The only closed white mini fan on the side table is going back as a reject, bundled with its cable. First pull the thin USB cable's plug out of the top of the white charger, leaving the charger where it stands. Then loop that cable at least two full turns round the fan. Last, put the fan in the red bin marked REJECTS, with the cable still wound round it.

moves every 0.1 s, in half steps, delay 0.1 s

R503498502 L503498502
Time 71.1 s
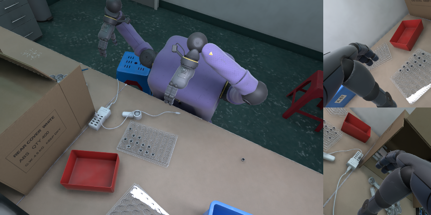C553 R446660459500600500453500412083t517489604i526592607m507592607e448664537 L525646377500600500547500589083t517511604i526408607m507408607e600635374

Lt509494502i500497499m500497499
Lt536472499i500489497m500489497
R502496501 Lt550446486i500473488m500473488
Lt538428469i500473486m500473486
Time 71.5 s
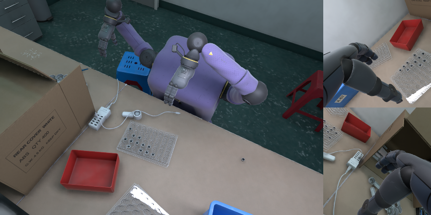C553 R446660459500600500453500412083t517489604i526592607m507592607e448664537 L525646377500600500546500589080t541496606i526401605m507401605e600635374

Lt501426460i500479486m500479486
Lt483449470i500489491m500489491
Lt485477486i500493494m500493494
Lt490493497i500495495m500495495
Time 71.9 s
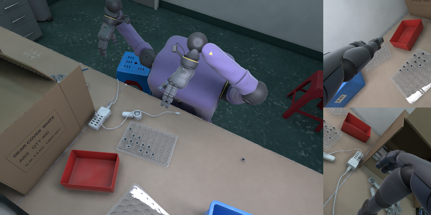C553 R446660459500600500453500412083t517489604i526592607m507592607e448664537 L525646377500600500547500589026t559416565i526375589m507375589e600635374

Lt494497500i500497496m500497496
hold
R500500500 Li500499498m500499498
R495504501498502499500 Lt499500500
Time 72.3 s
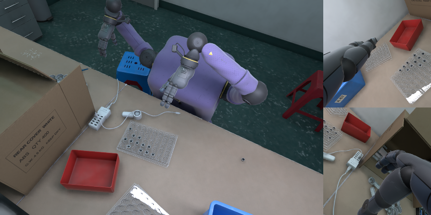C553 R446660459500600500452500412083t517489604i526592607m507592607e448664537 L525646377500600500547500589027t552412564i526370585m507370585e600635374

R490510501498504496500 Lt500500499
R487516502499504495500 Lt500499499
R484520500499504495500e486522496
R480524498497504493500e484526495
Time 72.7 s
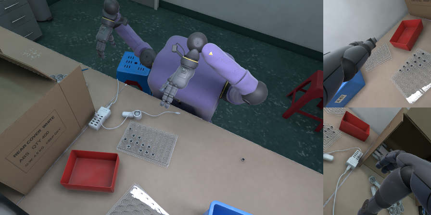C553 R443663459503600499450500413083t517489604i526592607m507592607e445667536 L525646377500600500547500589027t552412563i526370584m507370584e600635374

R478528494497504493500
R477532491500504493500
R480536486500504493500e470538480 L503498499
R483540478500502493500e466542475
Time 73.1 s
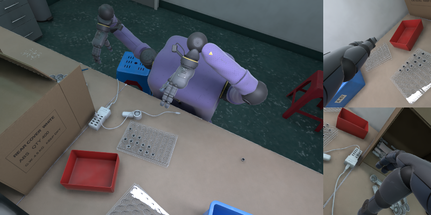C553 R438670457509600497448502415083t517489604i526592607m507592607e442674535 L525646377500600500547500588027t552412563i526370584m507370584e600635374

R486542473501500494500e465540469
R491540469502498497500e465538465
R495540462502498497500e464534455
R499538455504496498500e462530447
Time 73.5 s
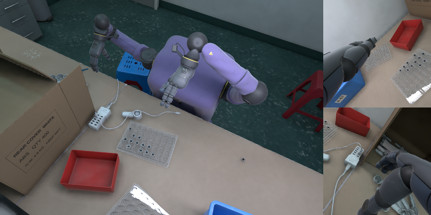C553 R435680450513599498449505414083t517489604i526592607m507592607e435683529 L525646377500600500547500589027t552412563i526370584m507370584e600635374

R507534450503494502500e463524445
R514532450506494506500e466520440
R518528448507494509500e468514437
R520524447505492510500e474504438 Le499500497
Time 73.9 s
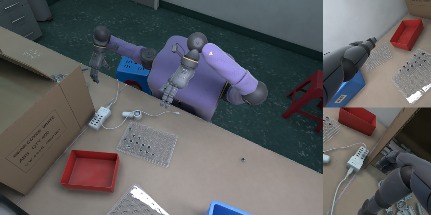C553 R437688439511599503452508413083t517489604i526592607m507592607e428688518 L525646377500600500547500589027t552412563i526370584m507370584e600635374

R524520449504492512500e478494440
R527514451505492515500e479490438
R527512455506494517500e484484441
R525508462506494517500e489478444
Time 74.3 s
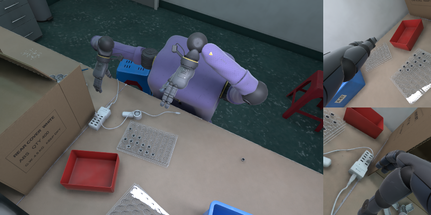C553 R442692428500600507456507410083t517489604i526592607m507592607e423688505 L525646377500600500546500589027t552412563i526370584m507370584e600635374

R525506466505494519500e493476449
R523504469505494519500e496474453
R521502473503496518500e497478458
R518500478502496515500e499476467
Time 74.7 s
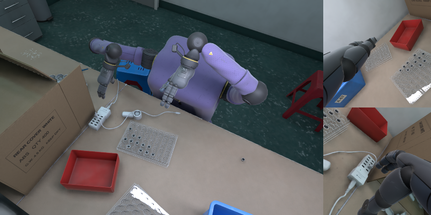C553 R446694420485598511459504409083t517489604i526592607m507592607e421682494 L525646377500600499547500589027t552412563i526370584m507370584e600635374

R515500483502496515500e501478471
R513498487502498513500e501482475
R509498489501500510500e501488479
R506496494500500507500e499492486
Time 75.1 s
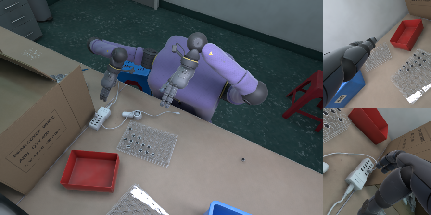C553 R448694416475596512460501408083t517489604i526592607m507592607e422678488 L525646377500600500547500588027t552412563i526370584m507370584e600635374

R507498497500498504500e499496490
Re499498495
hold
hold
hold
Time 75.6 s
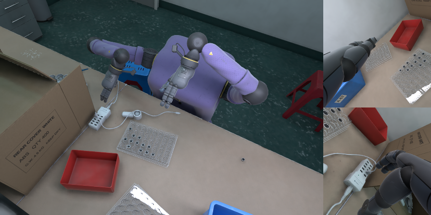C553 R449694416472595512461500408083t517489604i526592607m507592607e422676487 L525646377500600500547500589027t552412563i526370584m507370584e600635374

hold
hold
R502494504
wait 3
R499498495t500509501i500491500m500491500 L491514511499506502500
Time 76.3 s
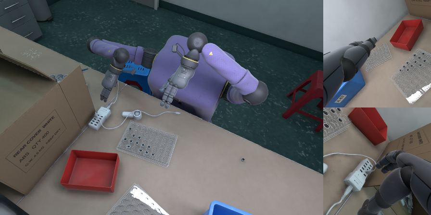C553 R449694416472595512461500408083t517489604i526592607m507592607e422676487 L525646377500600500547500589027t552412563i526370584m507370584e600635374

R496502488t500511501i500488500m500488500 L476534521498514503500
R490506482502500501500t500513501i500488500m500488500 L462556528497522505500
R487506478t500512500i500489500m500489500 L452570537496528507500
R487506476t500512500i500488500m500488500 L447576541495532509500
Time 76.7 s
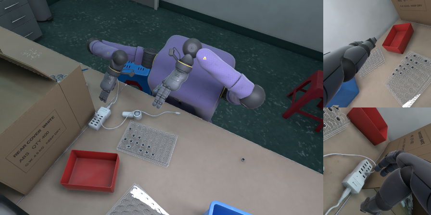C553 R447695413472595513461500408062t517502606i526580607m507580607e422677485 L518655382497600498557503582027t552412563i526370584m507370584e598637371

R488508474t500512500i500488500m500488500 L445576541495532509500
R488506474t500512500i500488500m500488500 L445578541496532507500
R487506476t500504500i500497500m500499500 L446578540498532508500e465540481
R485508475t501516497i500489497m500494499e500500488 L446576540497532510500
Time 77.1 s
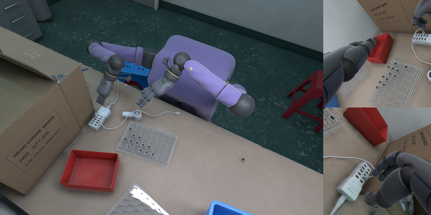C553 R443697407472595513461500408034t517516606i526565607m507565607e422678482 L505673390491600496575509565027t552412563i526370584m507370584e590645366

R485508475t500502500i500496500m500496500 L446576540495530509500
R487504476i500498500m500499500 L447576541495530509500
R487508476t501513497i500489497m500494499 L446578540496532507500
R487508476t500499500i500499500m500499500 L444578539496532507500
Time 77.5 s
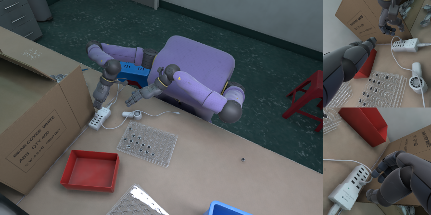C553 R440699401471595513461500408026t517520605i526561606m507561606e422678480 L493691399484599495588516545027t552412563i526370584m507370584e581654364

R487508476 L446576540497532510500e454552498
R491504480i500504501m500504501 L446576540497532510500
R494502487 L443572536498530508500
R497500493 L450560526496524507500
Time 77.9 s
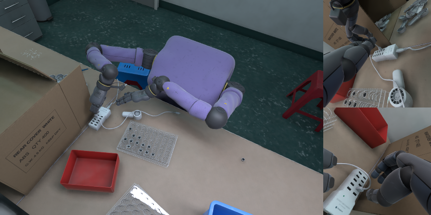C553 R437701396471595513461501408024t517520605i526560606m507560606e422679477 L480708407478598496595522522027t552412563i526370584m507370584e570665364

L456546515497516505500
L458532508
L458528503e468538514
L456524499e468550514
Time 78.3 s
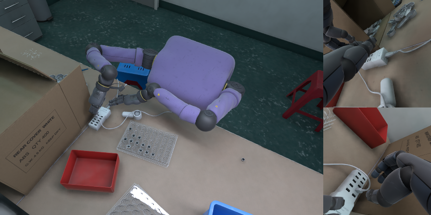C553 R436702396471595513461500408026t517520605i526561606m507561606e422679477 L469718410476597497596525512027t552412563i526370584m507370584e562674366

L457520498
L467514497
L476510497
L488504500
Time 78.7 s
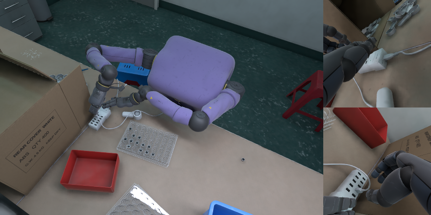C553 R436702396471595513461500408026t517520605i526561606m507561606e422679477 L460723409476597497596525512027t552412563i526370584m507370584e556682370

hold
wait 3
L504496500
L504494500
hold
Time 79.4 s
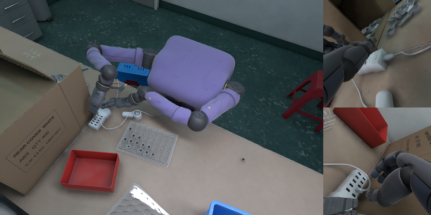C553 R436702396471595513461500408026t517520605i526561606m507561606e422679477 L459724409475597497596525512027t552412563i526370584m507370584e555682370

L503496502500502500500
hold
L503496499
R501502503 L503500499
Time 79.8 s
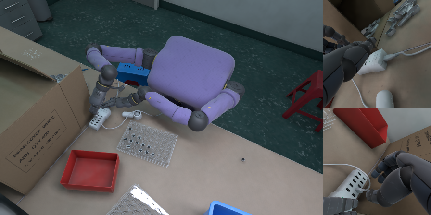C553 R436702396471595513461500408026t517520605i526561606m507561606e422679477 L459723409475597497596525511027t552412563i526370584m507370584e555682370

R496512502 L500508500
R491526504500502500500 L498518499
R487540506 L495526497e496538500
R487544506 L495530497e493548500
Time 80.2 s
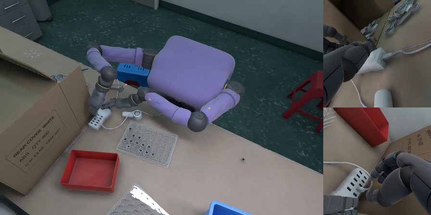C553 R435705396471595513461500408026t517520605i526561606m507561606e421681478 L459725409475597497596525511027t552412563i526370584m507370584e555684370

R492536505 L496530500500500496500
R497530505 L497524501501500494500
R501526503 L500516500501500491500
R502524504 L502510501
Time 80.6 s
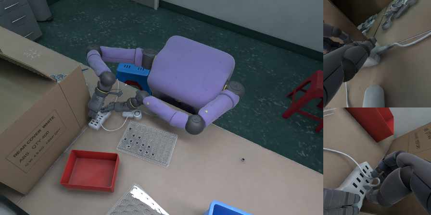C553 R433714397471595513460500408026t517520605i526561606m507561606e421685481 L458732409478598498597522511027t552412563i526370584m507370584e554691371

R502518501 Li500501500m500501500
R502512501 Lm500501501
Ri500499500 L503504499500500496500
Rt502499501 Li500502503m500502503
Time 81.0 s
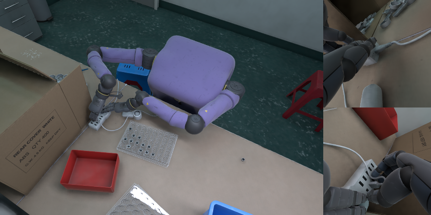C553 R433718397471595513460500408025t515520605i526561606m507561606e420686481 L458733409479598498597521511028t552412563i526368582m507368582e553691371

Li500503503m500503503
Rt503498501
Rt502504500i500495500m500495500 L502506501501500494500i500503504m500503504
Rt502505500 L502512501502500489500i500503504m500503504
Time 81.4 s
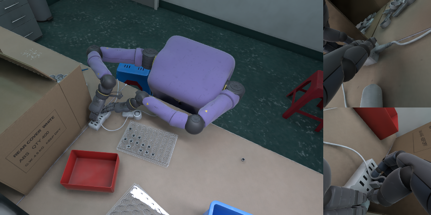C553 R433718397471595513460500408024t515521606i526561606m507561606e420687481 L458733409479598498597521511028t552412563i526368582m507368582e553691371

Ri500495500m500495500 L502518501500500484500
Rt501503500i500495500m500495500 L500524500501500479500i500506507m500506507
Rt500503500i500495500m500501500 L500526500502500480500i500506507m500506508
Rt500504500i500495500 Li500509511m500509511
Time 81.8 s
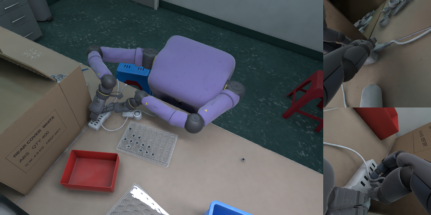C553 R433718397471595513460500408014t517526605i526555607m507555607e420687481 L458733409483598498598518512031t552412563i526366578m507366578e552691373

Rt500504500i500495500m500502500 Li500510512m500510512
Rt500504500 Li500511513m500511513
Rt500504500 L503526499i500511513m500511513
Rt500504500i500494500 Li500511513m500511513
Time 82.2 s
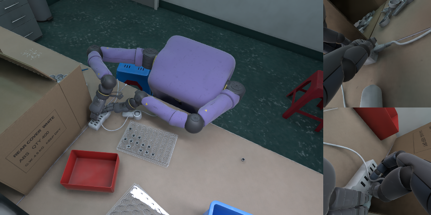C553 R433718397471595513460500408009t517530606i526555607m507555607e420687481 L457733409482598499598518512030t552412563i526367579m507366579e552691372

Rt500504500 Li500512514m500512514
Rt500504500i500496500
Rt500504500i500499499 Li500513514m500513514
Rt500505498i500494498m500496499 Li500511513m500512513
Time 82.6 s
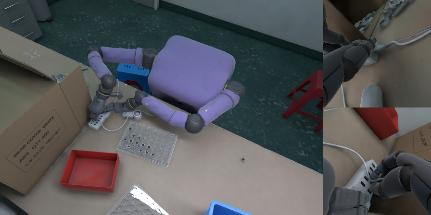C553 R433718397471595513460500408005t517534606i526554607m507554607e420687481 L457733409481598499598519512029t552412563i526367580m507367580e553691372

Rt502520490i500483493m500490496 Li500512513m500512513
Rt505532480i500474487m500484494 L504528500i500512513m500512513
Rt506536475i500472483m500483492
Rt506535476 Li500512514m500512514
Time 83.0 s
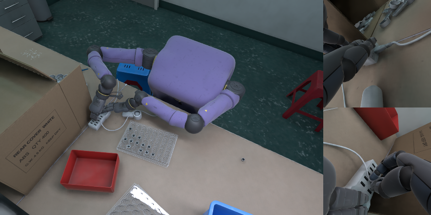C553 R433719397471595513461500408000t517537605i526553607m507553607e420687481 L457733409481598499597519512029t552412563i526368581m507368581e553691372

Li500513514m500513514
Li500514515m500514515
R502494501
R502490501 L504530500i500515515m500515515
R502486501 Lm500515516
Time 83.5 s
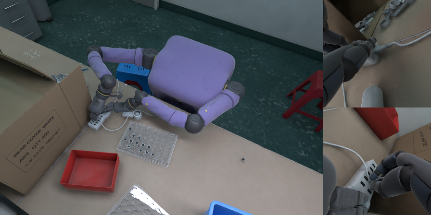C553 R433718397471595513461501408000t518538604i526553607m507553607e420687481 L457733409481598499597519512028t552412563i526368582m507368582e553691372

R502482501 Li500516516m500516516
R503478502 Li500516516m500516516
R504474500
R505470499
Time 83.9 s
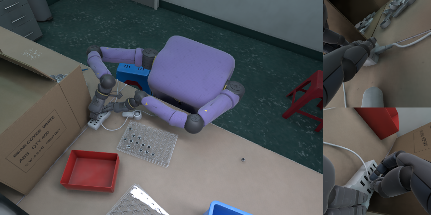C553 R432718397472595514461502408000t518538604i526552607m507553607e420686482 L457732409480598499597520511028t552412563i526369583m507369583e553691372

R505468496
R505468496e502482492 Lm500516516
R506464494e502480492 Li500516516
R506460494e503486488
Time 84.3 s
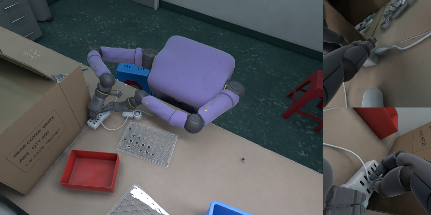C553 R432717398472595515461503408000t519537605i526552606m507552606e421685482 L457732409480598498597521511028t552412563i526369583m507369583e553690372

R504456493 Li500516516m500516516
R504450493
R507434492 Li500514514m500517517
R507438492 Li500505506m500518517
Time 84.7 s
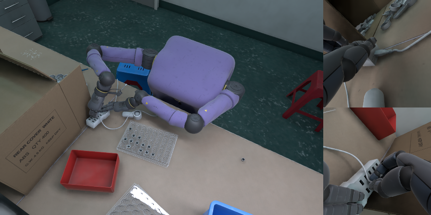C553 R432713398472595515461503408000t520538604i526550606m507550606e421684481 L456732409479598498597521511029t552412563i526368582m507368582e553690372

R504474498t504530478i500477485m500488494 Li500505505
R498502499t505530479 Li500505506m500519517
R499512502 Lm500521519
Lm500520519
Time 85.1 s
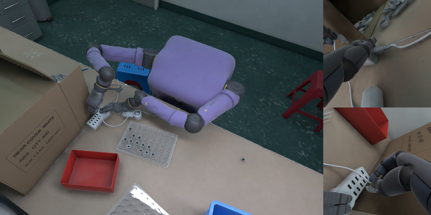C553 R433706397471595513460500408000t517543603i526547605m507547605e421681480 L457733409481598498598519511029t552412563i526367581m507367581e552691372

Lm500521519
Li500507508
Li500507509m500522520
R498498499
Li500507509
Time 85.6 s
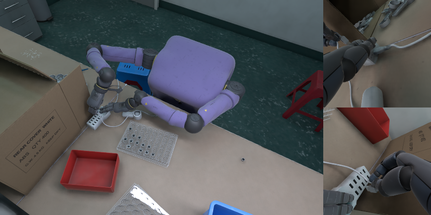C553 R433707397471595513460500408000t518543603i526547605m507547605e421682480 L457733409481598499598519511029t552412563i526368581m507368581e552691372

Li500508510m500523521
Li500509511m500524521
Li500510511m500525522
R501498498 Li500510512m500526522
R503498488 L507522500501500482500i500511512m500526522
R505496473 L509514501500500484500i500511512m500527522
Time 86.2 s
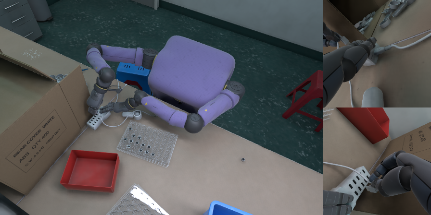C553 R433707397471595513460500408000t518543603i526547605m507547605e421682480 L457732409481598499598519511028t552412563i526368582m507368582e552691372

R509494454 L510500499500498488500
R513492440 L512486500499498495500e502486501
R514492434 L512476500500498500500i500507507e504482498
R514496434 L511468502501500503500i500501501m500516511
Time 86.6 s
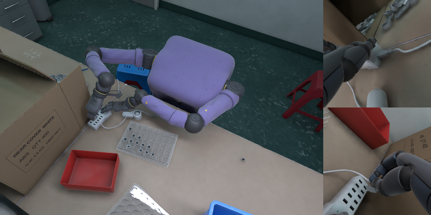C553 R434706387471595513460501408000t518543603i526547605m507547605e422680470 L457730408480598498597521511019t552412563i526377592m507378592e553689372

R510508441 L521460503500500504500i500495496m500510506
R507516450 L541458506499500506500i500489490m500495495
R503524464e510508468 L563464508i500487488m500488490
R501528475e506510478 L580470506i500489489m500489490
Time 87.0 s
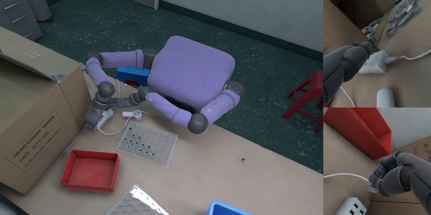C553 R436708374471595513460501408000t518543603i526547605m507547605e426680459 L462722409475597497596525511014t552412563i526383597m507383597e557685369

R499532486e503514488 L587472506i500493492m500493493
R497536489 L588470501i500496495m500496495
R496534491 L586464489
R498536492 L584460473498500499500e568476464
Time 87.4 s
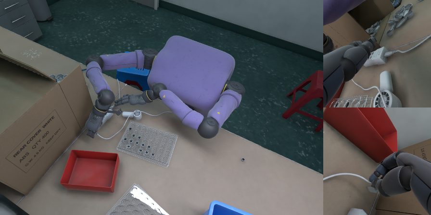C553 R435715370471595513460500408000t518543603i526547605m507547605e426682456 L479716410475597497596525512025t552412563i526372586m507372586e567681361

R500528493 L578454460e581472462
R499520497 L573448453
R501508498 L569448448
L566450444
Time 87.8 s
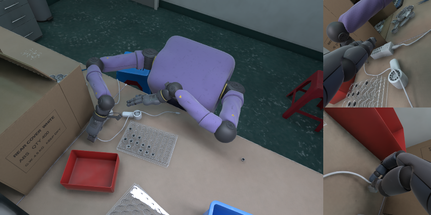C553 R434722368471595513461500408000t518543603i526547605m507547605e426686455 L496706402475597497596525512026t552412563i526371585m507371585e584675353

L565450443
L564450445e589492488
L554458458e576490494
L539468470e550498498
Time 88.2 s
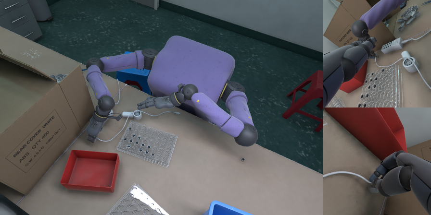C553 R435722368471595513460500408000t518543603i526547605m507547605e426686455 L510696390475597497596525512026t552412563i526371585m507371585e604672350

L522482483
hold
hold
hold
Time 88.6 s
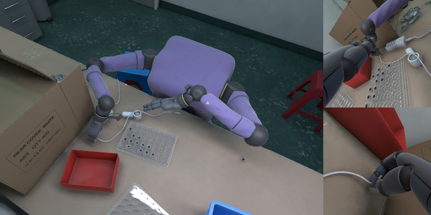C553 R435722368471595513460500408000t518543603i526547605m507547605e426686455 L516691386475597497596525512026t552412563i526371585m507371585e611672349

hold
hold
L499500502
hold
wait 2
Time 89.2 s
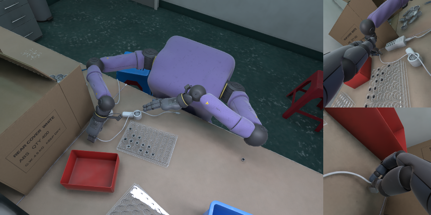C553 R435722368471595513460500408000t518543603i526547605m507547605e426686455 L515692386475597497596525512026t552412563i526371585m507371585e611672349

Rt504527482i500480488m500491496
Rt501507495i500495496m500502499
Rt499480503i500515502m500514502
Rt500468504i500523502m500518502
Rt501464502i500524501m500516502
Rt500479500i500514500m500512500
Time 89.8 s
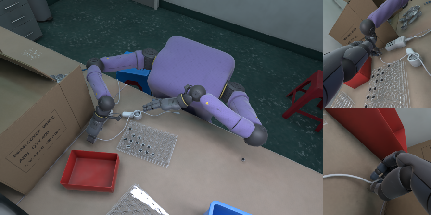C553 R434723368471595513460500408015t516529605i526559606m507559606e426686455 L515692386475597497596525512026t552412563i526371585m507371585e611672349

Rt500492499i500506500
Rt500499500i500502500
Rt500501500
hold
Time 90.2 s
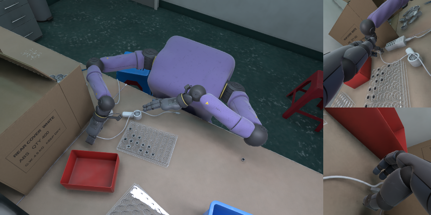C553 R435723368471595513460500408047t517509605i526571606m507571606e426686455 L515692386475597497596525512026t552412563i526371585m507371585e611672349

hold
hold
hold
hold
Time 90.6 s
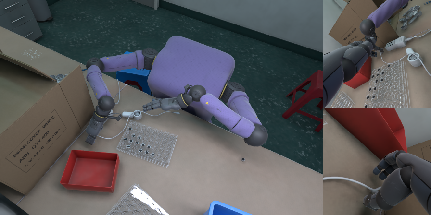C553 R434723368471595513460500408046t517509605i526571606m507571606e426686455 L515692386475597497596525512026t552412563i526371585m507371585e611672349

hold
hold
hold
hold
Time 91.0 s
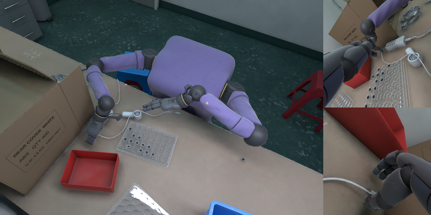C553 R434723368471595513460500408046t517509605i526571606m507571606e426686455 L515692386475597497596525512026t552412563i526371585m507371585e611672349

R500494500
R498490499
R499484497
R499480495
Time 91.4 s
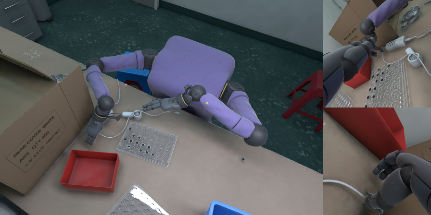C553 R434722368471595513460500408046t517509605i526571606m507571606e426686455 L515692386475597497596525512026t552412563i526371585m507371585e611672349

R497476493
R497474493
R499476495
R499480497
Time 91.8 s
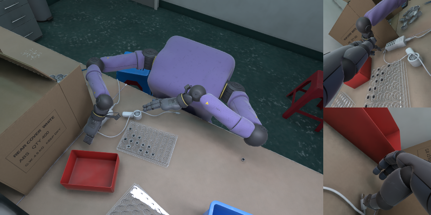C553 R433718366471595513460500408046t517509605i526571606m507571606e427684453 L515692386475597497596525512026t552412563i526371585m507371585e611672349

R498486499
R500492500
hold
hold
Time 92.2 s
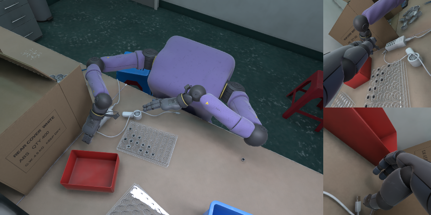C553 R433715365471595513460500408046t517509605i526571606m507571606e428683453 L515692386475597497596525512026t552412563i526371585m507371585e611672349

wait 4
R503496502
hold
hold
hold
R501494503 L501494503
R501482503e504506498 L502484504e494510499
R502466504497500501500e509504496 L504470505497500501500e492510502
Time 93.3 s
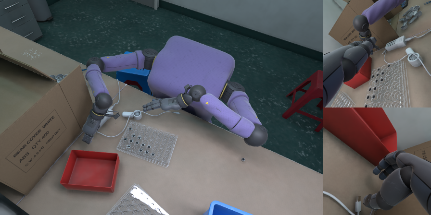C553 R433715366471595513460500408046t517509605i526571606m507571606e428683453 L515692386475597497596525512026t552412563i526371585m507371585e610672349

R502454504e515496495 L504458505e493500508
R501446505e517490494 L502448504e494490510
R501448503e520488491 L502448501e496486511
R502454501e520484494 L502454501e499484513
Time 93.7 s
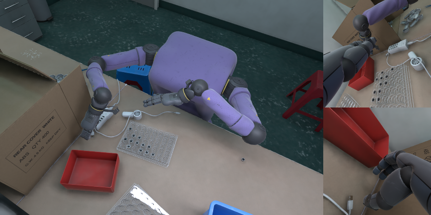C553 R433705366471595512460499408046t517509605i526571606m507571606e430682453 L516683387475597496596525511026t552412563i526371585m507371585e609670351

R502454501e521476496 L502454501e501480514
R502454501499500502500e521472496 L501454503e502478515
R500458500e521472496 L501458503e502478515
R500458500e521474496 L502456501e502478515
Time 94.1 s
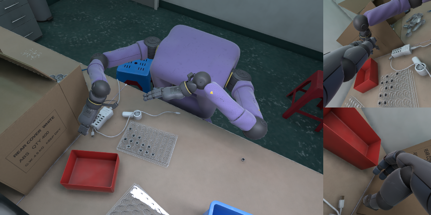C553 R434695366471595512460499408046t517509605i526571606m507571606e434676453 L516673387475597496596525511026t552412563i526371585m507371585e608665354

R502458501e521474496 L503456499e502478515
R502456501e522472495 L500456500e502478515
R499458502e524472496 L500460500e501478514
R500458500500500500500e525474494 L500458500e500480516
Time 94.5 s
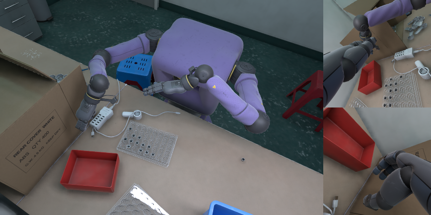C553 R433686366471595512460499408046t517509605i526571606m507571606e438670453 L516664387475597496596525511026t552412563i526371585m507371585e609659358

R500462500e526476492 L500460500502500501500e498482515
R500472500e526482492 L501468498e499488513
R500486500e524494491 L501482498e497500510
R500496500500500500500e516506489 L501494498500500500500e494510506
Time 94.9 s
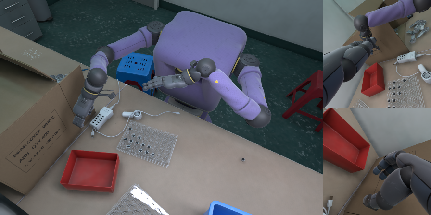C553 R433679366471595512460500408046t517509605i526571606m507571606e443665452 L515656386475597497596525512026t552412563i526371585m507371585e609655361

L500500500
hold
R503492502500500500500
hold
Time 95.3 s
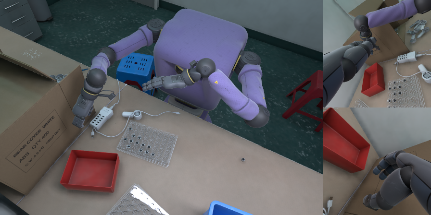C553 R433679365471595512460500408046t517509605i526571606m507571606e445666452 L515656385475597497596525512026t552412563i526371585m507371585e608656362

Lt502502501i500501500m500501500
R501496503 Lt514513508i500507507m500507507
Lt519537523i500520516m500520516
Lt504561536i500527518m500528518
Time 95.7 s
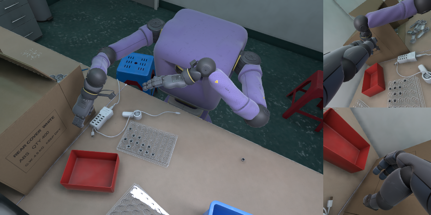C553 R433679365472595513460500408046t517509605i526571606m507571606e445665451 L515656386475597497596525512027t555415565i526372587m507372587e608656362

Lt469576536i500527514m500526513
Lt449566520i500519507m500519507
Lt461541506i500511503m500511503
Lt477520497
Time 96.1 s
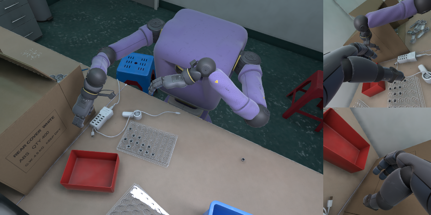C553 R433679365472595513460500408046t517509605i526571606m507571606e445665451 L515656386475597497596525512072t541491607i526403606m507403606e608656362

hold
R508498507499498502500t500493500i500507500m500507500 L502496501503500499500t495491500i500510500m500510500
R522506518498496503500 L502492497513502498500t497484501i500512500m500512500
R541516532497492505500 L504490493523506497500t499485501i500511500m500511500
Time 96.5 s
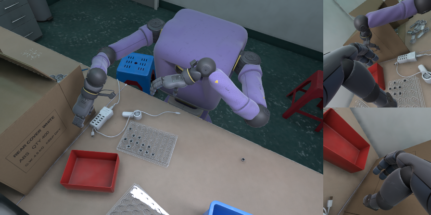C553 R434679366471595512461500408049t517508606i526572607m507572607e445666452 L515656386475597498596525512081t518507605i526410607m507410607e608656362

R561526546496488507500 L506486487533508496500t499488500i500511500m500511500
R572532555495484509500 L507484485540508496500t500497500i500512500m500512500
R577536558494484510500 L505484484544510496500t500497500i500511500m500511500
R579536559494484510500 L505484484545510495500t500497500i500505500m500505500
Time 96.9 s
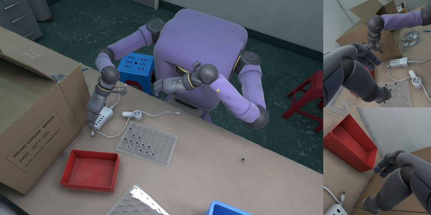C553 R445685374465594506469495405059t517503605i526578606m507578606e441673460 L516653383478595521597520512050t517491606i526426607m507426607e608659362

R577534558497484510500 L505484484544510494500i500503500m500503500
R575534557497482510500e494524529 L504486486543510495500t500499500i500502500
R577536558494482510500e496524526 L505486484543508495500t501490499i500509498m500505499
R575536557494484510500 L505486484543508495500t500498500i500502500m500501500
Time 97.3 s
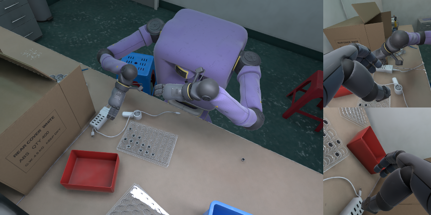C553 R461693387458591497482488402060t517502605i526578606m507578606e439680468 L517650381484583553599512510042t517489606i526432607m507432607e605663362

R572536555495484509500 L504488486543510495500t500501500i500499500m500499500
R563532550495486509500 L504488486544510496500
R552528541497492505500 L506486487544510496500t500502500i500498500m500498500
R543526533 L507488485543508495500
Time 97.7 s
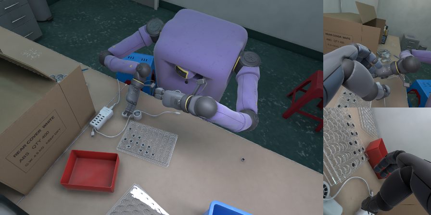C553 R476701398453587487495482402060t517502605i526578606m507578606e439687472 L517647378491561579600506507038t517487606i526433607m507433607e601667363

R538526530 L506488487544508494500
R532524529 L504490489541508494500
R524518522 L502490492530508497500
R517512515 L503492495520506498500
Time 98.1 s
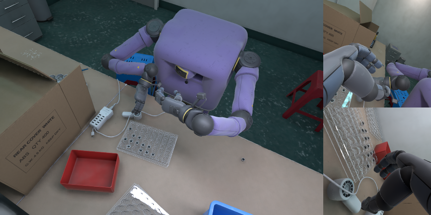C553 R484708405452587486496482402060t517502605i526578606m507578606e442692472 L518644375498533594600501502040t517487606i526432607m507432607e597671365

R509504508 L503494499510502499500
hold
hold
hold
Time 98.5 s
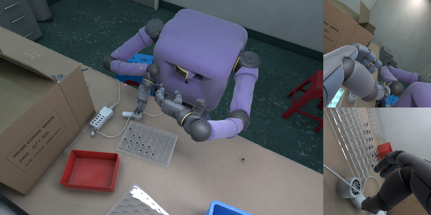C553 R486709407452587486496482402060t517502605i526578606m507578606e443694471 L518643374501524597600500499040t517487606i526432607m507432607e596672366

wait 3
L502496504
hold
hold
R502508501t500502500i500498500m500498500e497496505 L503498502
R502518501t500506500i500496500
R502528501t500501500i500499500m500499500
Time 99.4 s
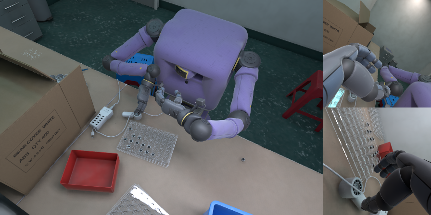C553 R486711406452587486496482402058t517503605i526577606m507577606e443694472 L519643374501524597600500499040t517487606i526432607m507432607e596672366

R502536501
R500536500t500499500
R501534503
R500530504
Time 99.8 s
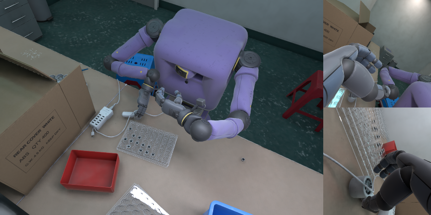C553 R486719406452587486496482402056t517505606i526576606m507576606e443696475 L519643374501524597600500499040t517487606i526432607m507432607e596672366

R500528504
R501522503
R501516503
hold
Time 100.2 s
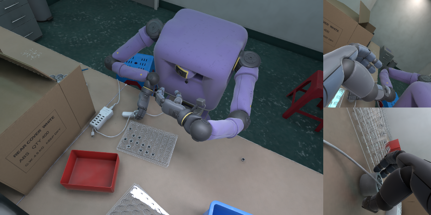C553 R486725407452587486496482402056t517505606i526576606m507576606e444699478 L519643374501524597600500499040t517487606i526432607m507432607e596672366

hold
R502498501
hold
Rt500505500i500495500m500495500
hold
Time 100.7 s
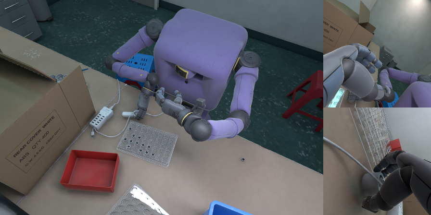C553 R486726407452587486496482402056t517505606i526576606m507576606e444699478 L519643374501524597600500499040t517487606i526432607m507432607e596672366

Rt500505500i500495500m500495500
Rt500505500i500495500m500495500
Rt500504500i500495500m500495500
Rt500499500i500495500m500501500
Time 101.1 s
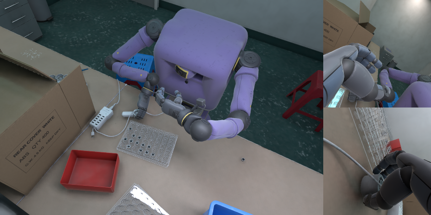C553 R486726407452587486496482402044t517510606i526570607m507570607e444699478 L519643374501524597600500499040t517487606i526432607m507432607e596672366

Ri500495500m500501500
Ri500495500
hold
Ri500495500
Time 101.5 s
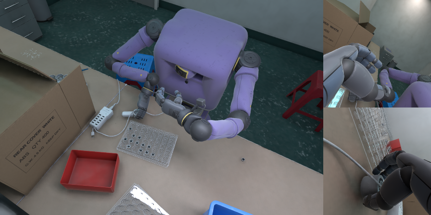C553 R486726407452587486496482402045t517509606i526569607m507569607e444699478 L519643374501524597600500499040t517487606i526432607m507432607e596672366

hold
Ri500495500
Rt500508500i500495499m500497500
Rt502525496i500483496m500491498
Rt503539488i500474490m500485496
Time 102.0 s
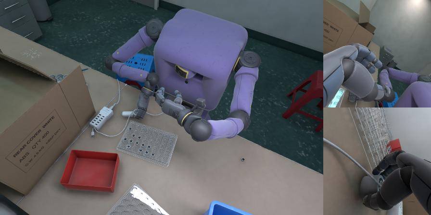C553 R486726407452587486496482402042t517510606i526568607m507568607e444699478 L519643374501524597600500499040t517487606i526432607m507432607e596672366

Rt503541485i500471488m500484495
Rt502542484i500470488m500482495
hold
hold
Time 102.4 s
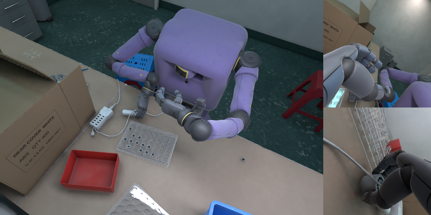C553 R486725407452587486496482402038t519513606i526566606m507566606e444699478 L519643374501524597600500499040t517487606i526432607m507432607e596672366

hold
R498482499500498500500
R495460497500496500500e487476490 L501496503500502500500
R490434494500494500500e480464486
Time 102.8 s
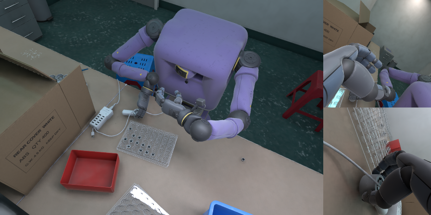C553 R486723407452587486497483402037t521513606i526566606m507566606e444699478 L519643374501524597600500499040t517487606i526432607m507432607e596672366

R485418493500494500500t497542483e480458486 L502498504500502500500
R487412494500494500500e483456485 L503498502500504500500
R488412493500492500500e483456485 L502498501
R490412494499492502500e484456484 L502498501500502500500
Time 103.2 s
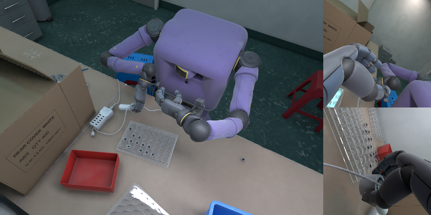C553 R483706405453587484502483402037t521513606i526565606m507566606e440690475 L519643374503524597600500497040t517487606i526432607m507432607e595671366

R493412496499492502500e487456483 L502498501500502500500
R499412497497484501500t496541483e486454492 L501498503499504502500
R503414499499474502500 L501498503
R505416503498468503500 L501498503500502500500
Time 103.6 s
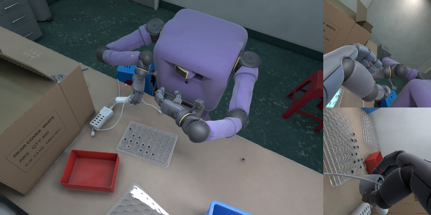C553 R481688404455587478512482402037t521513606i526566606m507566606e437680472 L519643374505524597600500495040t517487606i526432607m507432607e594671366

R510418506496466502500 L502498501500504500500
R514420508496464502500t496542484
R515418507498464503500 L501498503500502500500
R519420507498464503500 L503498502500502500500
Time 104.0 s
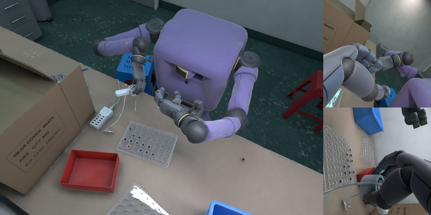C553 R483670404460585466538481409037t519513606i526566606m507566606e433671474 L518644374507524597600500493040t517487606i526432607m507432607e593670366

R524422507496464502500 L503498502500504500500
R526426507496466502500
R531428507498466503500 L501498503500502500500
R536434506498464503500 L502498501500504500500
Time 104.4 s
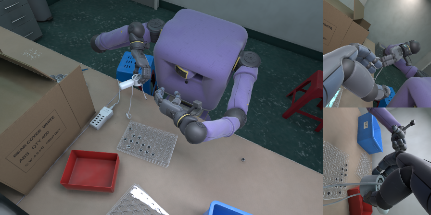C553 R488654405469584455561481423037t519513606i526566606m507566606e433663473 L518644374509524597600500491040t517487606i526432607m507432607e592669367

R539438505498464503500t496542483
R541442506498464503500 L501498503500502500500
R544444508496464502500 L502498501500504500500
R550446507496464502500
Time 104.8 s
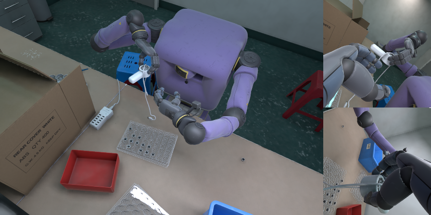C553 R497641406480582447580483443038t517513606i526566606m507566606e435656466 L518644374511524596599500488040t517487606i526432607m507432607e591669367

R552448506498464503500 L502498504499502502500
R555450505498466503500 L503498502499502502500
R554450507496466502500 L502498501500504500500
R554448507497464501500
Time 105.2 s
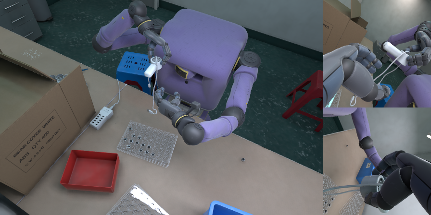C553 R509631407493581442593484466038t516512605i526566606m507566606e440650457 L518644373513524596599500486040t517487606i526432607m507432607e590668367

R551450505499466502500 L502498504500502500500
R542460504498472503500 L502498504500502500500
R530470504499480502500
R517482503500490500500 L501498503
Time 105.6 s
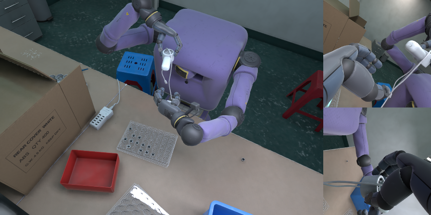C553 R519622408505581441598486489038t516512605i526566606m507566606e448644449 L518644374515524596599500484040t517487606i526432607m507432607e588667368

R508494502498496499500
hold
hold
hold
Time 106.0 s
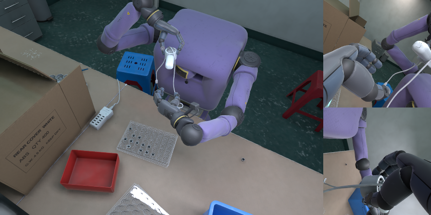C553 R521621408507580441599485492038t516512605i526566606m507566606e449643447 L518644374515524596599500484040t517487606i526432607m507432607e588667368

hold
hold
hold
hold
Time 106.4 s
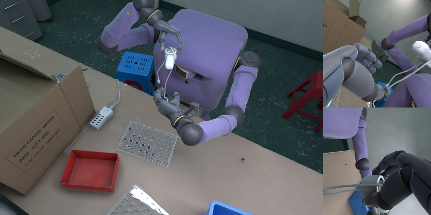C553 R520621408507580441599485492038t516512605i526566606m507566606e449643447 L518644374515524596599500484040t517487606i526432607m507432607e588667368

hold
hold
hold
hold
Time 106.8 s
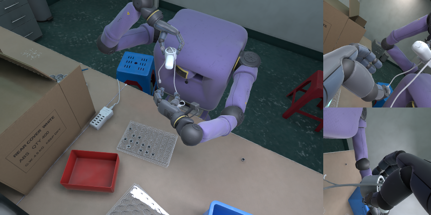C553 R520621408507581441599485492038t516512605i526566606m507566606e449643447 L518644374515524596599500484040t517487606i526432607m507432607e588667368

hold
hold
hold
hold
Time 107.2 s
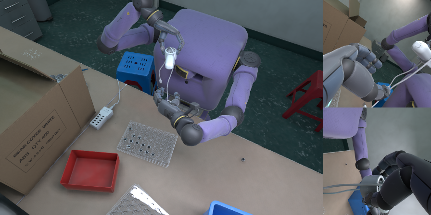C553 R520621408507581441599485492038t516512605i526566606m507566606e449643447 L518644373515524596599500484040t517487606i526432607m507432607e588667368

hold
hold
hold
hold
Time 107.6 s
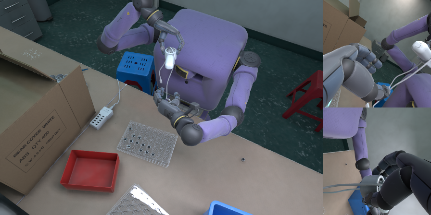C553 R520621408507581441599485492038t516512605i526566606m507566606e449643447 L518644373515524596599500484040t517487606i526432607m507432607e588667368

hold
hold
Rt500542484m500484496
hold
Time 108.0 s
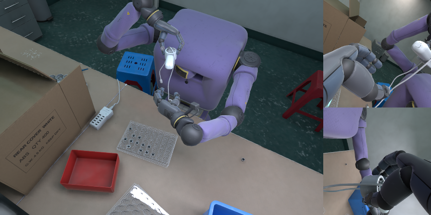C553 R520621408507581441599485492038t516512605i526566606m507566606e449643447 L518644373515524596599500484040t517487606i526432607m507432607e588667368

hold
hold
hold
hold
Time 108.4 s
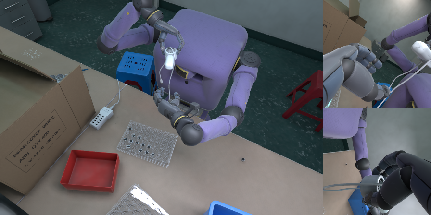C553 R520621408507581441599485492038t516513605i526566607m507566607e449643447 L518644374515524596599500484040t517487606i526432607m507432607e588667368

hold
hold
hold
hold
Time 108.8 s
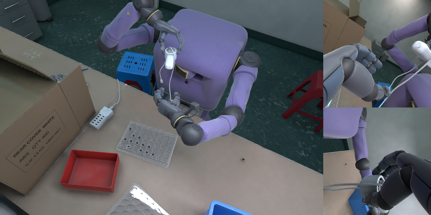C553 R520621408507581441599485492038t516513605i526566607m507566607e449643447 L518644374515524596599500484040t517487606i526432607m507432607e588667368

hold
hold
hold
hold
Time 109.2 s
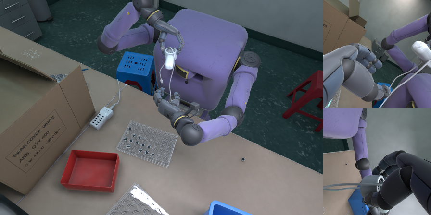C553 R520621408507581441599485492038t516513605i526566607m507566607e449643447 L518644374515524596599500484040t517487606i526432607m507432607e588667368

hold
hold
hold
L502498504t500498500i500501500m500501500
L505502515t500495500i500505500m500505500
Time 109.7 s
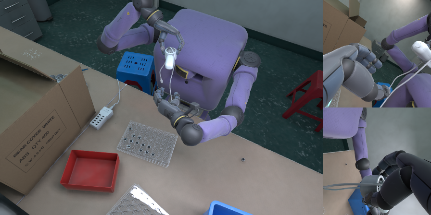C553 R520621408507581441599485492038t516513605i526566607m507566607e449643447 L518644374515524596599500484040t517487606i526432607m507432607e588667368

L507508527t500495500
L509514540t500499500i500501500m500501500
L510518550t501489498i500507498m500504499e523534497
L509520555t500498500i500502500m500502500
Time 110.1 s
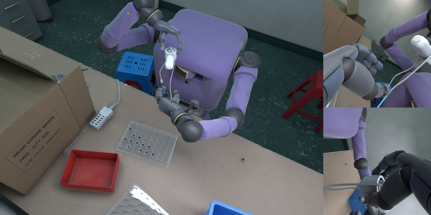C553 R520621408507581441599485492038t516513605i526566607m507566607e449643447 L519646379516524596599500484032t517483606i526436607m507436607e591672368

L508522556t500490498i500508498m500504499
L509522555t499503501i500499501m500499501
L510520553
L508516545498500499500
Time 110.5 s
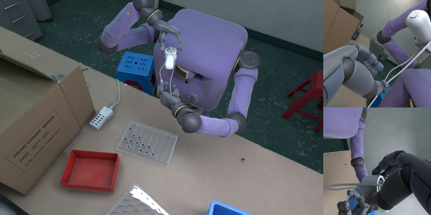C553 R520621408507581441599485492038t516513605i526566607m507566607e449643447 L520651390516524596599500484021t517477605i526440606m507440606e596680368

L506512532i500499500m500499500
L503506518
hold
hold
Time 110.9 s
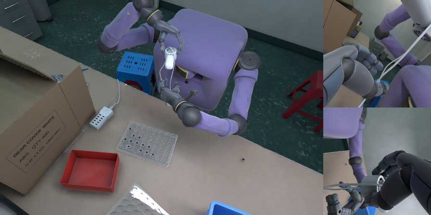C553 R520621408507581441599485492038t516513605i526566607m507566607e449643447 L521654397516524596599500484028t516481606i526438607m507438607e599685369

L502496501
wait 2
Lt500494500i500505500m500505500
hold
Lt500494500i500505500m500505500
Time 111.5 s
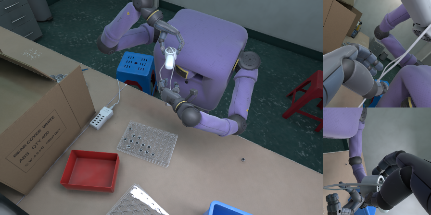C553 R520621408507581441599485492038t516513605i526566607m507566607e449643447 L521654397516524596599500484023t516479606i526441607m507441607e598685369

Lt500495500i500505500m500505500
Lt500495500i500505500m500505500
Lt500495500i500505500m500505500
Lt500495500i500505500m500505500
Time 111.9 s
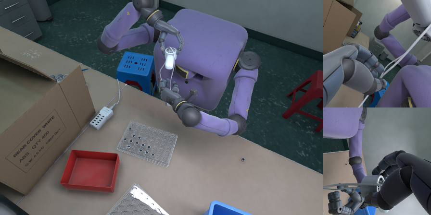C553 R520621408507581441599485492038t516513605i526566607m507566607e449643447 L521654397516524596599500484010t517472606i526447607m507447607e598685369

Lt500494500i500505500m500505500
Lt500494500i500505500m500505500
Lt500494500i500505500m500505500
Lt500494500i500505500m500505500
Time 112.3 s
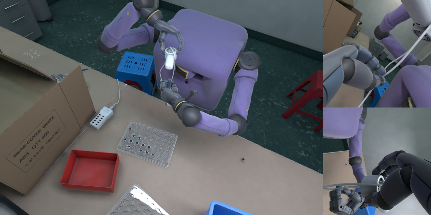C553 R520621408507581441599485492038t516513605i526566607m507566607e449643447 L521654397516524596599500484000t517466606i526453607m507453607e598685369

Lt500494499i500506500m500506500
Rt501542484m500483495 Lm500504500
Lt500491497i500506497m500505498
Lt501489497i500507497m500505498
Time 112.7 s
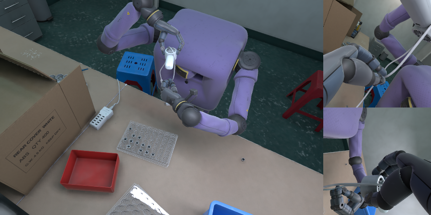C553 R520621408507581441599485492038t516513605i526566607m507566607e449643447 L521654397516524596599500484000t517465607i526456608m507456608e598685369

hold
hold
hold
hold
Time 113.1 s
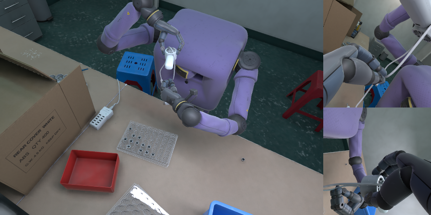C553 R520621408507581441599485492038t517513605i526566607m507566607e449643447 L521654397516524596599500484000t517464607i526456608m507456608e598685369

hold
hold
hold
hold
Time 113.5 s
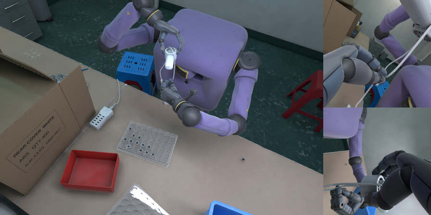C553 R520621408507581441599485492038t517513605i526566607m507566607e449643447 L521654397516524596599500484000t517464607i526456608m507456608e598685369

hold
R501488503 L501506503
R501480503 L501516503
R501470503 L502524501
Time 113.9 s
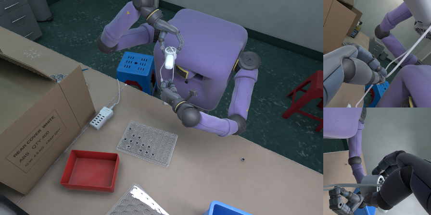C553 R520619408507581441599485492038t517513606i526566607m507566607e449643447 L521656397516524596599500484000t517464607i526456608m507456608e599685369

R502462501 L502532501
R502458501 L502536501
R502460504 L502534501
R502466504 L501528503
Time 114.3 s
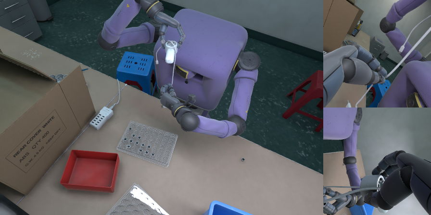C553 R520612408507581441599485492038t517513606i526566607m507566607e452638447 L521663397516524596599500484000t517464607i526456608m507456608e600689371

R501476503 L501520503
R501486503t505546481i500467486m500479494
hold
hold
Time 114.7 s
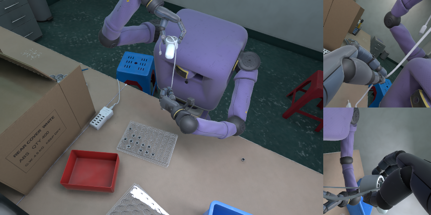C553 R520608408507581441599485492037t520512606i526565607m507565607e453634446 L521667397516524596599500484000t517464607i526456608m507456608e601692372

L503498502
hold
hold
hold
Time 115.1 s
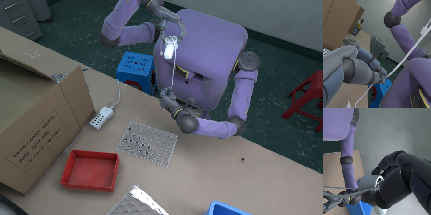C553 R520608408507581441599485492036t523512606i526564607m507564607e453634446 L522667397516524596599500484000t517464607i526456608m507456608e601692372

hold
hold
hold
hold
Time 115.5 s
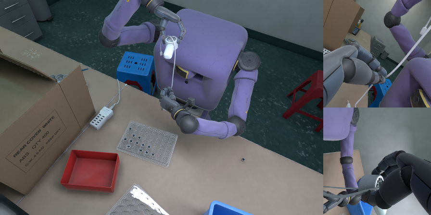C553 R520608408507581441599485492036t523512606i526564607m507564607e453634446 L522667397516524596599500484000t517464607i526456608m507456608e601692372

Lt500493498i500504498m500502499
Lt500503500i500495499m500494499
Lt500514499i500484499m500487499
Lt501514499i500482499m500485499
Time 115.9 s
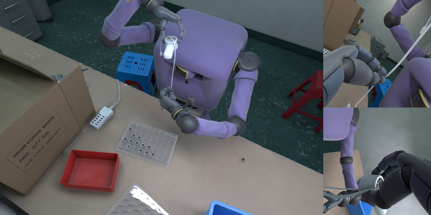C553 R520608408507581441599485492036t523512606i526564607m507564607e453634446 L522667397516524596599500484000t517465607i526453607m507453607e601692372

Lt500515498m500487499
Lt500510499
hold
Lm500499500
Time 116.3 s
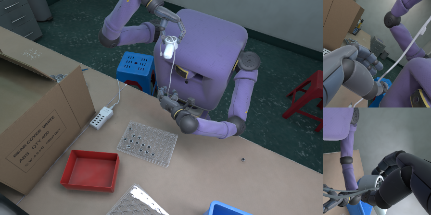C553 R520608408507581441599485492036t523512606i526564607m507564607e453634446 L522667397516524596599500484028t517481605i526438607m507438607e601692372

Lt500501500
hold
hold
hold
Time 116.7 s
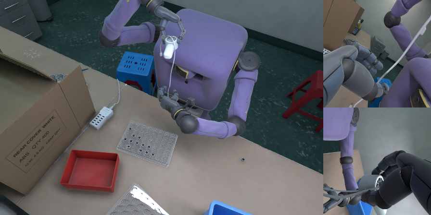C553 R520608408507581441599485492036t523512606i526564607m507564607e453634446 L522667397516524596599500484030t517483605i526437607m507437607e601692372

hold
hold
hold
hold
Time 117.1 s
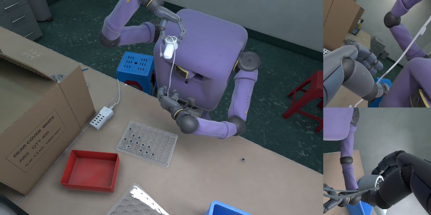C553 R520608408507581441599485492036t523512606i526564607m507564607e453634446 L522667397516524596599500484030t517483605i526437607m507437607e601692372

R502496501 L500496507
R502496501502500501500 L501494514
R502496501504500500500 L501490522
R502494501505500499500 L503486530
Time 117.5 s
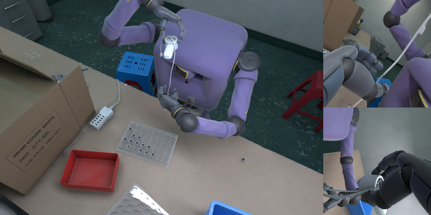C553 R520608408507581442599486492036t523512606i526564607m507564607e453634446 L521666399516524596599500484030t517483605i526437607m507437607e601692372

R501492503505500499500 L503480534
R501492503505500499500 L501470529
R502494501507500500500 L503460523
R502494501507500500500 L502456515e493476489
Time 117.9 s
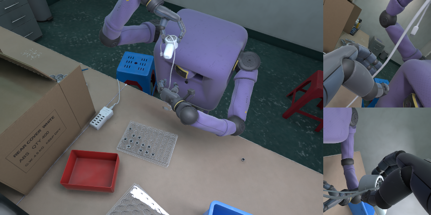C553 R520607408508584446598485491036t523512606i526564607m507564607e454632446 L521661405516524596599500484030t517483605i526437607m507437607e600692372

R502494501505500499500 L503458511
L503466507
R502496501503500499500 L504478505
R502496504 L502490504
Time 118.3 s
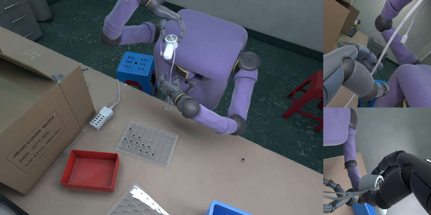C553 R520607408508586449598485490036t523512606i526564607m507564607e455632445 L522654407516524596599500484030t517483605i526437607m507437607e599687370

hold
hold
hold
Lt500495500i500505500m500505500
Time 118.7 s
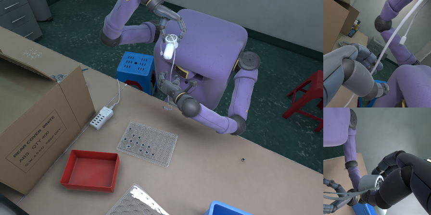C553 R520607408508586450598485490036t523512606i526564607m507564607e455631445 L522653407516524596599500484030t517483605i526437607m507437607e599687370

hold
Li500505500m500505500
Lt500496500i500505500m500505500
Li500505500m500505500
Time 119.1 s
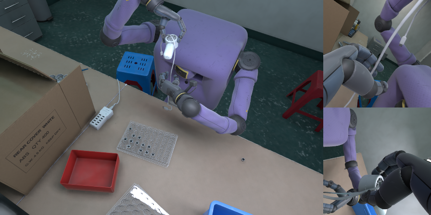C553 R520607408508586450598485490036t523512606i526564607m507564607e455631445 L522653407516524596599500484020t517478605i526442607m507442607e599687370

Lt500497500i500505500m500505500
Lt500497500i500505500m500505500
Lt500496500i500505500m500505500
Lt500496500i500505500m500505500
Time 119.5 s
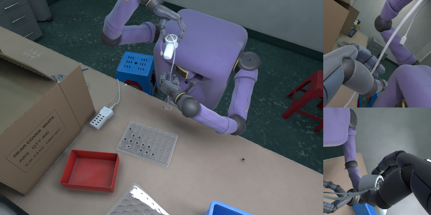C553 R520607408508586450598485490036t523512606i526564607m507564607e455631445 L522653407516524596599500484010t517475605i526449607m507449607e599687370

Lt500496500i500505500m500505500
Lt500496500i500505500m500505500
Lt500496500
Lt499496500
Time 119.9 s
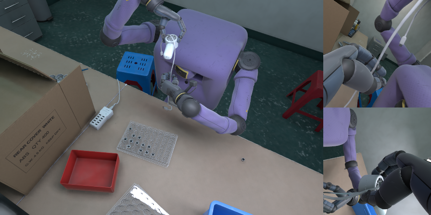C553 R520607408508586450598485490036t523512606i526564607m507564607e455631445 L522653407516524596599500484000t517470606i526455607m507455607e599687370

Lt499496500
hold
Lt500496498i500503498m500502499
Lt501491497i500506497m500504498
R507500500501498503500 L492494502499502502500t502486495i500510495m500505498
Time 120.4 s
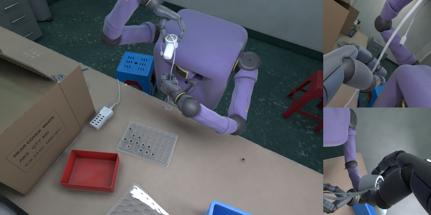C553 R520607408508586450598485490036t523512606i526564607m507564607e455631445 L522653407516524596599500484000t517466606i526456607m507456607e599687370

R515504498502494504500 L475488499497502505500t501493498i500505498m500502499
R526510492506490506500 L451480496494504506500t500499500i500503500m500501500
R536518487509488508500 L431474494492506509500t501494498i500506498m500503499
R543526486512488507500e528500477 L424468494488506512500t501488495i500510495m500506498
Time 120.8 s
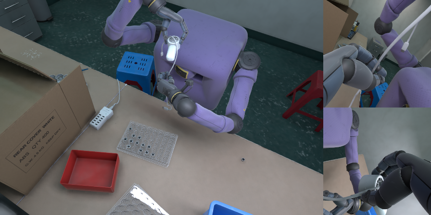C553 R523608407508588452599488494036t523512606i526564607m507564607e458631443 L516651406517527595598502482000t517465605i526457606m507457606e593683370

R546534490514490504500e513500489 L430462493483506513500t502486494i500510494m500506497
R538542495516494500500e504508493 L448454494471506513500i500510495
R526548499517498499500t500547480i500468485m500480493e498524492 L465450496457502514500e465396507
R516548505516500496500 L483446494449498516500e490388501
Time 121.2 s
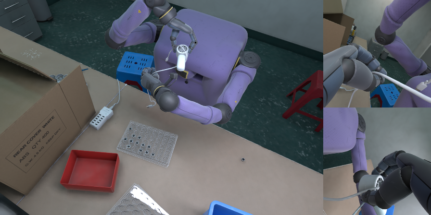C553 R532616405508592463600492499036t523512606i526564607m507564607e461631440 L501644404519541589597508476000t517464605i526459606m507459606e577668374

R508544510515500498500 L496448488447494515500
R499538513513500498500 L503450479447492515500
R493536515511500497500 L512450472445492514500
R486534515508500498500 L522446471445490514500
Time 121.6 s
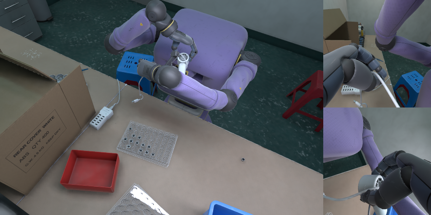C553 R533627406509596474599490498036t524512606i526563607m507563607e460638439 L499634399510574566597508476000t517464605i526459606m507459606e576646374

R480534518 L533444473446490512500
R469532521 L550446474450488510500
R452532522 L570448472455486505500e567448486
R438522521 L590464475471486501500
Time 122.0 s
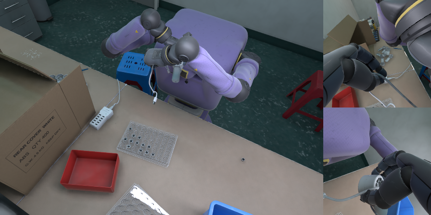C553 R528635410510597477599489498036t524512606i526563607m507563607e454645442 L505623392499595531598507480000t517464605i526459606m507459606e584632374

R429508518 L602488482492486498500
R427488510 L602518489517488494500
R430470504 L598542500537490492500
R440456499 L584560511549492492500
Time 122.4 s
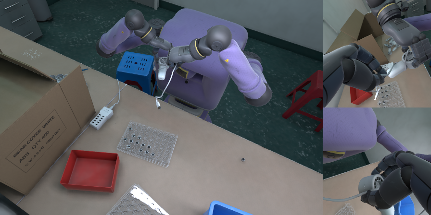C553 R513636413511597477599488499037t522511606i526563607m507564607e446651450 L525621387498597524599505490000t517464605i526458607m507458607e602632367

R453446493 L564568522556496492500
R471438487 L541574532558500493500
R487434483 L522576541559502496500
R503432479e527444486 L501576549559504496500
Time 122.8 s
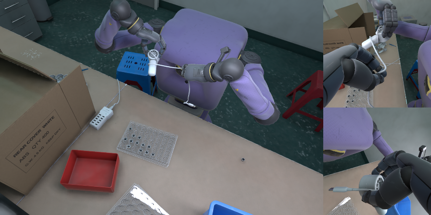C553 R503626411511597478599489499037t522512606i526564607m507564607e446644451 L539636393500581559600503496000t517463604i526458607m507458607e616653361

R522430476 L480572556559506496500
R540436475 L457562556556508496500
R561448476 L434546556552512499500
R571468479 L411528542544514501500
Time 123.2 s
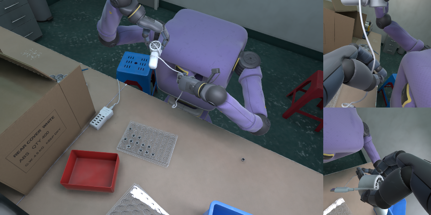C553 R507612406510597478599489498036t523512606i526564607m507564607e454632446 L535651404504549587600503493000t517463604i526458607m507458607e616675363

R574488486e537478480 L397508520534514502500
R570506496e519488492 L394490497520514502500e394488525
R562522502e506500494 L404474477507512504500e401450522
R555532510e501514491 L421458471491510507500e410426521
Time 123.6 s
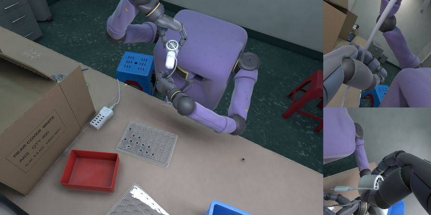C553 R522610402510597478599490498036t524512606i526564607m507564607e462626442 L514653409514525596598506484000t517463604i526458606m507458606e595683369

R543546510501498498500e495530490 L443452475474506508500e426412514
R531548511e489534491 L462444482461502511500e447398510
R520542514500500500500 L478444489450498514500
R511538516 L492444493445496514500
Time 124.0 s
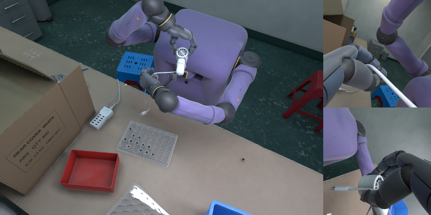C553 R532619404511597478599489499036t524512606i526564607m507564607e461630441 L500644402517542589597509477000t517463604i526458606m507458606e579664372

R502534515 L503448488445496514500
R496532514 L507450481445494514500
R493530515 L513452478445492514500
R488530516 L523450477446490512500
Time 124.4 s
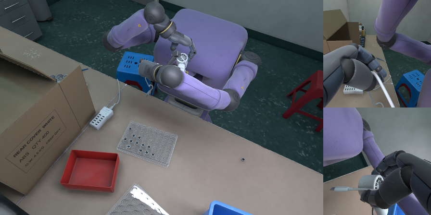C553 R532627407510597478599489498036t524512606i526564607m507564607e458636441 L499634398509576564597508476000t517463604i526458606m507458606e578645373

R480530518 L534446474446490512500
R468530518 L549446473450488510500e547436496
R453528521 L571452475457486505500e568450487
R439520519 L591468477474486501500
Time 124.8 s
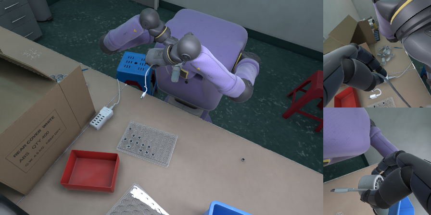C553 R527634410511597477599489498036t524512606i526564607m507564607e452642445 L506623391499596529598507480000t517463604i526458606m507458606e586630373

R431502517 L601494484499486497500
R431486510e472504535 L598524492522488495500
R437468500 L590548502540490491500
R448454494 L574562517552494491500
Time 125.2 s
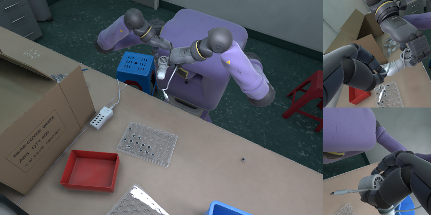C553 R513636413511597477599488499036t522512606i526564607m507564607e444647453 L526622387497597525599505490000t517463604i526458607m507458607e604632366

R461446491 L555568526556498492500
R478442487t506547480i500465484m500476493 L533570534558500493500t501490496
R493438484499504502500 L512570542559502496500
R507438481 L494568548559504496500
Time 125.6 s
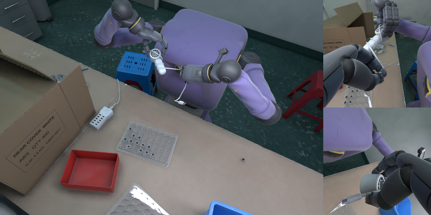C553 R505625410511597478599489500037t514513605i526566607m507566607e445641452 L537637393500579561600503496000t517462604i526457607m507457607e617652361

R525440478 L475562553558508497500
R542446476 L455552555555510498500
R559460479 L432534550550512498500
R555476486 L432518539539512500500
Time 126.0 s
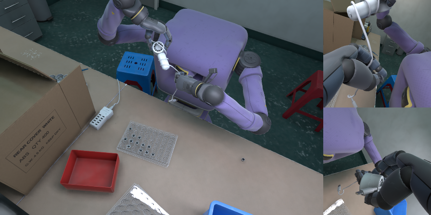C553 R510614406510597478599489499037t516512606i526565608m507565608e453631448 L532650405505547588600503493000t517462604i526458607m507458607e615673363

R531488495 L462506521521506501500
hold
L501498503
hold
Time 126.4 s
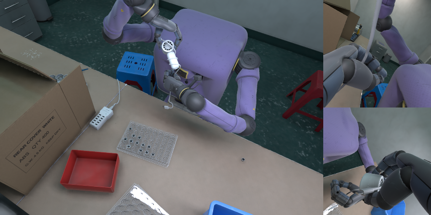C553 R517611404510597478599490498037t516512606i526565608m507565608e458627445 L524652410510531595599505488000t517462604i526458607m507458607e606680366

R501498503
hold
hold
L500498500
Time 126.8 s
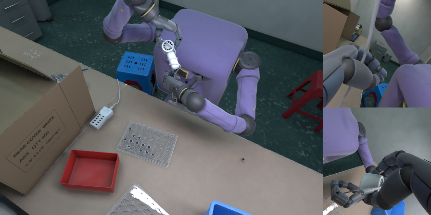C553 R517611404510597478599490498037t516512606i526565608m507565608e458627445 L523652410510531595599505488000t517462604i526458607m507458607e606680366

hold
hold
L502496504
hold
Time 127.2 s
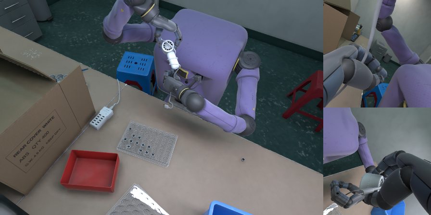C553 R517611404510597478599489498037t516512606i526565608m507565608e458627445 L523652409510531595599505488000t517462604i526458607m507458607e606680366

hold
hold
hold
hold
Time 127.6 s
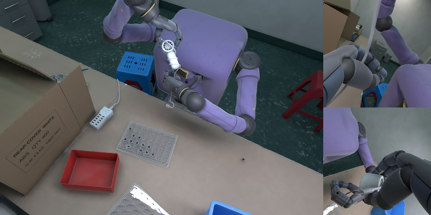C553 R517611404510597478599489498037t516512606i526565608m507565608e458627445 L523652410510531595599505488000t517462604i526458607m507458607e606680366

hold
hold
hold
hold
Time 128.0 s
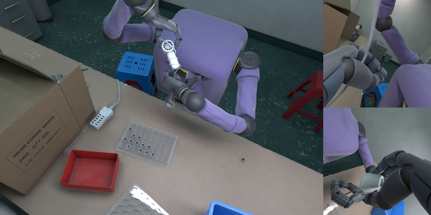C553 R517611404510597478599489498037t516512606i526565608m507565608e458627445 L523652409510531595599505488000t517462604i526458607m507458607e606680366

hold
hold
hold
hold
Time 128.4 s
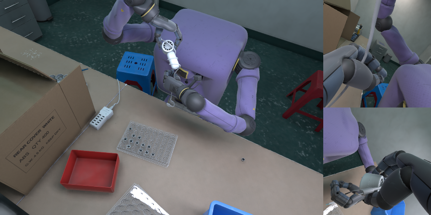C553 R517611404510597478599489498037t516512606i526565608m507565608e458627445 L523652409510531595599505488000t517462604i526458607m507458607e606680366

hold
hold
hold
hold
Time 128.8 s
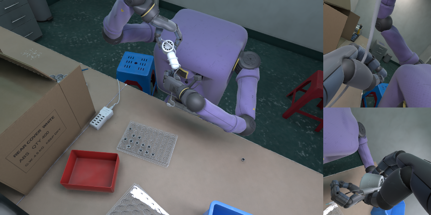C553 R517611404510597478599489498037t516512606i526565608m507565608e458627445 L523652409510531595599505488000t517462604i526458607m507458607e606680366

hold
hold
hold
hold
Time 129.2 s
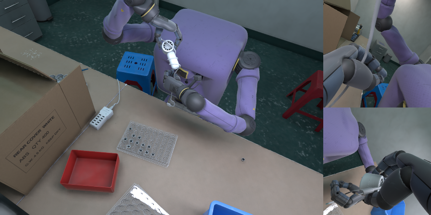C553 R517611404510597478599489498037t516512606i526565608m507565608e458627445 L523652409510531595599505488000t517462604i526458607m507458607e606680366

hold
hold
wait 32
R502498504494502499500e491502507
R504500505488506500500e487500511
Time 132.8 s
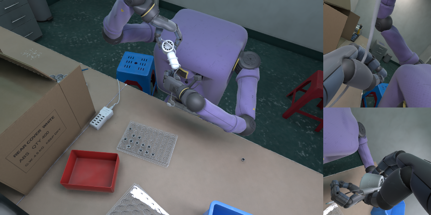C553 R517611404510597478599489498037t516512606i526565608m507565608e458627445 L523652409510531595599505488000t517462604i526458607m507458607e606680366

R508500507480510502500
R509502508475514503500
R508502507473514502500
R508502507473514502500
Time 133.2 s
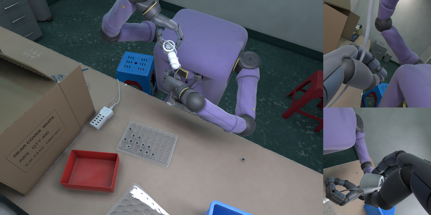C553 R518611404507593464599490493037t516512606i526565608m507565608e454628448 L523652410510531595599505488000t517462604i526458607m507458607e606680366

R509502508473514502500
R509504508473514502500
R508504507473514502500
R509502505473514502500
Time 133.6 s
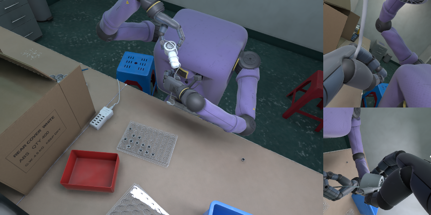C553 R519612404501584445598489485037t516512606i526565608m507565608e450629452 L523652410510531595599505488000t517462604i526458607m507458607e606680366

R509502505478512501500
R507500504486508501500
R505500503492504502500
R502498504
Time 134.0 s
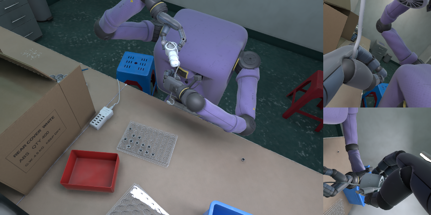C553 R520613405495574433597487478037t516512606i526565608m507565608e447630455 L523652410510531595599505488000t517462604i526458607m507458607e606680366

hold
hold
hold
hold
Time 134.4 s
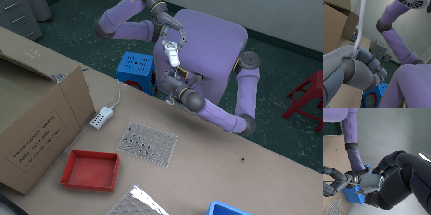C553 R520613405494573431597487478037t516512606i526565608m507565608e447630456 L523652410510531595599505488000t517462604i526458607m507458607e606680366

hold
hold
hold
hold
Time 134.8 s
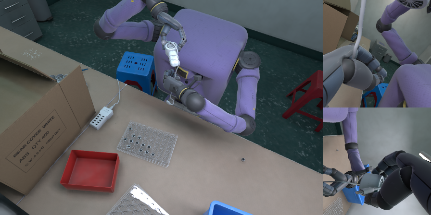C553 R520613405494573432597487478037t516512606i526565608m507565608e447630456 L523652410510531595599505488000t517462604i526458607m507458607e606680366

hold
hold
hold
hold
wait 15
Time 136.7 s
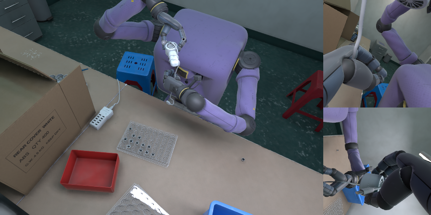C553 R520613405494573432597487478037t516512606i526565608m507565608e447630456 L523652410510531595599505488000t517462604i526458607m507458607e606680366

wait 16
R506496501 L489498498504496500500
R511496502 L474498496512488500500
R516494505 L459498491519482500500
R522494506 L446498489524478498500
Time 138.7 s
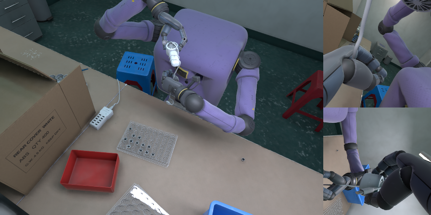C553 R521613405494573432597487478037t516512606i526565608m507565608e447629455 L520652409506527596600505493000t517462604i526458607m507458607e605681366

R526496507 L442496488524478498500
R529498506 L443492487520480498500
R540510508 L447482484510492499500
R550524507 L451470485498504499500
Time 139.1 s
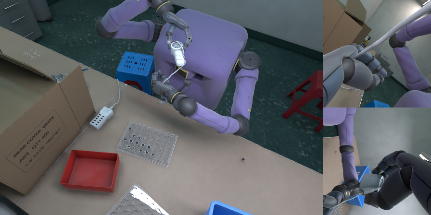C553 R526612406494573432597487478037t516512606i526565608m507565608e450627454 L508651406491511599600504509000t517462604i526458607m507458607e601684368

R544536505504500500500e511502486 L461458483484506500500
R534542502507500500500e508508486 L475454483472504500500
R521540501509500501500e503516488 L489456484466502498500e475418492
R512538500511498502500e499518490 L497460482464500497500
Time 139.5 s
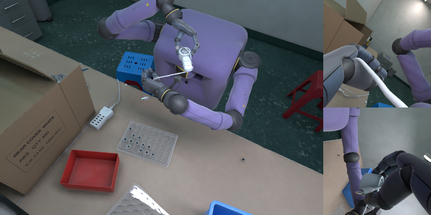C553 R535620406493575434597488477037t516512606i526565608m507565608e453627450 L499644401494521598600504506000t517462604i526458607m507458607e590674368

R504532500509498501500 L504462481463500499500
R499530502509498501500 L507466481463498499500
R495526501509498501500 L510470480463498499500
R492522502509498501500 L514474480463498499500
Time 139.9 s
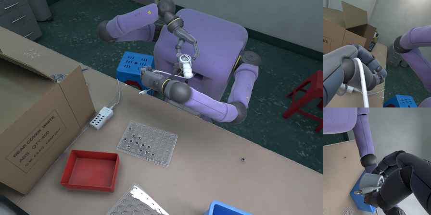C553 R535628406492579439597491476037t517512606i526565608m507565608e452630449 L499637396493547588600504505000t517462604i526458607m507458607e588657367

R491518504509500501500 L518474483463498499500
R489516503509500501500 L519474484463496499500
R487514502506500501500 L521476485464496497500
R486512501506500501500 L523476486464496497500
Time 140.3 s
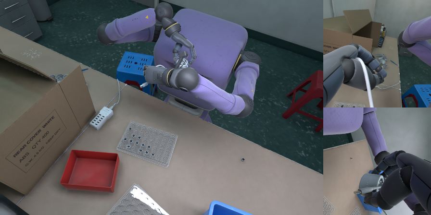C553 R533633406492583444597493476037t517512606i526565608m507565608e451633449 L502632391492569572600505506000t517462604i526458607m507458607e590646367

R485512502506500501500 L526476488464496497500
R485512502504500500500 L530476490464496497500
R485508502 L530478492464494497500
R483506501502500501500 L529480494463494496500e522456506
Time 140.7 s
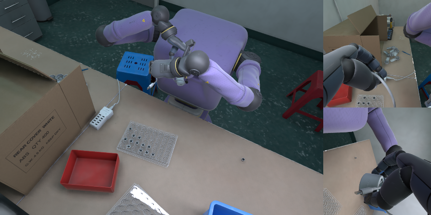C553 R529637406491585448597495476037t517512606i526565608m507565608e449636451 L508628387492586551600504508000t517462604i526458607m507458607e594636368

R483504501503500502500 L528482496463494496500e524458507
R481504500 L529482499464494497500e524464507
R479502499502500501500 L535484500465494496500
R477500500 L542488504468494495500
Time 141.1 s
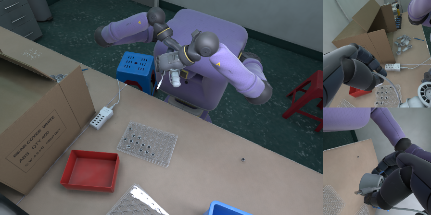C553 R525638406491586450597496476037t517512606i526565608m507565608e446638452 L514624385493596525599504512000t517462604i526458607m507458607e600627369

R467494497 L553498509477492496500
R459488494 L564508513490490497500
R460480492 L564522513507488500500
R467472492500500500500 L558534516518490501500
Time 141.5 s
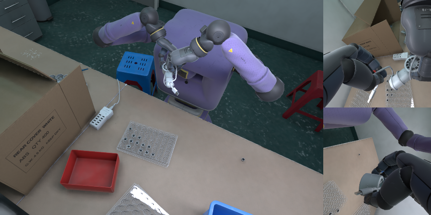C553 R518638405491586450597496476037t517512606i526565608m507565608e443640455 L525624386495600508598503517000t517462604i526458607m507458607e609624369

R475468492 L545542518526492504500
R483468494497500501500 L533544520532494505500
R489470496496502500500 L520542517535496507500e540554484
R492472498494502499500 L512538519535498507500
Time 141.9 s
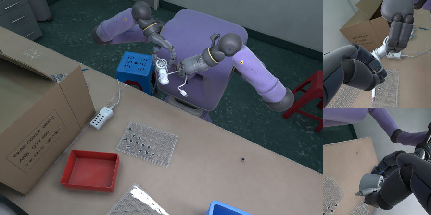C553 R512632403491586450597496477037t515512606i526565608m507565608e443639457 L534633390491596526597502525000t517462604i526458607m507458607e620634365

R495472497493502500500 L506536520534500509500
R497472498491504499500 L501536522536502510500
R503468499488504497500 L493538519536504510500
R510466503485502498500e499490506 L484538519535504512500
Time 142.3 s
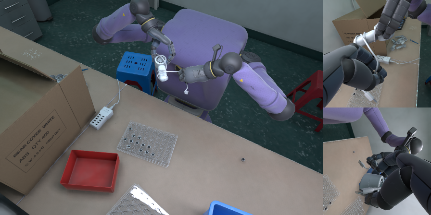C553 R511626402492584446597494476037t516512606i526565608m507565608e443637457 L535642394485585550597502526000t517462604i526458607m507458607e627645362

R516468508482500499500e501486505 L475534518535506512500
R523470512482500499500 L467528515534508509500
R528474515483500497500 L457522514533510508500
R531480514485502498500 L451518512529512506500
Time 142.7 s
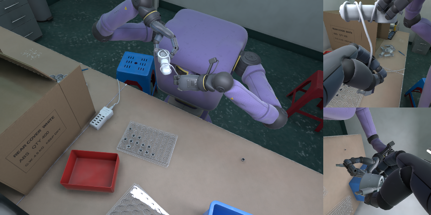C553 R514619403493577436597490477037t516512606i526565608m507565608e444634458 L530649398481568571597503522000t517462604i526458607m507458607e625658361

R527486514488500497500 L454510507523510504500
R522492511491500499500 L464502506514508504500
R513496506496500500500 L481498505508504502500
R505496503 L493498503
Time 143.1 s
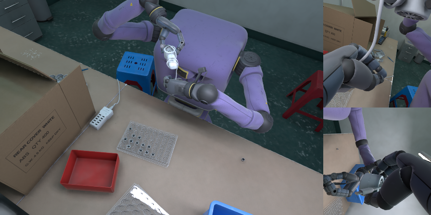C553 R520616405494571429596486478037t516512606i526565608m507565608e445632458 L520652400485554583599504516000t517462604i526458607m507458607e616666362

hold
hold
hold
hold
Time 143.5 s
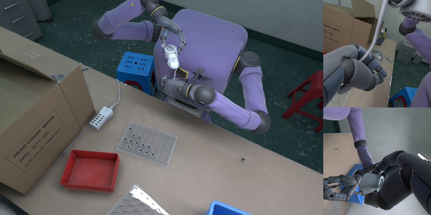C553 R520616405494570429596486478037t516512606i526565608m507565608e445632458 L519652400485552584599504515000t517462604i526458607m507458607e615667362

hold
hold
hold
hold
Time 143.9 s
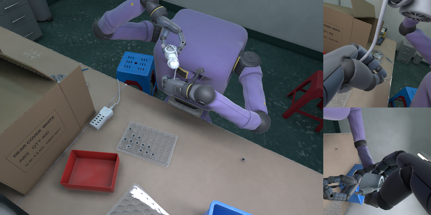C553 R520616405494570429596486478037t516512606i526565608m507565608e445632458 L519652400485553584599504515000t517462604i526458607m507458607e615667362

hold
hold
Lt501491496i500508495m500504498
Lt500503500i500496499m500493500
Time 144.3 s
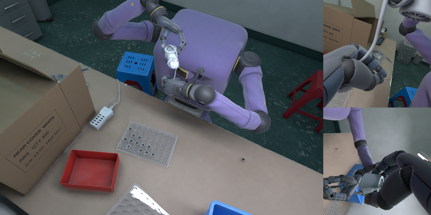C553 R520616405494570429596486478037t516512606i526565608m507565608e445632458 L519652400485553584599504515000t517462604i526458607m507458607e615667362

Lt500522502i500479501m500480501
Lt500532502i500469501m500471501
Lt500528501i500473500m500477500
Lm500484499
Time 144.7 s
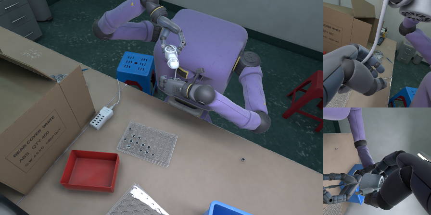C553 R520616405494570429596486478037t516512606i526565608m507565608e445632458 L519652400485553584599504515024t517479606i526440608m507440608e615667362

hold
hold
hold
hold
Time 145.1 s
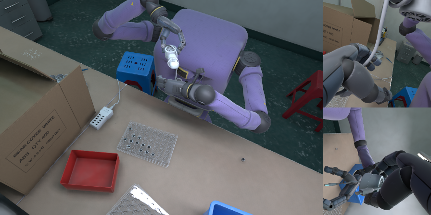C553 R520616405494570429596486478037t516512606i526565608m507565608e445632458 L519652400485553584599504515055t517495606i526424607m507424607e615667362

hold
hold
hold
hold
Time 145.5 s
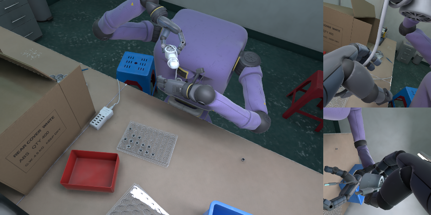C553 R520616405494570429596486478037t516512606i526565608m507565608e445632458 L519652400485553584599504515056t517495606i526424607m507424607e615667362

hold
hold
hold
hold
L503496499
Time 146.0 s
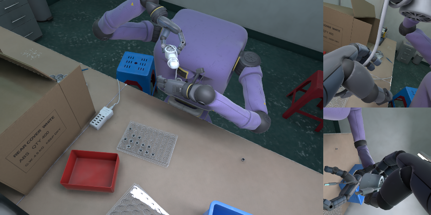C553 R520616405494570429596486478037t516512606i526565608m507565608e445632458 L519652400485553584599504515056t517495606i526424607m507424607e615667362

L504492493
L504486481
L506480471
L507478465
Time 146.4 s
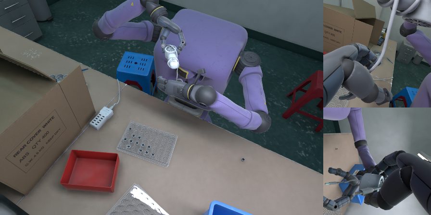C553 R520616405494570429596486478037t516512606i526565608m507565608e445632458 L520650397485553584599504515056t517495606i526424607m507424607e615666362

L507478462
L507476462e498484499
L507476462
L507478465
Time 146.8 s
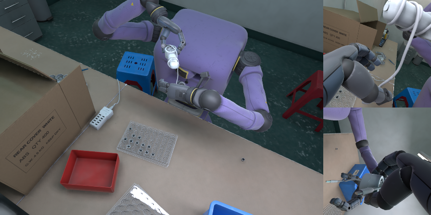C553 R520616405494570429597486478037t516512606i526565608m507565608e445632458 L521645388485553584599504515056t517495606i526424607m507424607e615664361

L507482474
L504486481
hold
L502496501
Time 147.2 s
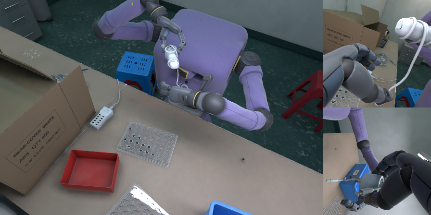C553 R520616405494570429596486478037t516512606i526565608m507565608e445632458 L522642382485553584599503516056t517495606i526424607m507424607e614661361

hold
hold
L513496487497498498500
L527492470495494497500
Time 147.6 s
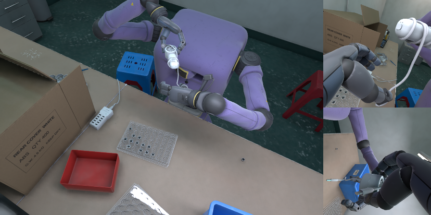C553 R520616405494570429596486478037t516512606i526565608m507565608e445632458 L522642382485553584599503516056t517495606i526424607m507424607e614661361

L544486450492488498500
R502498501 L554482437489484496500
R494498494498508499500 L554474434485480493500
R482496487499516497500 L547468437485476491500e534460502
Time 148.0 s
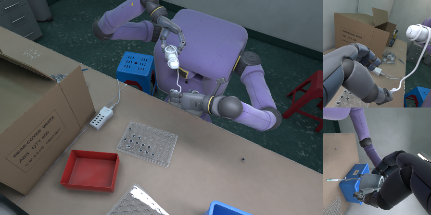C553 R520616404494570429596486477037t516512606i526565608m507565608e445632458 L532640370479559578597502525056t517495606i526424607m507424607e621658361

R471496478498526496500 L541464443481474489500e530452504
R465496469499532495500 L536460447478472489500e525450506
R462496466499536495500 L534456448480472490500
R462496463499536495500 L533456445481472489500
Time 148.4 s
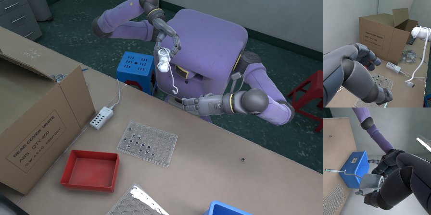C553 R513616399482570431589482458037t516512606i526565608m507565608e444631460 L541632356470571563590499544056t517495606i526424607m507424607e629649362

R461496465499536495500 L533456445479470488500
R462494466496536495500 L534456448478470489500
R462494466496536495500 L533456450480472490500
R462496463499536495500 L533458450480472490500
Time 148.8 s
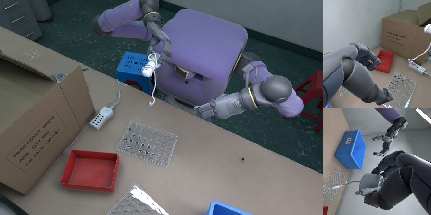C553 R504615390466570437574478436037t516512606i526565608m507565608e444629460 L548623343464582545578500563056t517495606i526424607m507424607e631639364

R461496465499536495500 L525466459485478491500
R462496466499536495500 L518476471488484493500
R461496465499536495500 L508484486
R462496463498536496500
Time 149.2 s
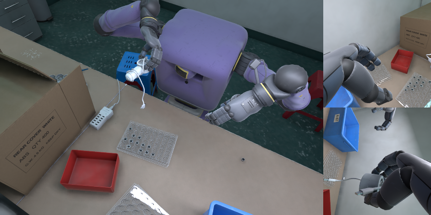C553 R495615382453571447552474419037t516512606i526565608m507565608e447627458 L553617334464588530568503574056t517495606i526424607m507424607e631632366

R462494463498536496500
R461494465497536493500e519488484
R459496464497536493500e523486481 L500498504500498500500
R459496464498536496500
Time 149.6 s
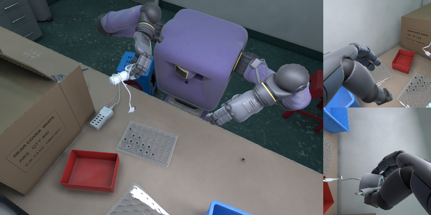C553 R486615374444573460527471408037t516512606i526565608m507565608e451624455 L553617334464588530568503574056t517495606i526424607m507424607e631632366

R460496462499534495500
R460496462499534495500
R459496464499536495500
R459496464498536496500
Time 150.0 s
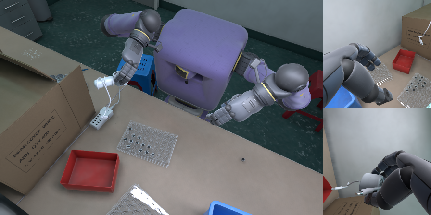C553 R477614365438575476500469405037t516512606i526565608m507565608e457622450 L553617334463588530567503574056t517495606i526424607m507424607e631632366

R459494464498536496500
R459494464499536495500
R458496461497536493500
R459498464496534495500
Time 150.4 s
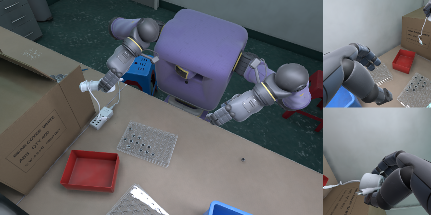C553 R468613357437577492473468409037t516512606i526565608m507565608e466620443 L553617334463588530567503574056t517495606i526424607m507424607e631632366

R466498470498528496500 L501498503
R476496481499520497500
R487496494500510500500
hold
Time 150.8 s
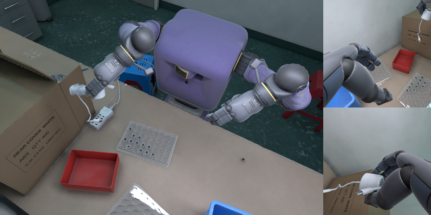C553 R462613351439579503455469416037t516512606i526565608m507565608e480619436 L553617334463588530567503574056t517495606i526424607m507424607e631632366

hold
hold
hold
hold
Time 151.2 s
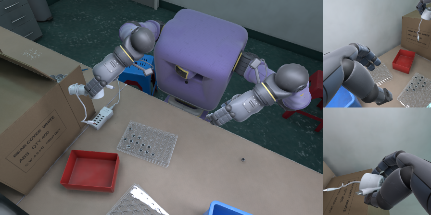C553 R461613351439579503455468416037t516512606i526565608m507565608e481619436 L553617334463588530567503574056t517495606i526424607m507424607e631632366

R499500506 L500496504
hold
R499498506
hold
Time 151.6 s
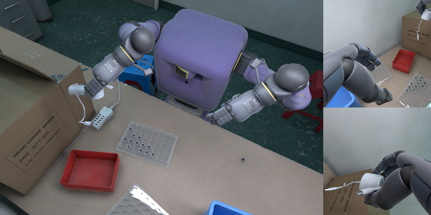C553 R461613351439579503455468416037t516512606i526565608m507565608e480619436 L553617334463588530567503574056t517495606i526424607m507424607e631632366

hold
hold
R498504503 L498502503
R499516502e497526489 L497514501e487526490
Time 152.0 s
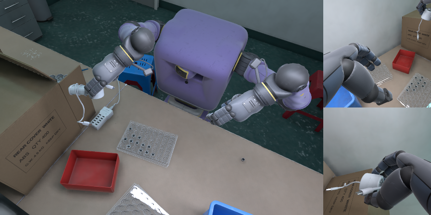C553 R461613351439579503455468416037t516512606i526565608m507565608e480619436 L553617334463588530567503574056t517495606i526424607m507424607e631632366

R497530501e491546480 L498530499e479550480
R494542499e486562477 L497544498e478564475
R496546502e478568478 L497546501e482568475
R500556504e475574476 L501554503e483574474
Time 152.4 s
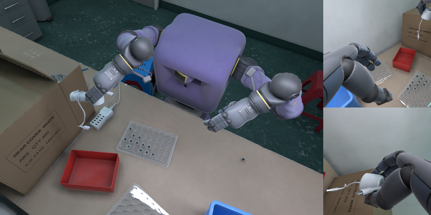C553 R460622350439579503455469416037t516512606i526565608m507565608e477628433 L553625333463588530567502574056t517495606i526424607m507424607e629641363

R500548504500500500500e480564479 L501548503500500500500e490562478
R500540504e486556480 L501540503e491554480
R500536504e489554479 L500536504e486552480
R500534504502500501500e488550481 L500534504e485550482
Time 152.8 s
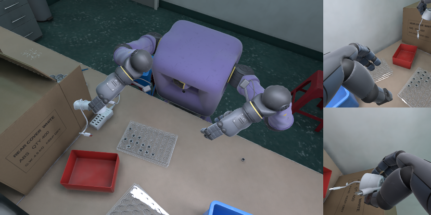C553 R460633350439579503455469416037t516512606i526565608m507565608e471642429 L553636333463588530567503574056t517495606i526424607m507424607e628655358

R500532504e490546482 L501532503e487544483
R500530504e490546482 L501530503e489542484
R500532504e490548482 L501532503e490544482
R500532504e488550481 L500534504e488546481
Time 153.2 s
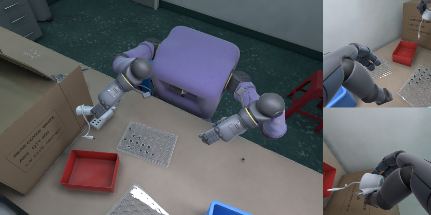C553 R460641350439579504455469416037t516512606i526565608m507565608e468652425 L553644333463588530567502574056t517495606i526424607m507424607e626665354

R500536504e487554478 L500538504e486552480
R501534505e489554479 L501534505e486550480
R500532507499502502500e489554479 L501532505e488548481
R502526508e492550479 L502528508e488544481
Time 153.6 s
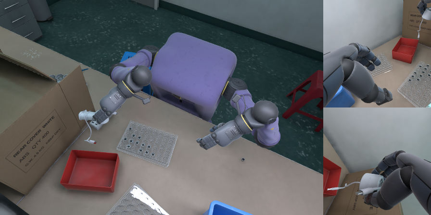C553 R461649350439579504455469416037t516512606i526565608m507565608e464664421 L553653333464588530567502574056t517495606i526424607m507424607e624676350

R502518508e493536484 L502518508e485536482
R504502509 L504504509498500499500e489518491
R502494508497500501500
L503496507
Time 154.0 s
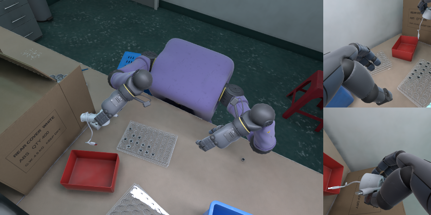C553 R461652352438579503455468417037t516512606i526565608m507565608e463670418 L553656334464588530567503574056t517495606i526424607m507424607e622683347

R497508501 L498508499
R497510498e499510495 L497510498e494514494
R499506502 L497506501e494514494
R501506503 L499506502e494514494
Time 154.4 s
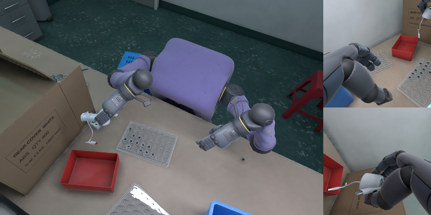C553 R461654352438579503455468417037t516512606i526565608m507565608e462671419 L553657334464588530567503574056t517495606i526424607m507424607e622684347

R502504504 L500504504e498512496
R501506503e495504501 L500506504e496514495
R499508502e492500505 L501506503e494516494
R499508502e492502502 L499506502e496516495
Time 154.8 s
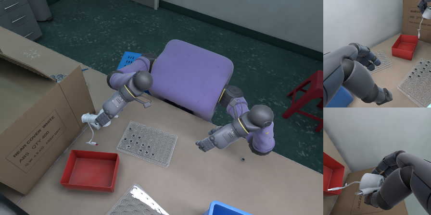C553 R461655352438579503455467417037t516512606i526565608m507565608e461672418 L553659334464588530567503574056t517495606i526424607m507424607e622686346

R501506503e495504501 L499506502e494514494
R500504504e496504500 L501504503e496514495
R500504504e496504500 L500504504e498512496
L500502504e493512496
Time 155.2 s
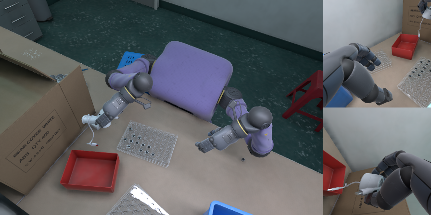C553 R461657352438579503455467417037t516512606i526565608m507565608e459672419 L553661334464588530567503574056t517495606i526424607m507424607e621688345

R501502503 L501502503
hold
hold
R500498504
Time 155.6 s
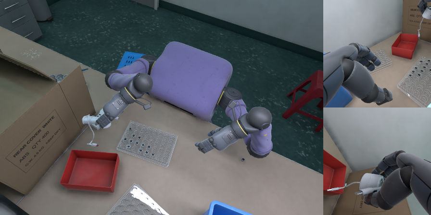C553 R461658352438579503455467417037t516512606i526565608m507565608e459672419 L553661334464588530567503574056t517495606i526424607m507424607e621689345

hold
hold
hold
hold
hold
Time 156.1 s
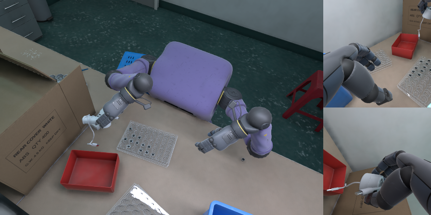C553 R461658352438579503455467417037t516512606i526565608m507565608e459673419 L553661334464588530567503574056t517495606i526424607m507424607e621689345

hold
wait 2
R498500487503500499500e506494501
R495504469504500498500e517486499
R492508451504500498500e533490487
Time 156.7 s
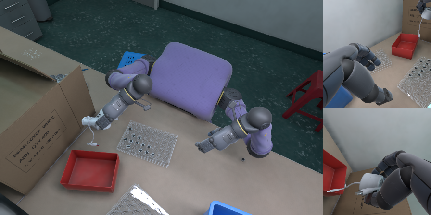C553 R461658350439579504455469416037t516512606i526565608m507565608e459672419 L553662334464588530567503574056t517495606i526424607m507424607e621689345

R497500501500500500500
L497500501
hold
hold
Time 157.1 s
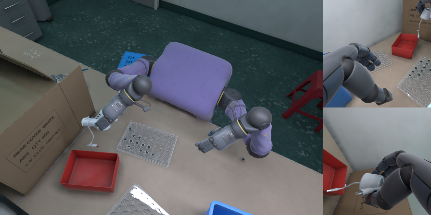C553 R461659350439579504455469416037t516512606i526565608m507565608e460671419 L553662334464588530567503574056t517495606i526424607m507424607e620689344

hold
hold
hold
R501492503e507506492 L501494503
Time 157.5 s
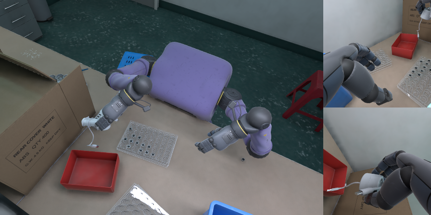C553 R461659350439579504455469416037t516512606i526565608m507565608e460671419 L553662334464588530567503574056t517495606i526424607m507424607e620690344

R501478505499500502500e518516483 L501480505e485494502
R503466507e530518478 L503468507e475486506
R499466506e536516479 L501468505e476484509
R497482501e537524478 L500480500e478494505
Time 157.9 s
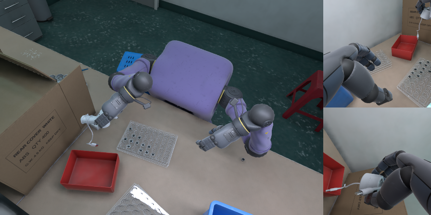C553 R461654350438579503455468416037t516512606i526565608m507565608e463673417 L553657335464588530567503574056t517495606i526424607m507424607e618687345

R495500497e526528480 L496498495e484506500
Le488508497
hold
hold
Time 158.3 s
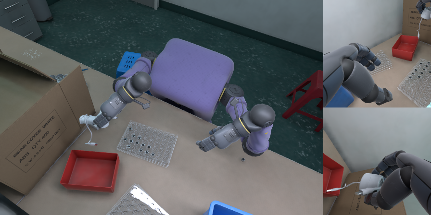C553 R460654349438579504455469416037t516512606i526565608m507565608e468677413 L553657333464588530567502574056t517495606i526424607m507424607e615687346

hold
hold
hold
hold
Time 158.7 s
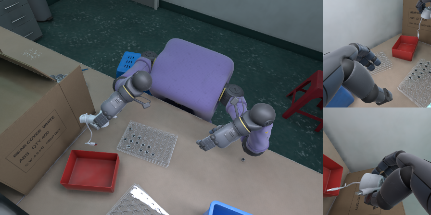C553 R461653350438579504455469416037t516512606i526565608m507565608e468677413 L553656334464588530567503574056t517495606i526424607m507424607e614687346

hold
hold
hold
hold
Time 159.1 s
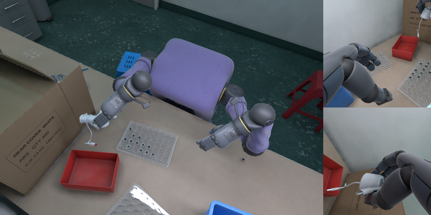C553 R461653350438579504455469416037t516512606i526565608m507565608e468677413 L553656334464588530567503574056t517495606i526424607m507424607e614687346

hold
R502498501
R506502494500498500500
R513508482501494498500e505496499
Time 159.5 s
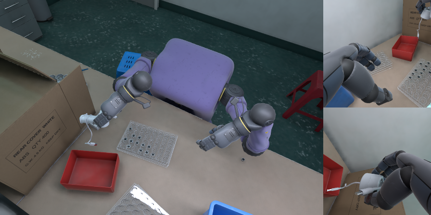C553 R461653349438579504455469416037t516512606i526565608m507565608e468677413 L553656334464588530567503574056t517495606i526424607m507424607e614686346

R519514472503492499500e506490501
R521518466503490499500e505486503 L500496504
R523524462501490498500e505486503
R515528463502492497500e508484502
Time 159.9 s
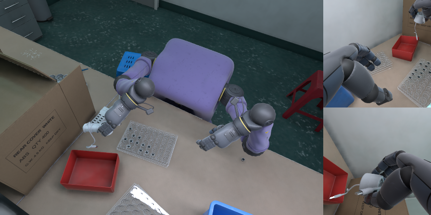C553 R465657342438579501461471413037t516512606i526565608m507565608e469674414 L553656334464588530567503574056t517495606i526424607m507424607e615686346

R506526466504496498500e512480503
R500524472504498498500e511478504
R493520477504500498500e514476504
R483514482504502498500e516472505
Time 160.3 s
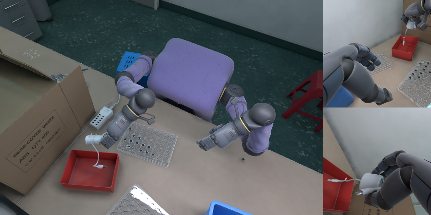C553 R466664334439580502462474411037t516512606i526565608m507565608e471670415 L553656334464588530567503574056t517495606i526424607m507424607e615686346

R479504488503504499500e520472505
R476498493501506498500e525476501
R475494494501506498500e530484497 Le502502501
R481488500501506498500e533488496 Le503500499
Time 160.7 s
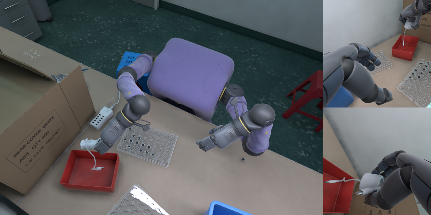C553 R461665331441580507458476412037t516512606i526565608m507565608e475664416 L553656334464588530567503574056t517495606i526424607m507424607e615686346

R486494501503504499500e532498494
R489492503e521496496
R496490507499502502500e513500498
hold
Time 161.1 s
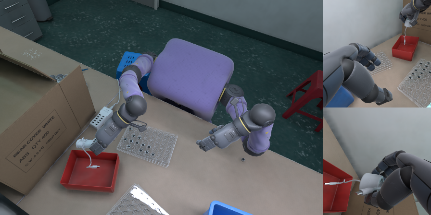C553 R458663330441580509456478413037t516512606i526565608m507565608e480661416 L553656334464588530567502574056t517495606i526424607m507424607e615686346

R500498504
hold
hold
hold
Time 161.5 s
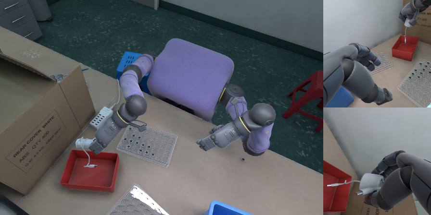C553 R458663330441580509456477413037t516512606i526565608m507565608e480661416 L553656334464588530567503574056t517495606i526424607m507424607e615686346

hold
hold
hold
hold
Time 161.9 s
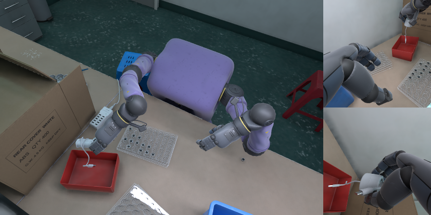C553 R458663330441580509456477413037t516512606i526565608m507565608e480661416 L553656334464588530567503574056t517495606i526424607m507424607e615686346

hold
hold
hold
hold
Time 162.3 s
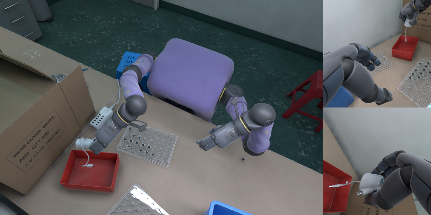C553 R458663330441580509456477413037t516512606i526565608m507565608e480661416 L553656334464588530567503574056t517495606i526424607m507424607e615686346

hold
R499512506504500498500
R497528505507500497500
R496546502509500496500
R496558502512500496500
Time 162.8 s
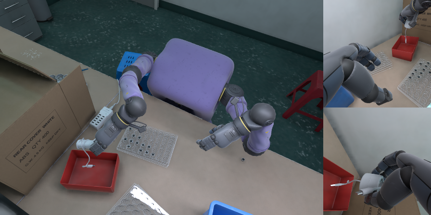C553 R458666330442581511455480413037t516512606i526565608m507565608e479662416 L553656334464588530567503574056t517495606i526424607m507424607e615686346

R496564502515500495500
R495564501515500495500
R493558500512500496500
R489554503509500496500
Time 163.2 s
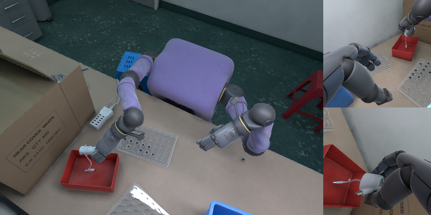C553 R457680330445581520455491411037t516512606i526565608m507565608e477668413 L553656334464588530567503574056t517495606i526424607m507424607e615686346

R489550503508500498500
R486546503507500497500
R486544503505498499500
R486542503505500499500
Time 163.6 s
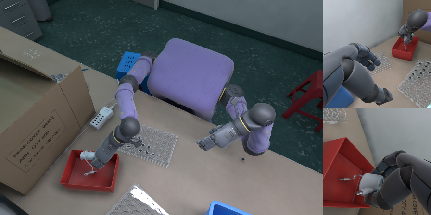C553 R454691329446581525455498411037t516512606i526565608m507565608e475674412 L553656334464588530567503574056t517495606i526424607m507424607e615686346

R489534503504500498500
R493522503
R494510506
R497502505500500500500
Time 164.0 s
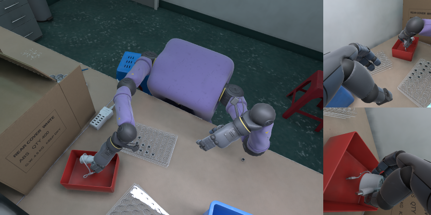C553 R452699329447581527455501411037t516512606i526565608m507565608e473678411 L553656334464588530567503574056t517495606i526424607m507424607e615686346

hold
hold
hold
hold
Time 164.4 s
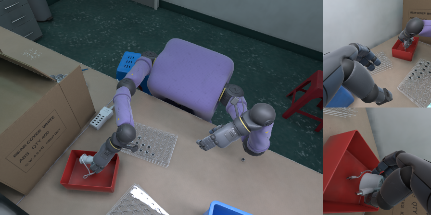C553 R451700329447581527455501411037t516512606i526565608m507565608e473678411 L553656334464588530567503574056t517495606i526424607m507424607e615686346

R501496505
hold
R501496505
hold
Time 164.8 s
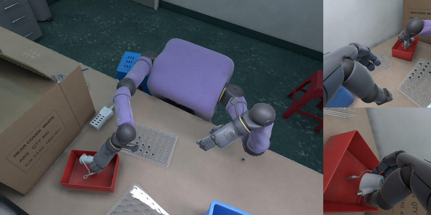C553 R451700329447581527455501411037t516512606i526565608m507565608e473678411 L553656334464588530567503574056t517495606i526424607m507424607e615686346

hold
R499504506
R494514506503500499500
R491524504
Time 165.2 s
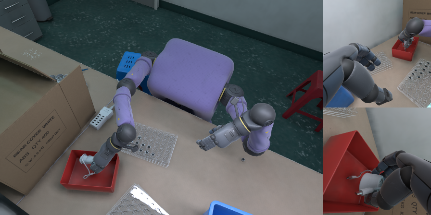C553 R452700329447581527455501411037t516512606i526565608m507565608e473678411 L553656334464588530567503574056t517495606i526424607m507424607e615686346

R489532503
R489534503
R489534503503500499500
R491530504
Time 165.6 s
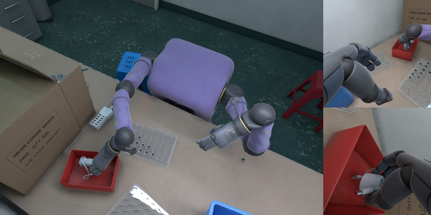C553 R449707328448580528455502411037t516512606i526565608m507565608e471682411 L553656334464588530567503574056t517495606i526424607m507424607e615686346

R492528505503500499500
R492524505
R495520504503500499500
R497518505e513508494
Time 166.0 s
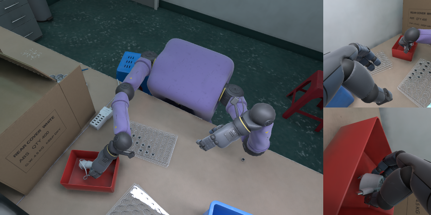C553 R447714328448580530455505411037t516512606i526565608m507565608e471685410 L553656334464588530567503574056t517495606i526424607m507424607e615686346

R499518506503500499500
R499516506
R499520506501500498500
R499516506501500498500
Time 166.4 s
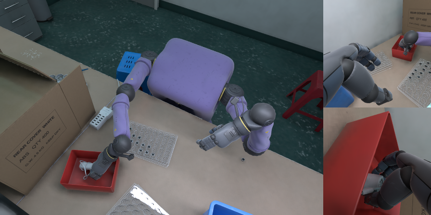C553 R447718328448579532455507411037t516512606i526565608m507565608e472687410 L553656334464588530567503574056t517495606i526424607m507424607e615686346

R499508506503500499500
hold
R501498505
hold
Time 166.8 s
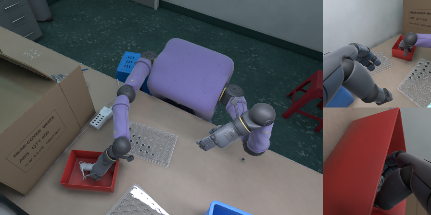C553 R446721328449579533455508411037t516512606i526565608m507565608e472688410 L553656334464588530567503574056t517495606i526424607m507424607e615686346

hold
hold
hold
hold
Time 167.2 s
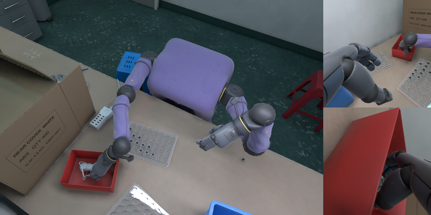C553 R446721328449579533455508411037t516512606i526565608m507565608e472688410 L553656334464588530567503574056t517495606i526424607m507424607e615686346

hold
hold
hold
hold
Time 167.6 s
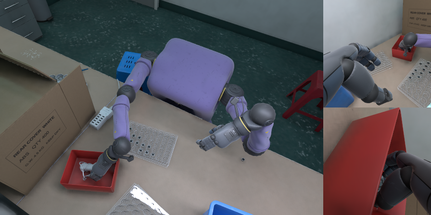C553 R446721328449579533455508411037t516512606i526565608m507565608e472688410 L553656334464588530567503574056t517495606i526424607m507424607e615686346

Rt505547481i500467485m500480493
Rt505544485i500470487m500481494
Rt502523496i500486495m500493498
Rt501500500i500505499m500507499
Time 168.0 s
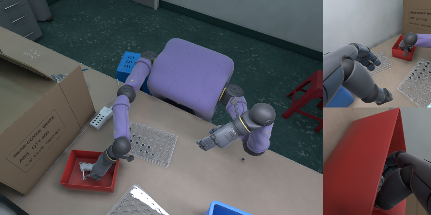C553 R446721328449579533455508411038t516512606i526565608m507565608e472688410 L553656334464588530567503574056t517495606i526424607m507424607e615686346

Rt500493500i500511499m500511499
Rt500492500i500511499m500511499
hold
Rt500497500i500502500m500502500
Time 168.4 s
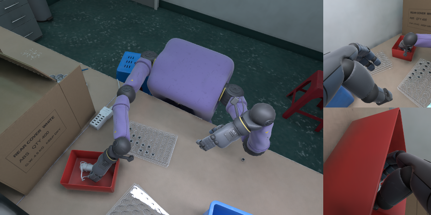C553 R446721328449579533455508411052t517507606i526574607m507574607e472688410 L553656334464588530567503574056t517495606i526424607m507424607e615686346

hold
Rt500501500i500499500m500499500
hold
hold
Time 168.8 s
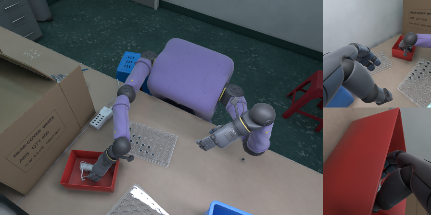C553 R446721328449579533455508411057t516504606i526577607m507577607e472688410 L553656334464588530567503574056t517495606i526424607m507424607e615686346

hold
hold
hold
hold
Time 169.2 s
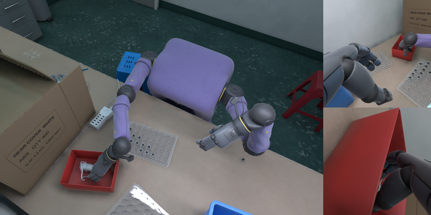C553 R446721328449579533455508411056t517504606i526576607m507576607e472688410 L553656334464588530567503574056t517495606i526424607m507424607e615686346

hold
hold
hold
hold
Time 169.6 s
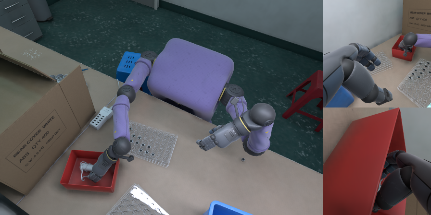C553 R446721328449579533455508411056t517505606i526576607m507576607e472688410 L553656334464588530567503574056t517495606i526424607m507424607e615686346

hold
R500494507
R500486507497500501500
R501476505496500500500
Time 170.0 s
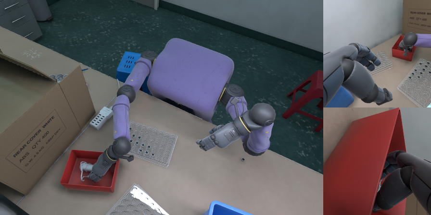C553 R446721328449579533455508411056t517505606i526576607m507576607e472688410 L553656334464588530567503574056t517495606i526424607m507424607e615686346

R500468504495500501500
R500460507495500501500
R502454508495500501500
R503448507495500501500
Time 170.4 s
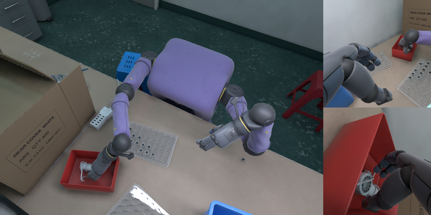C553 R447715328448580530455505411056t517505606i526576607m507576607e470685411 L553656334464588530567503574056t517495606i526424607m507424607e615686346

R507442509496500502500
R507434511496500502500
R508426514495500501500
R508422519495500501500
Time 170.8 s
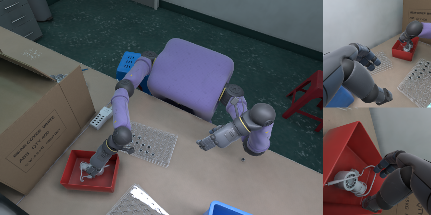C553 R448702329447580528455501411056t517505606i526576607m507576607e471679412 L553656334464588530567503574056t517495606i526424607m507424607e615686346

R508418526495500501500
R508418542e482454526
R509422563497500501500e456452539
R511428579
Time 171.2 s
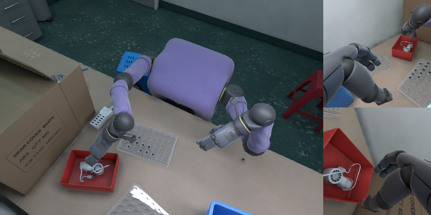C553 R449686334446581525455497411056t517505606i526576607m507576607e469670416 L553656334464588530567503574056t517495606i526424607m507424607e615686346

R511434583
R510440573
R507454558
R504474535
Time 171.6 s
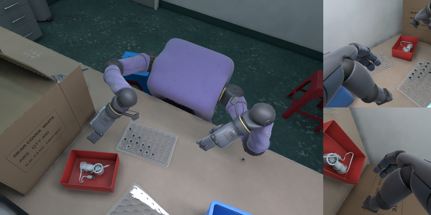C553 R451672350446581524455496411056t517505606i526576607m507576607e457662426 L553656334464588530567503574056t517495606i526424607m507424607e615686346

R501488514
R500496504
hold
hold
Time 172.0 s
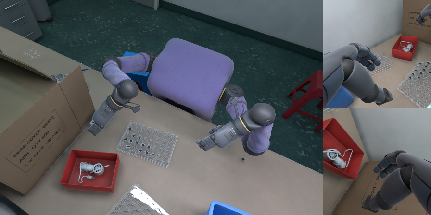C553 R452668354447581524455497411056t517505606i526576607m507576607e455660429 L553656334464588530567503574056t517495606i526424607m507424607e615686346

hold
hold
R500498500
hold
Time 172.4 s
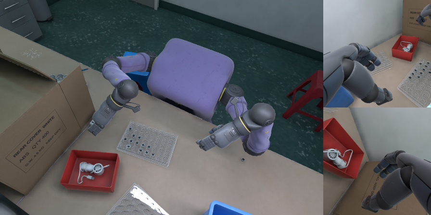C553 R452668354447581524455497411056t517505606i526576607m507576607e455660429 L553656334464588530567503574056t517495606i526424607m507424607e615686346

hold
hold
hold
hold
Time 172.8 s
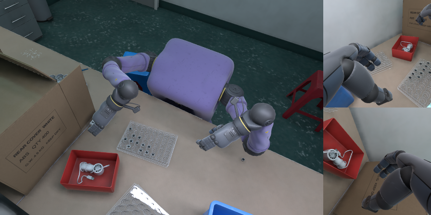C553 R452669354447581524455497411056t517505606i526576607m507576607e456660428 L553656334464588530567503574056t517495606i526424607m507424607e615686346

hold
hold
hold
hold
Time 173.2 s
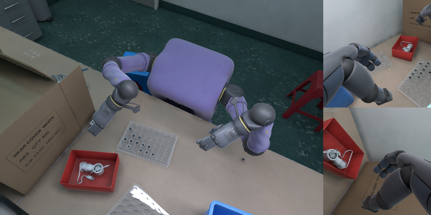C553 R452669354447581524455497411056t517505606i526576607m507576607e456660428 L553656334464588530567503574056t517495606i526424607m507424607e615686346

hold
hold
hold
hold
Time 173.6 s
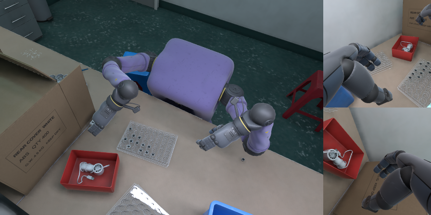C553 R452669354447581524455497411056t517505606i526576607m507576607e456660428 L553656334464588530567503574056t517495606i526424607m507424607e615686346

done
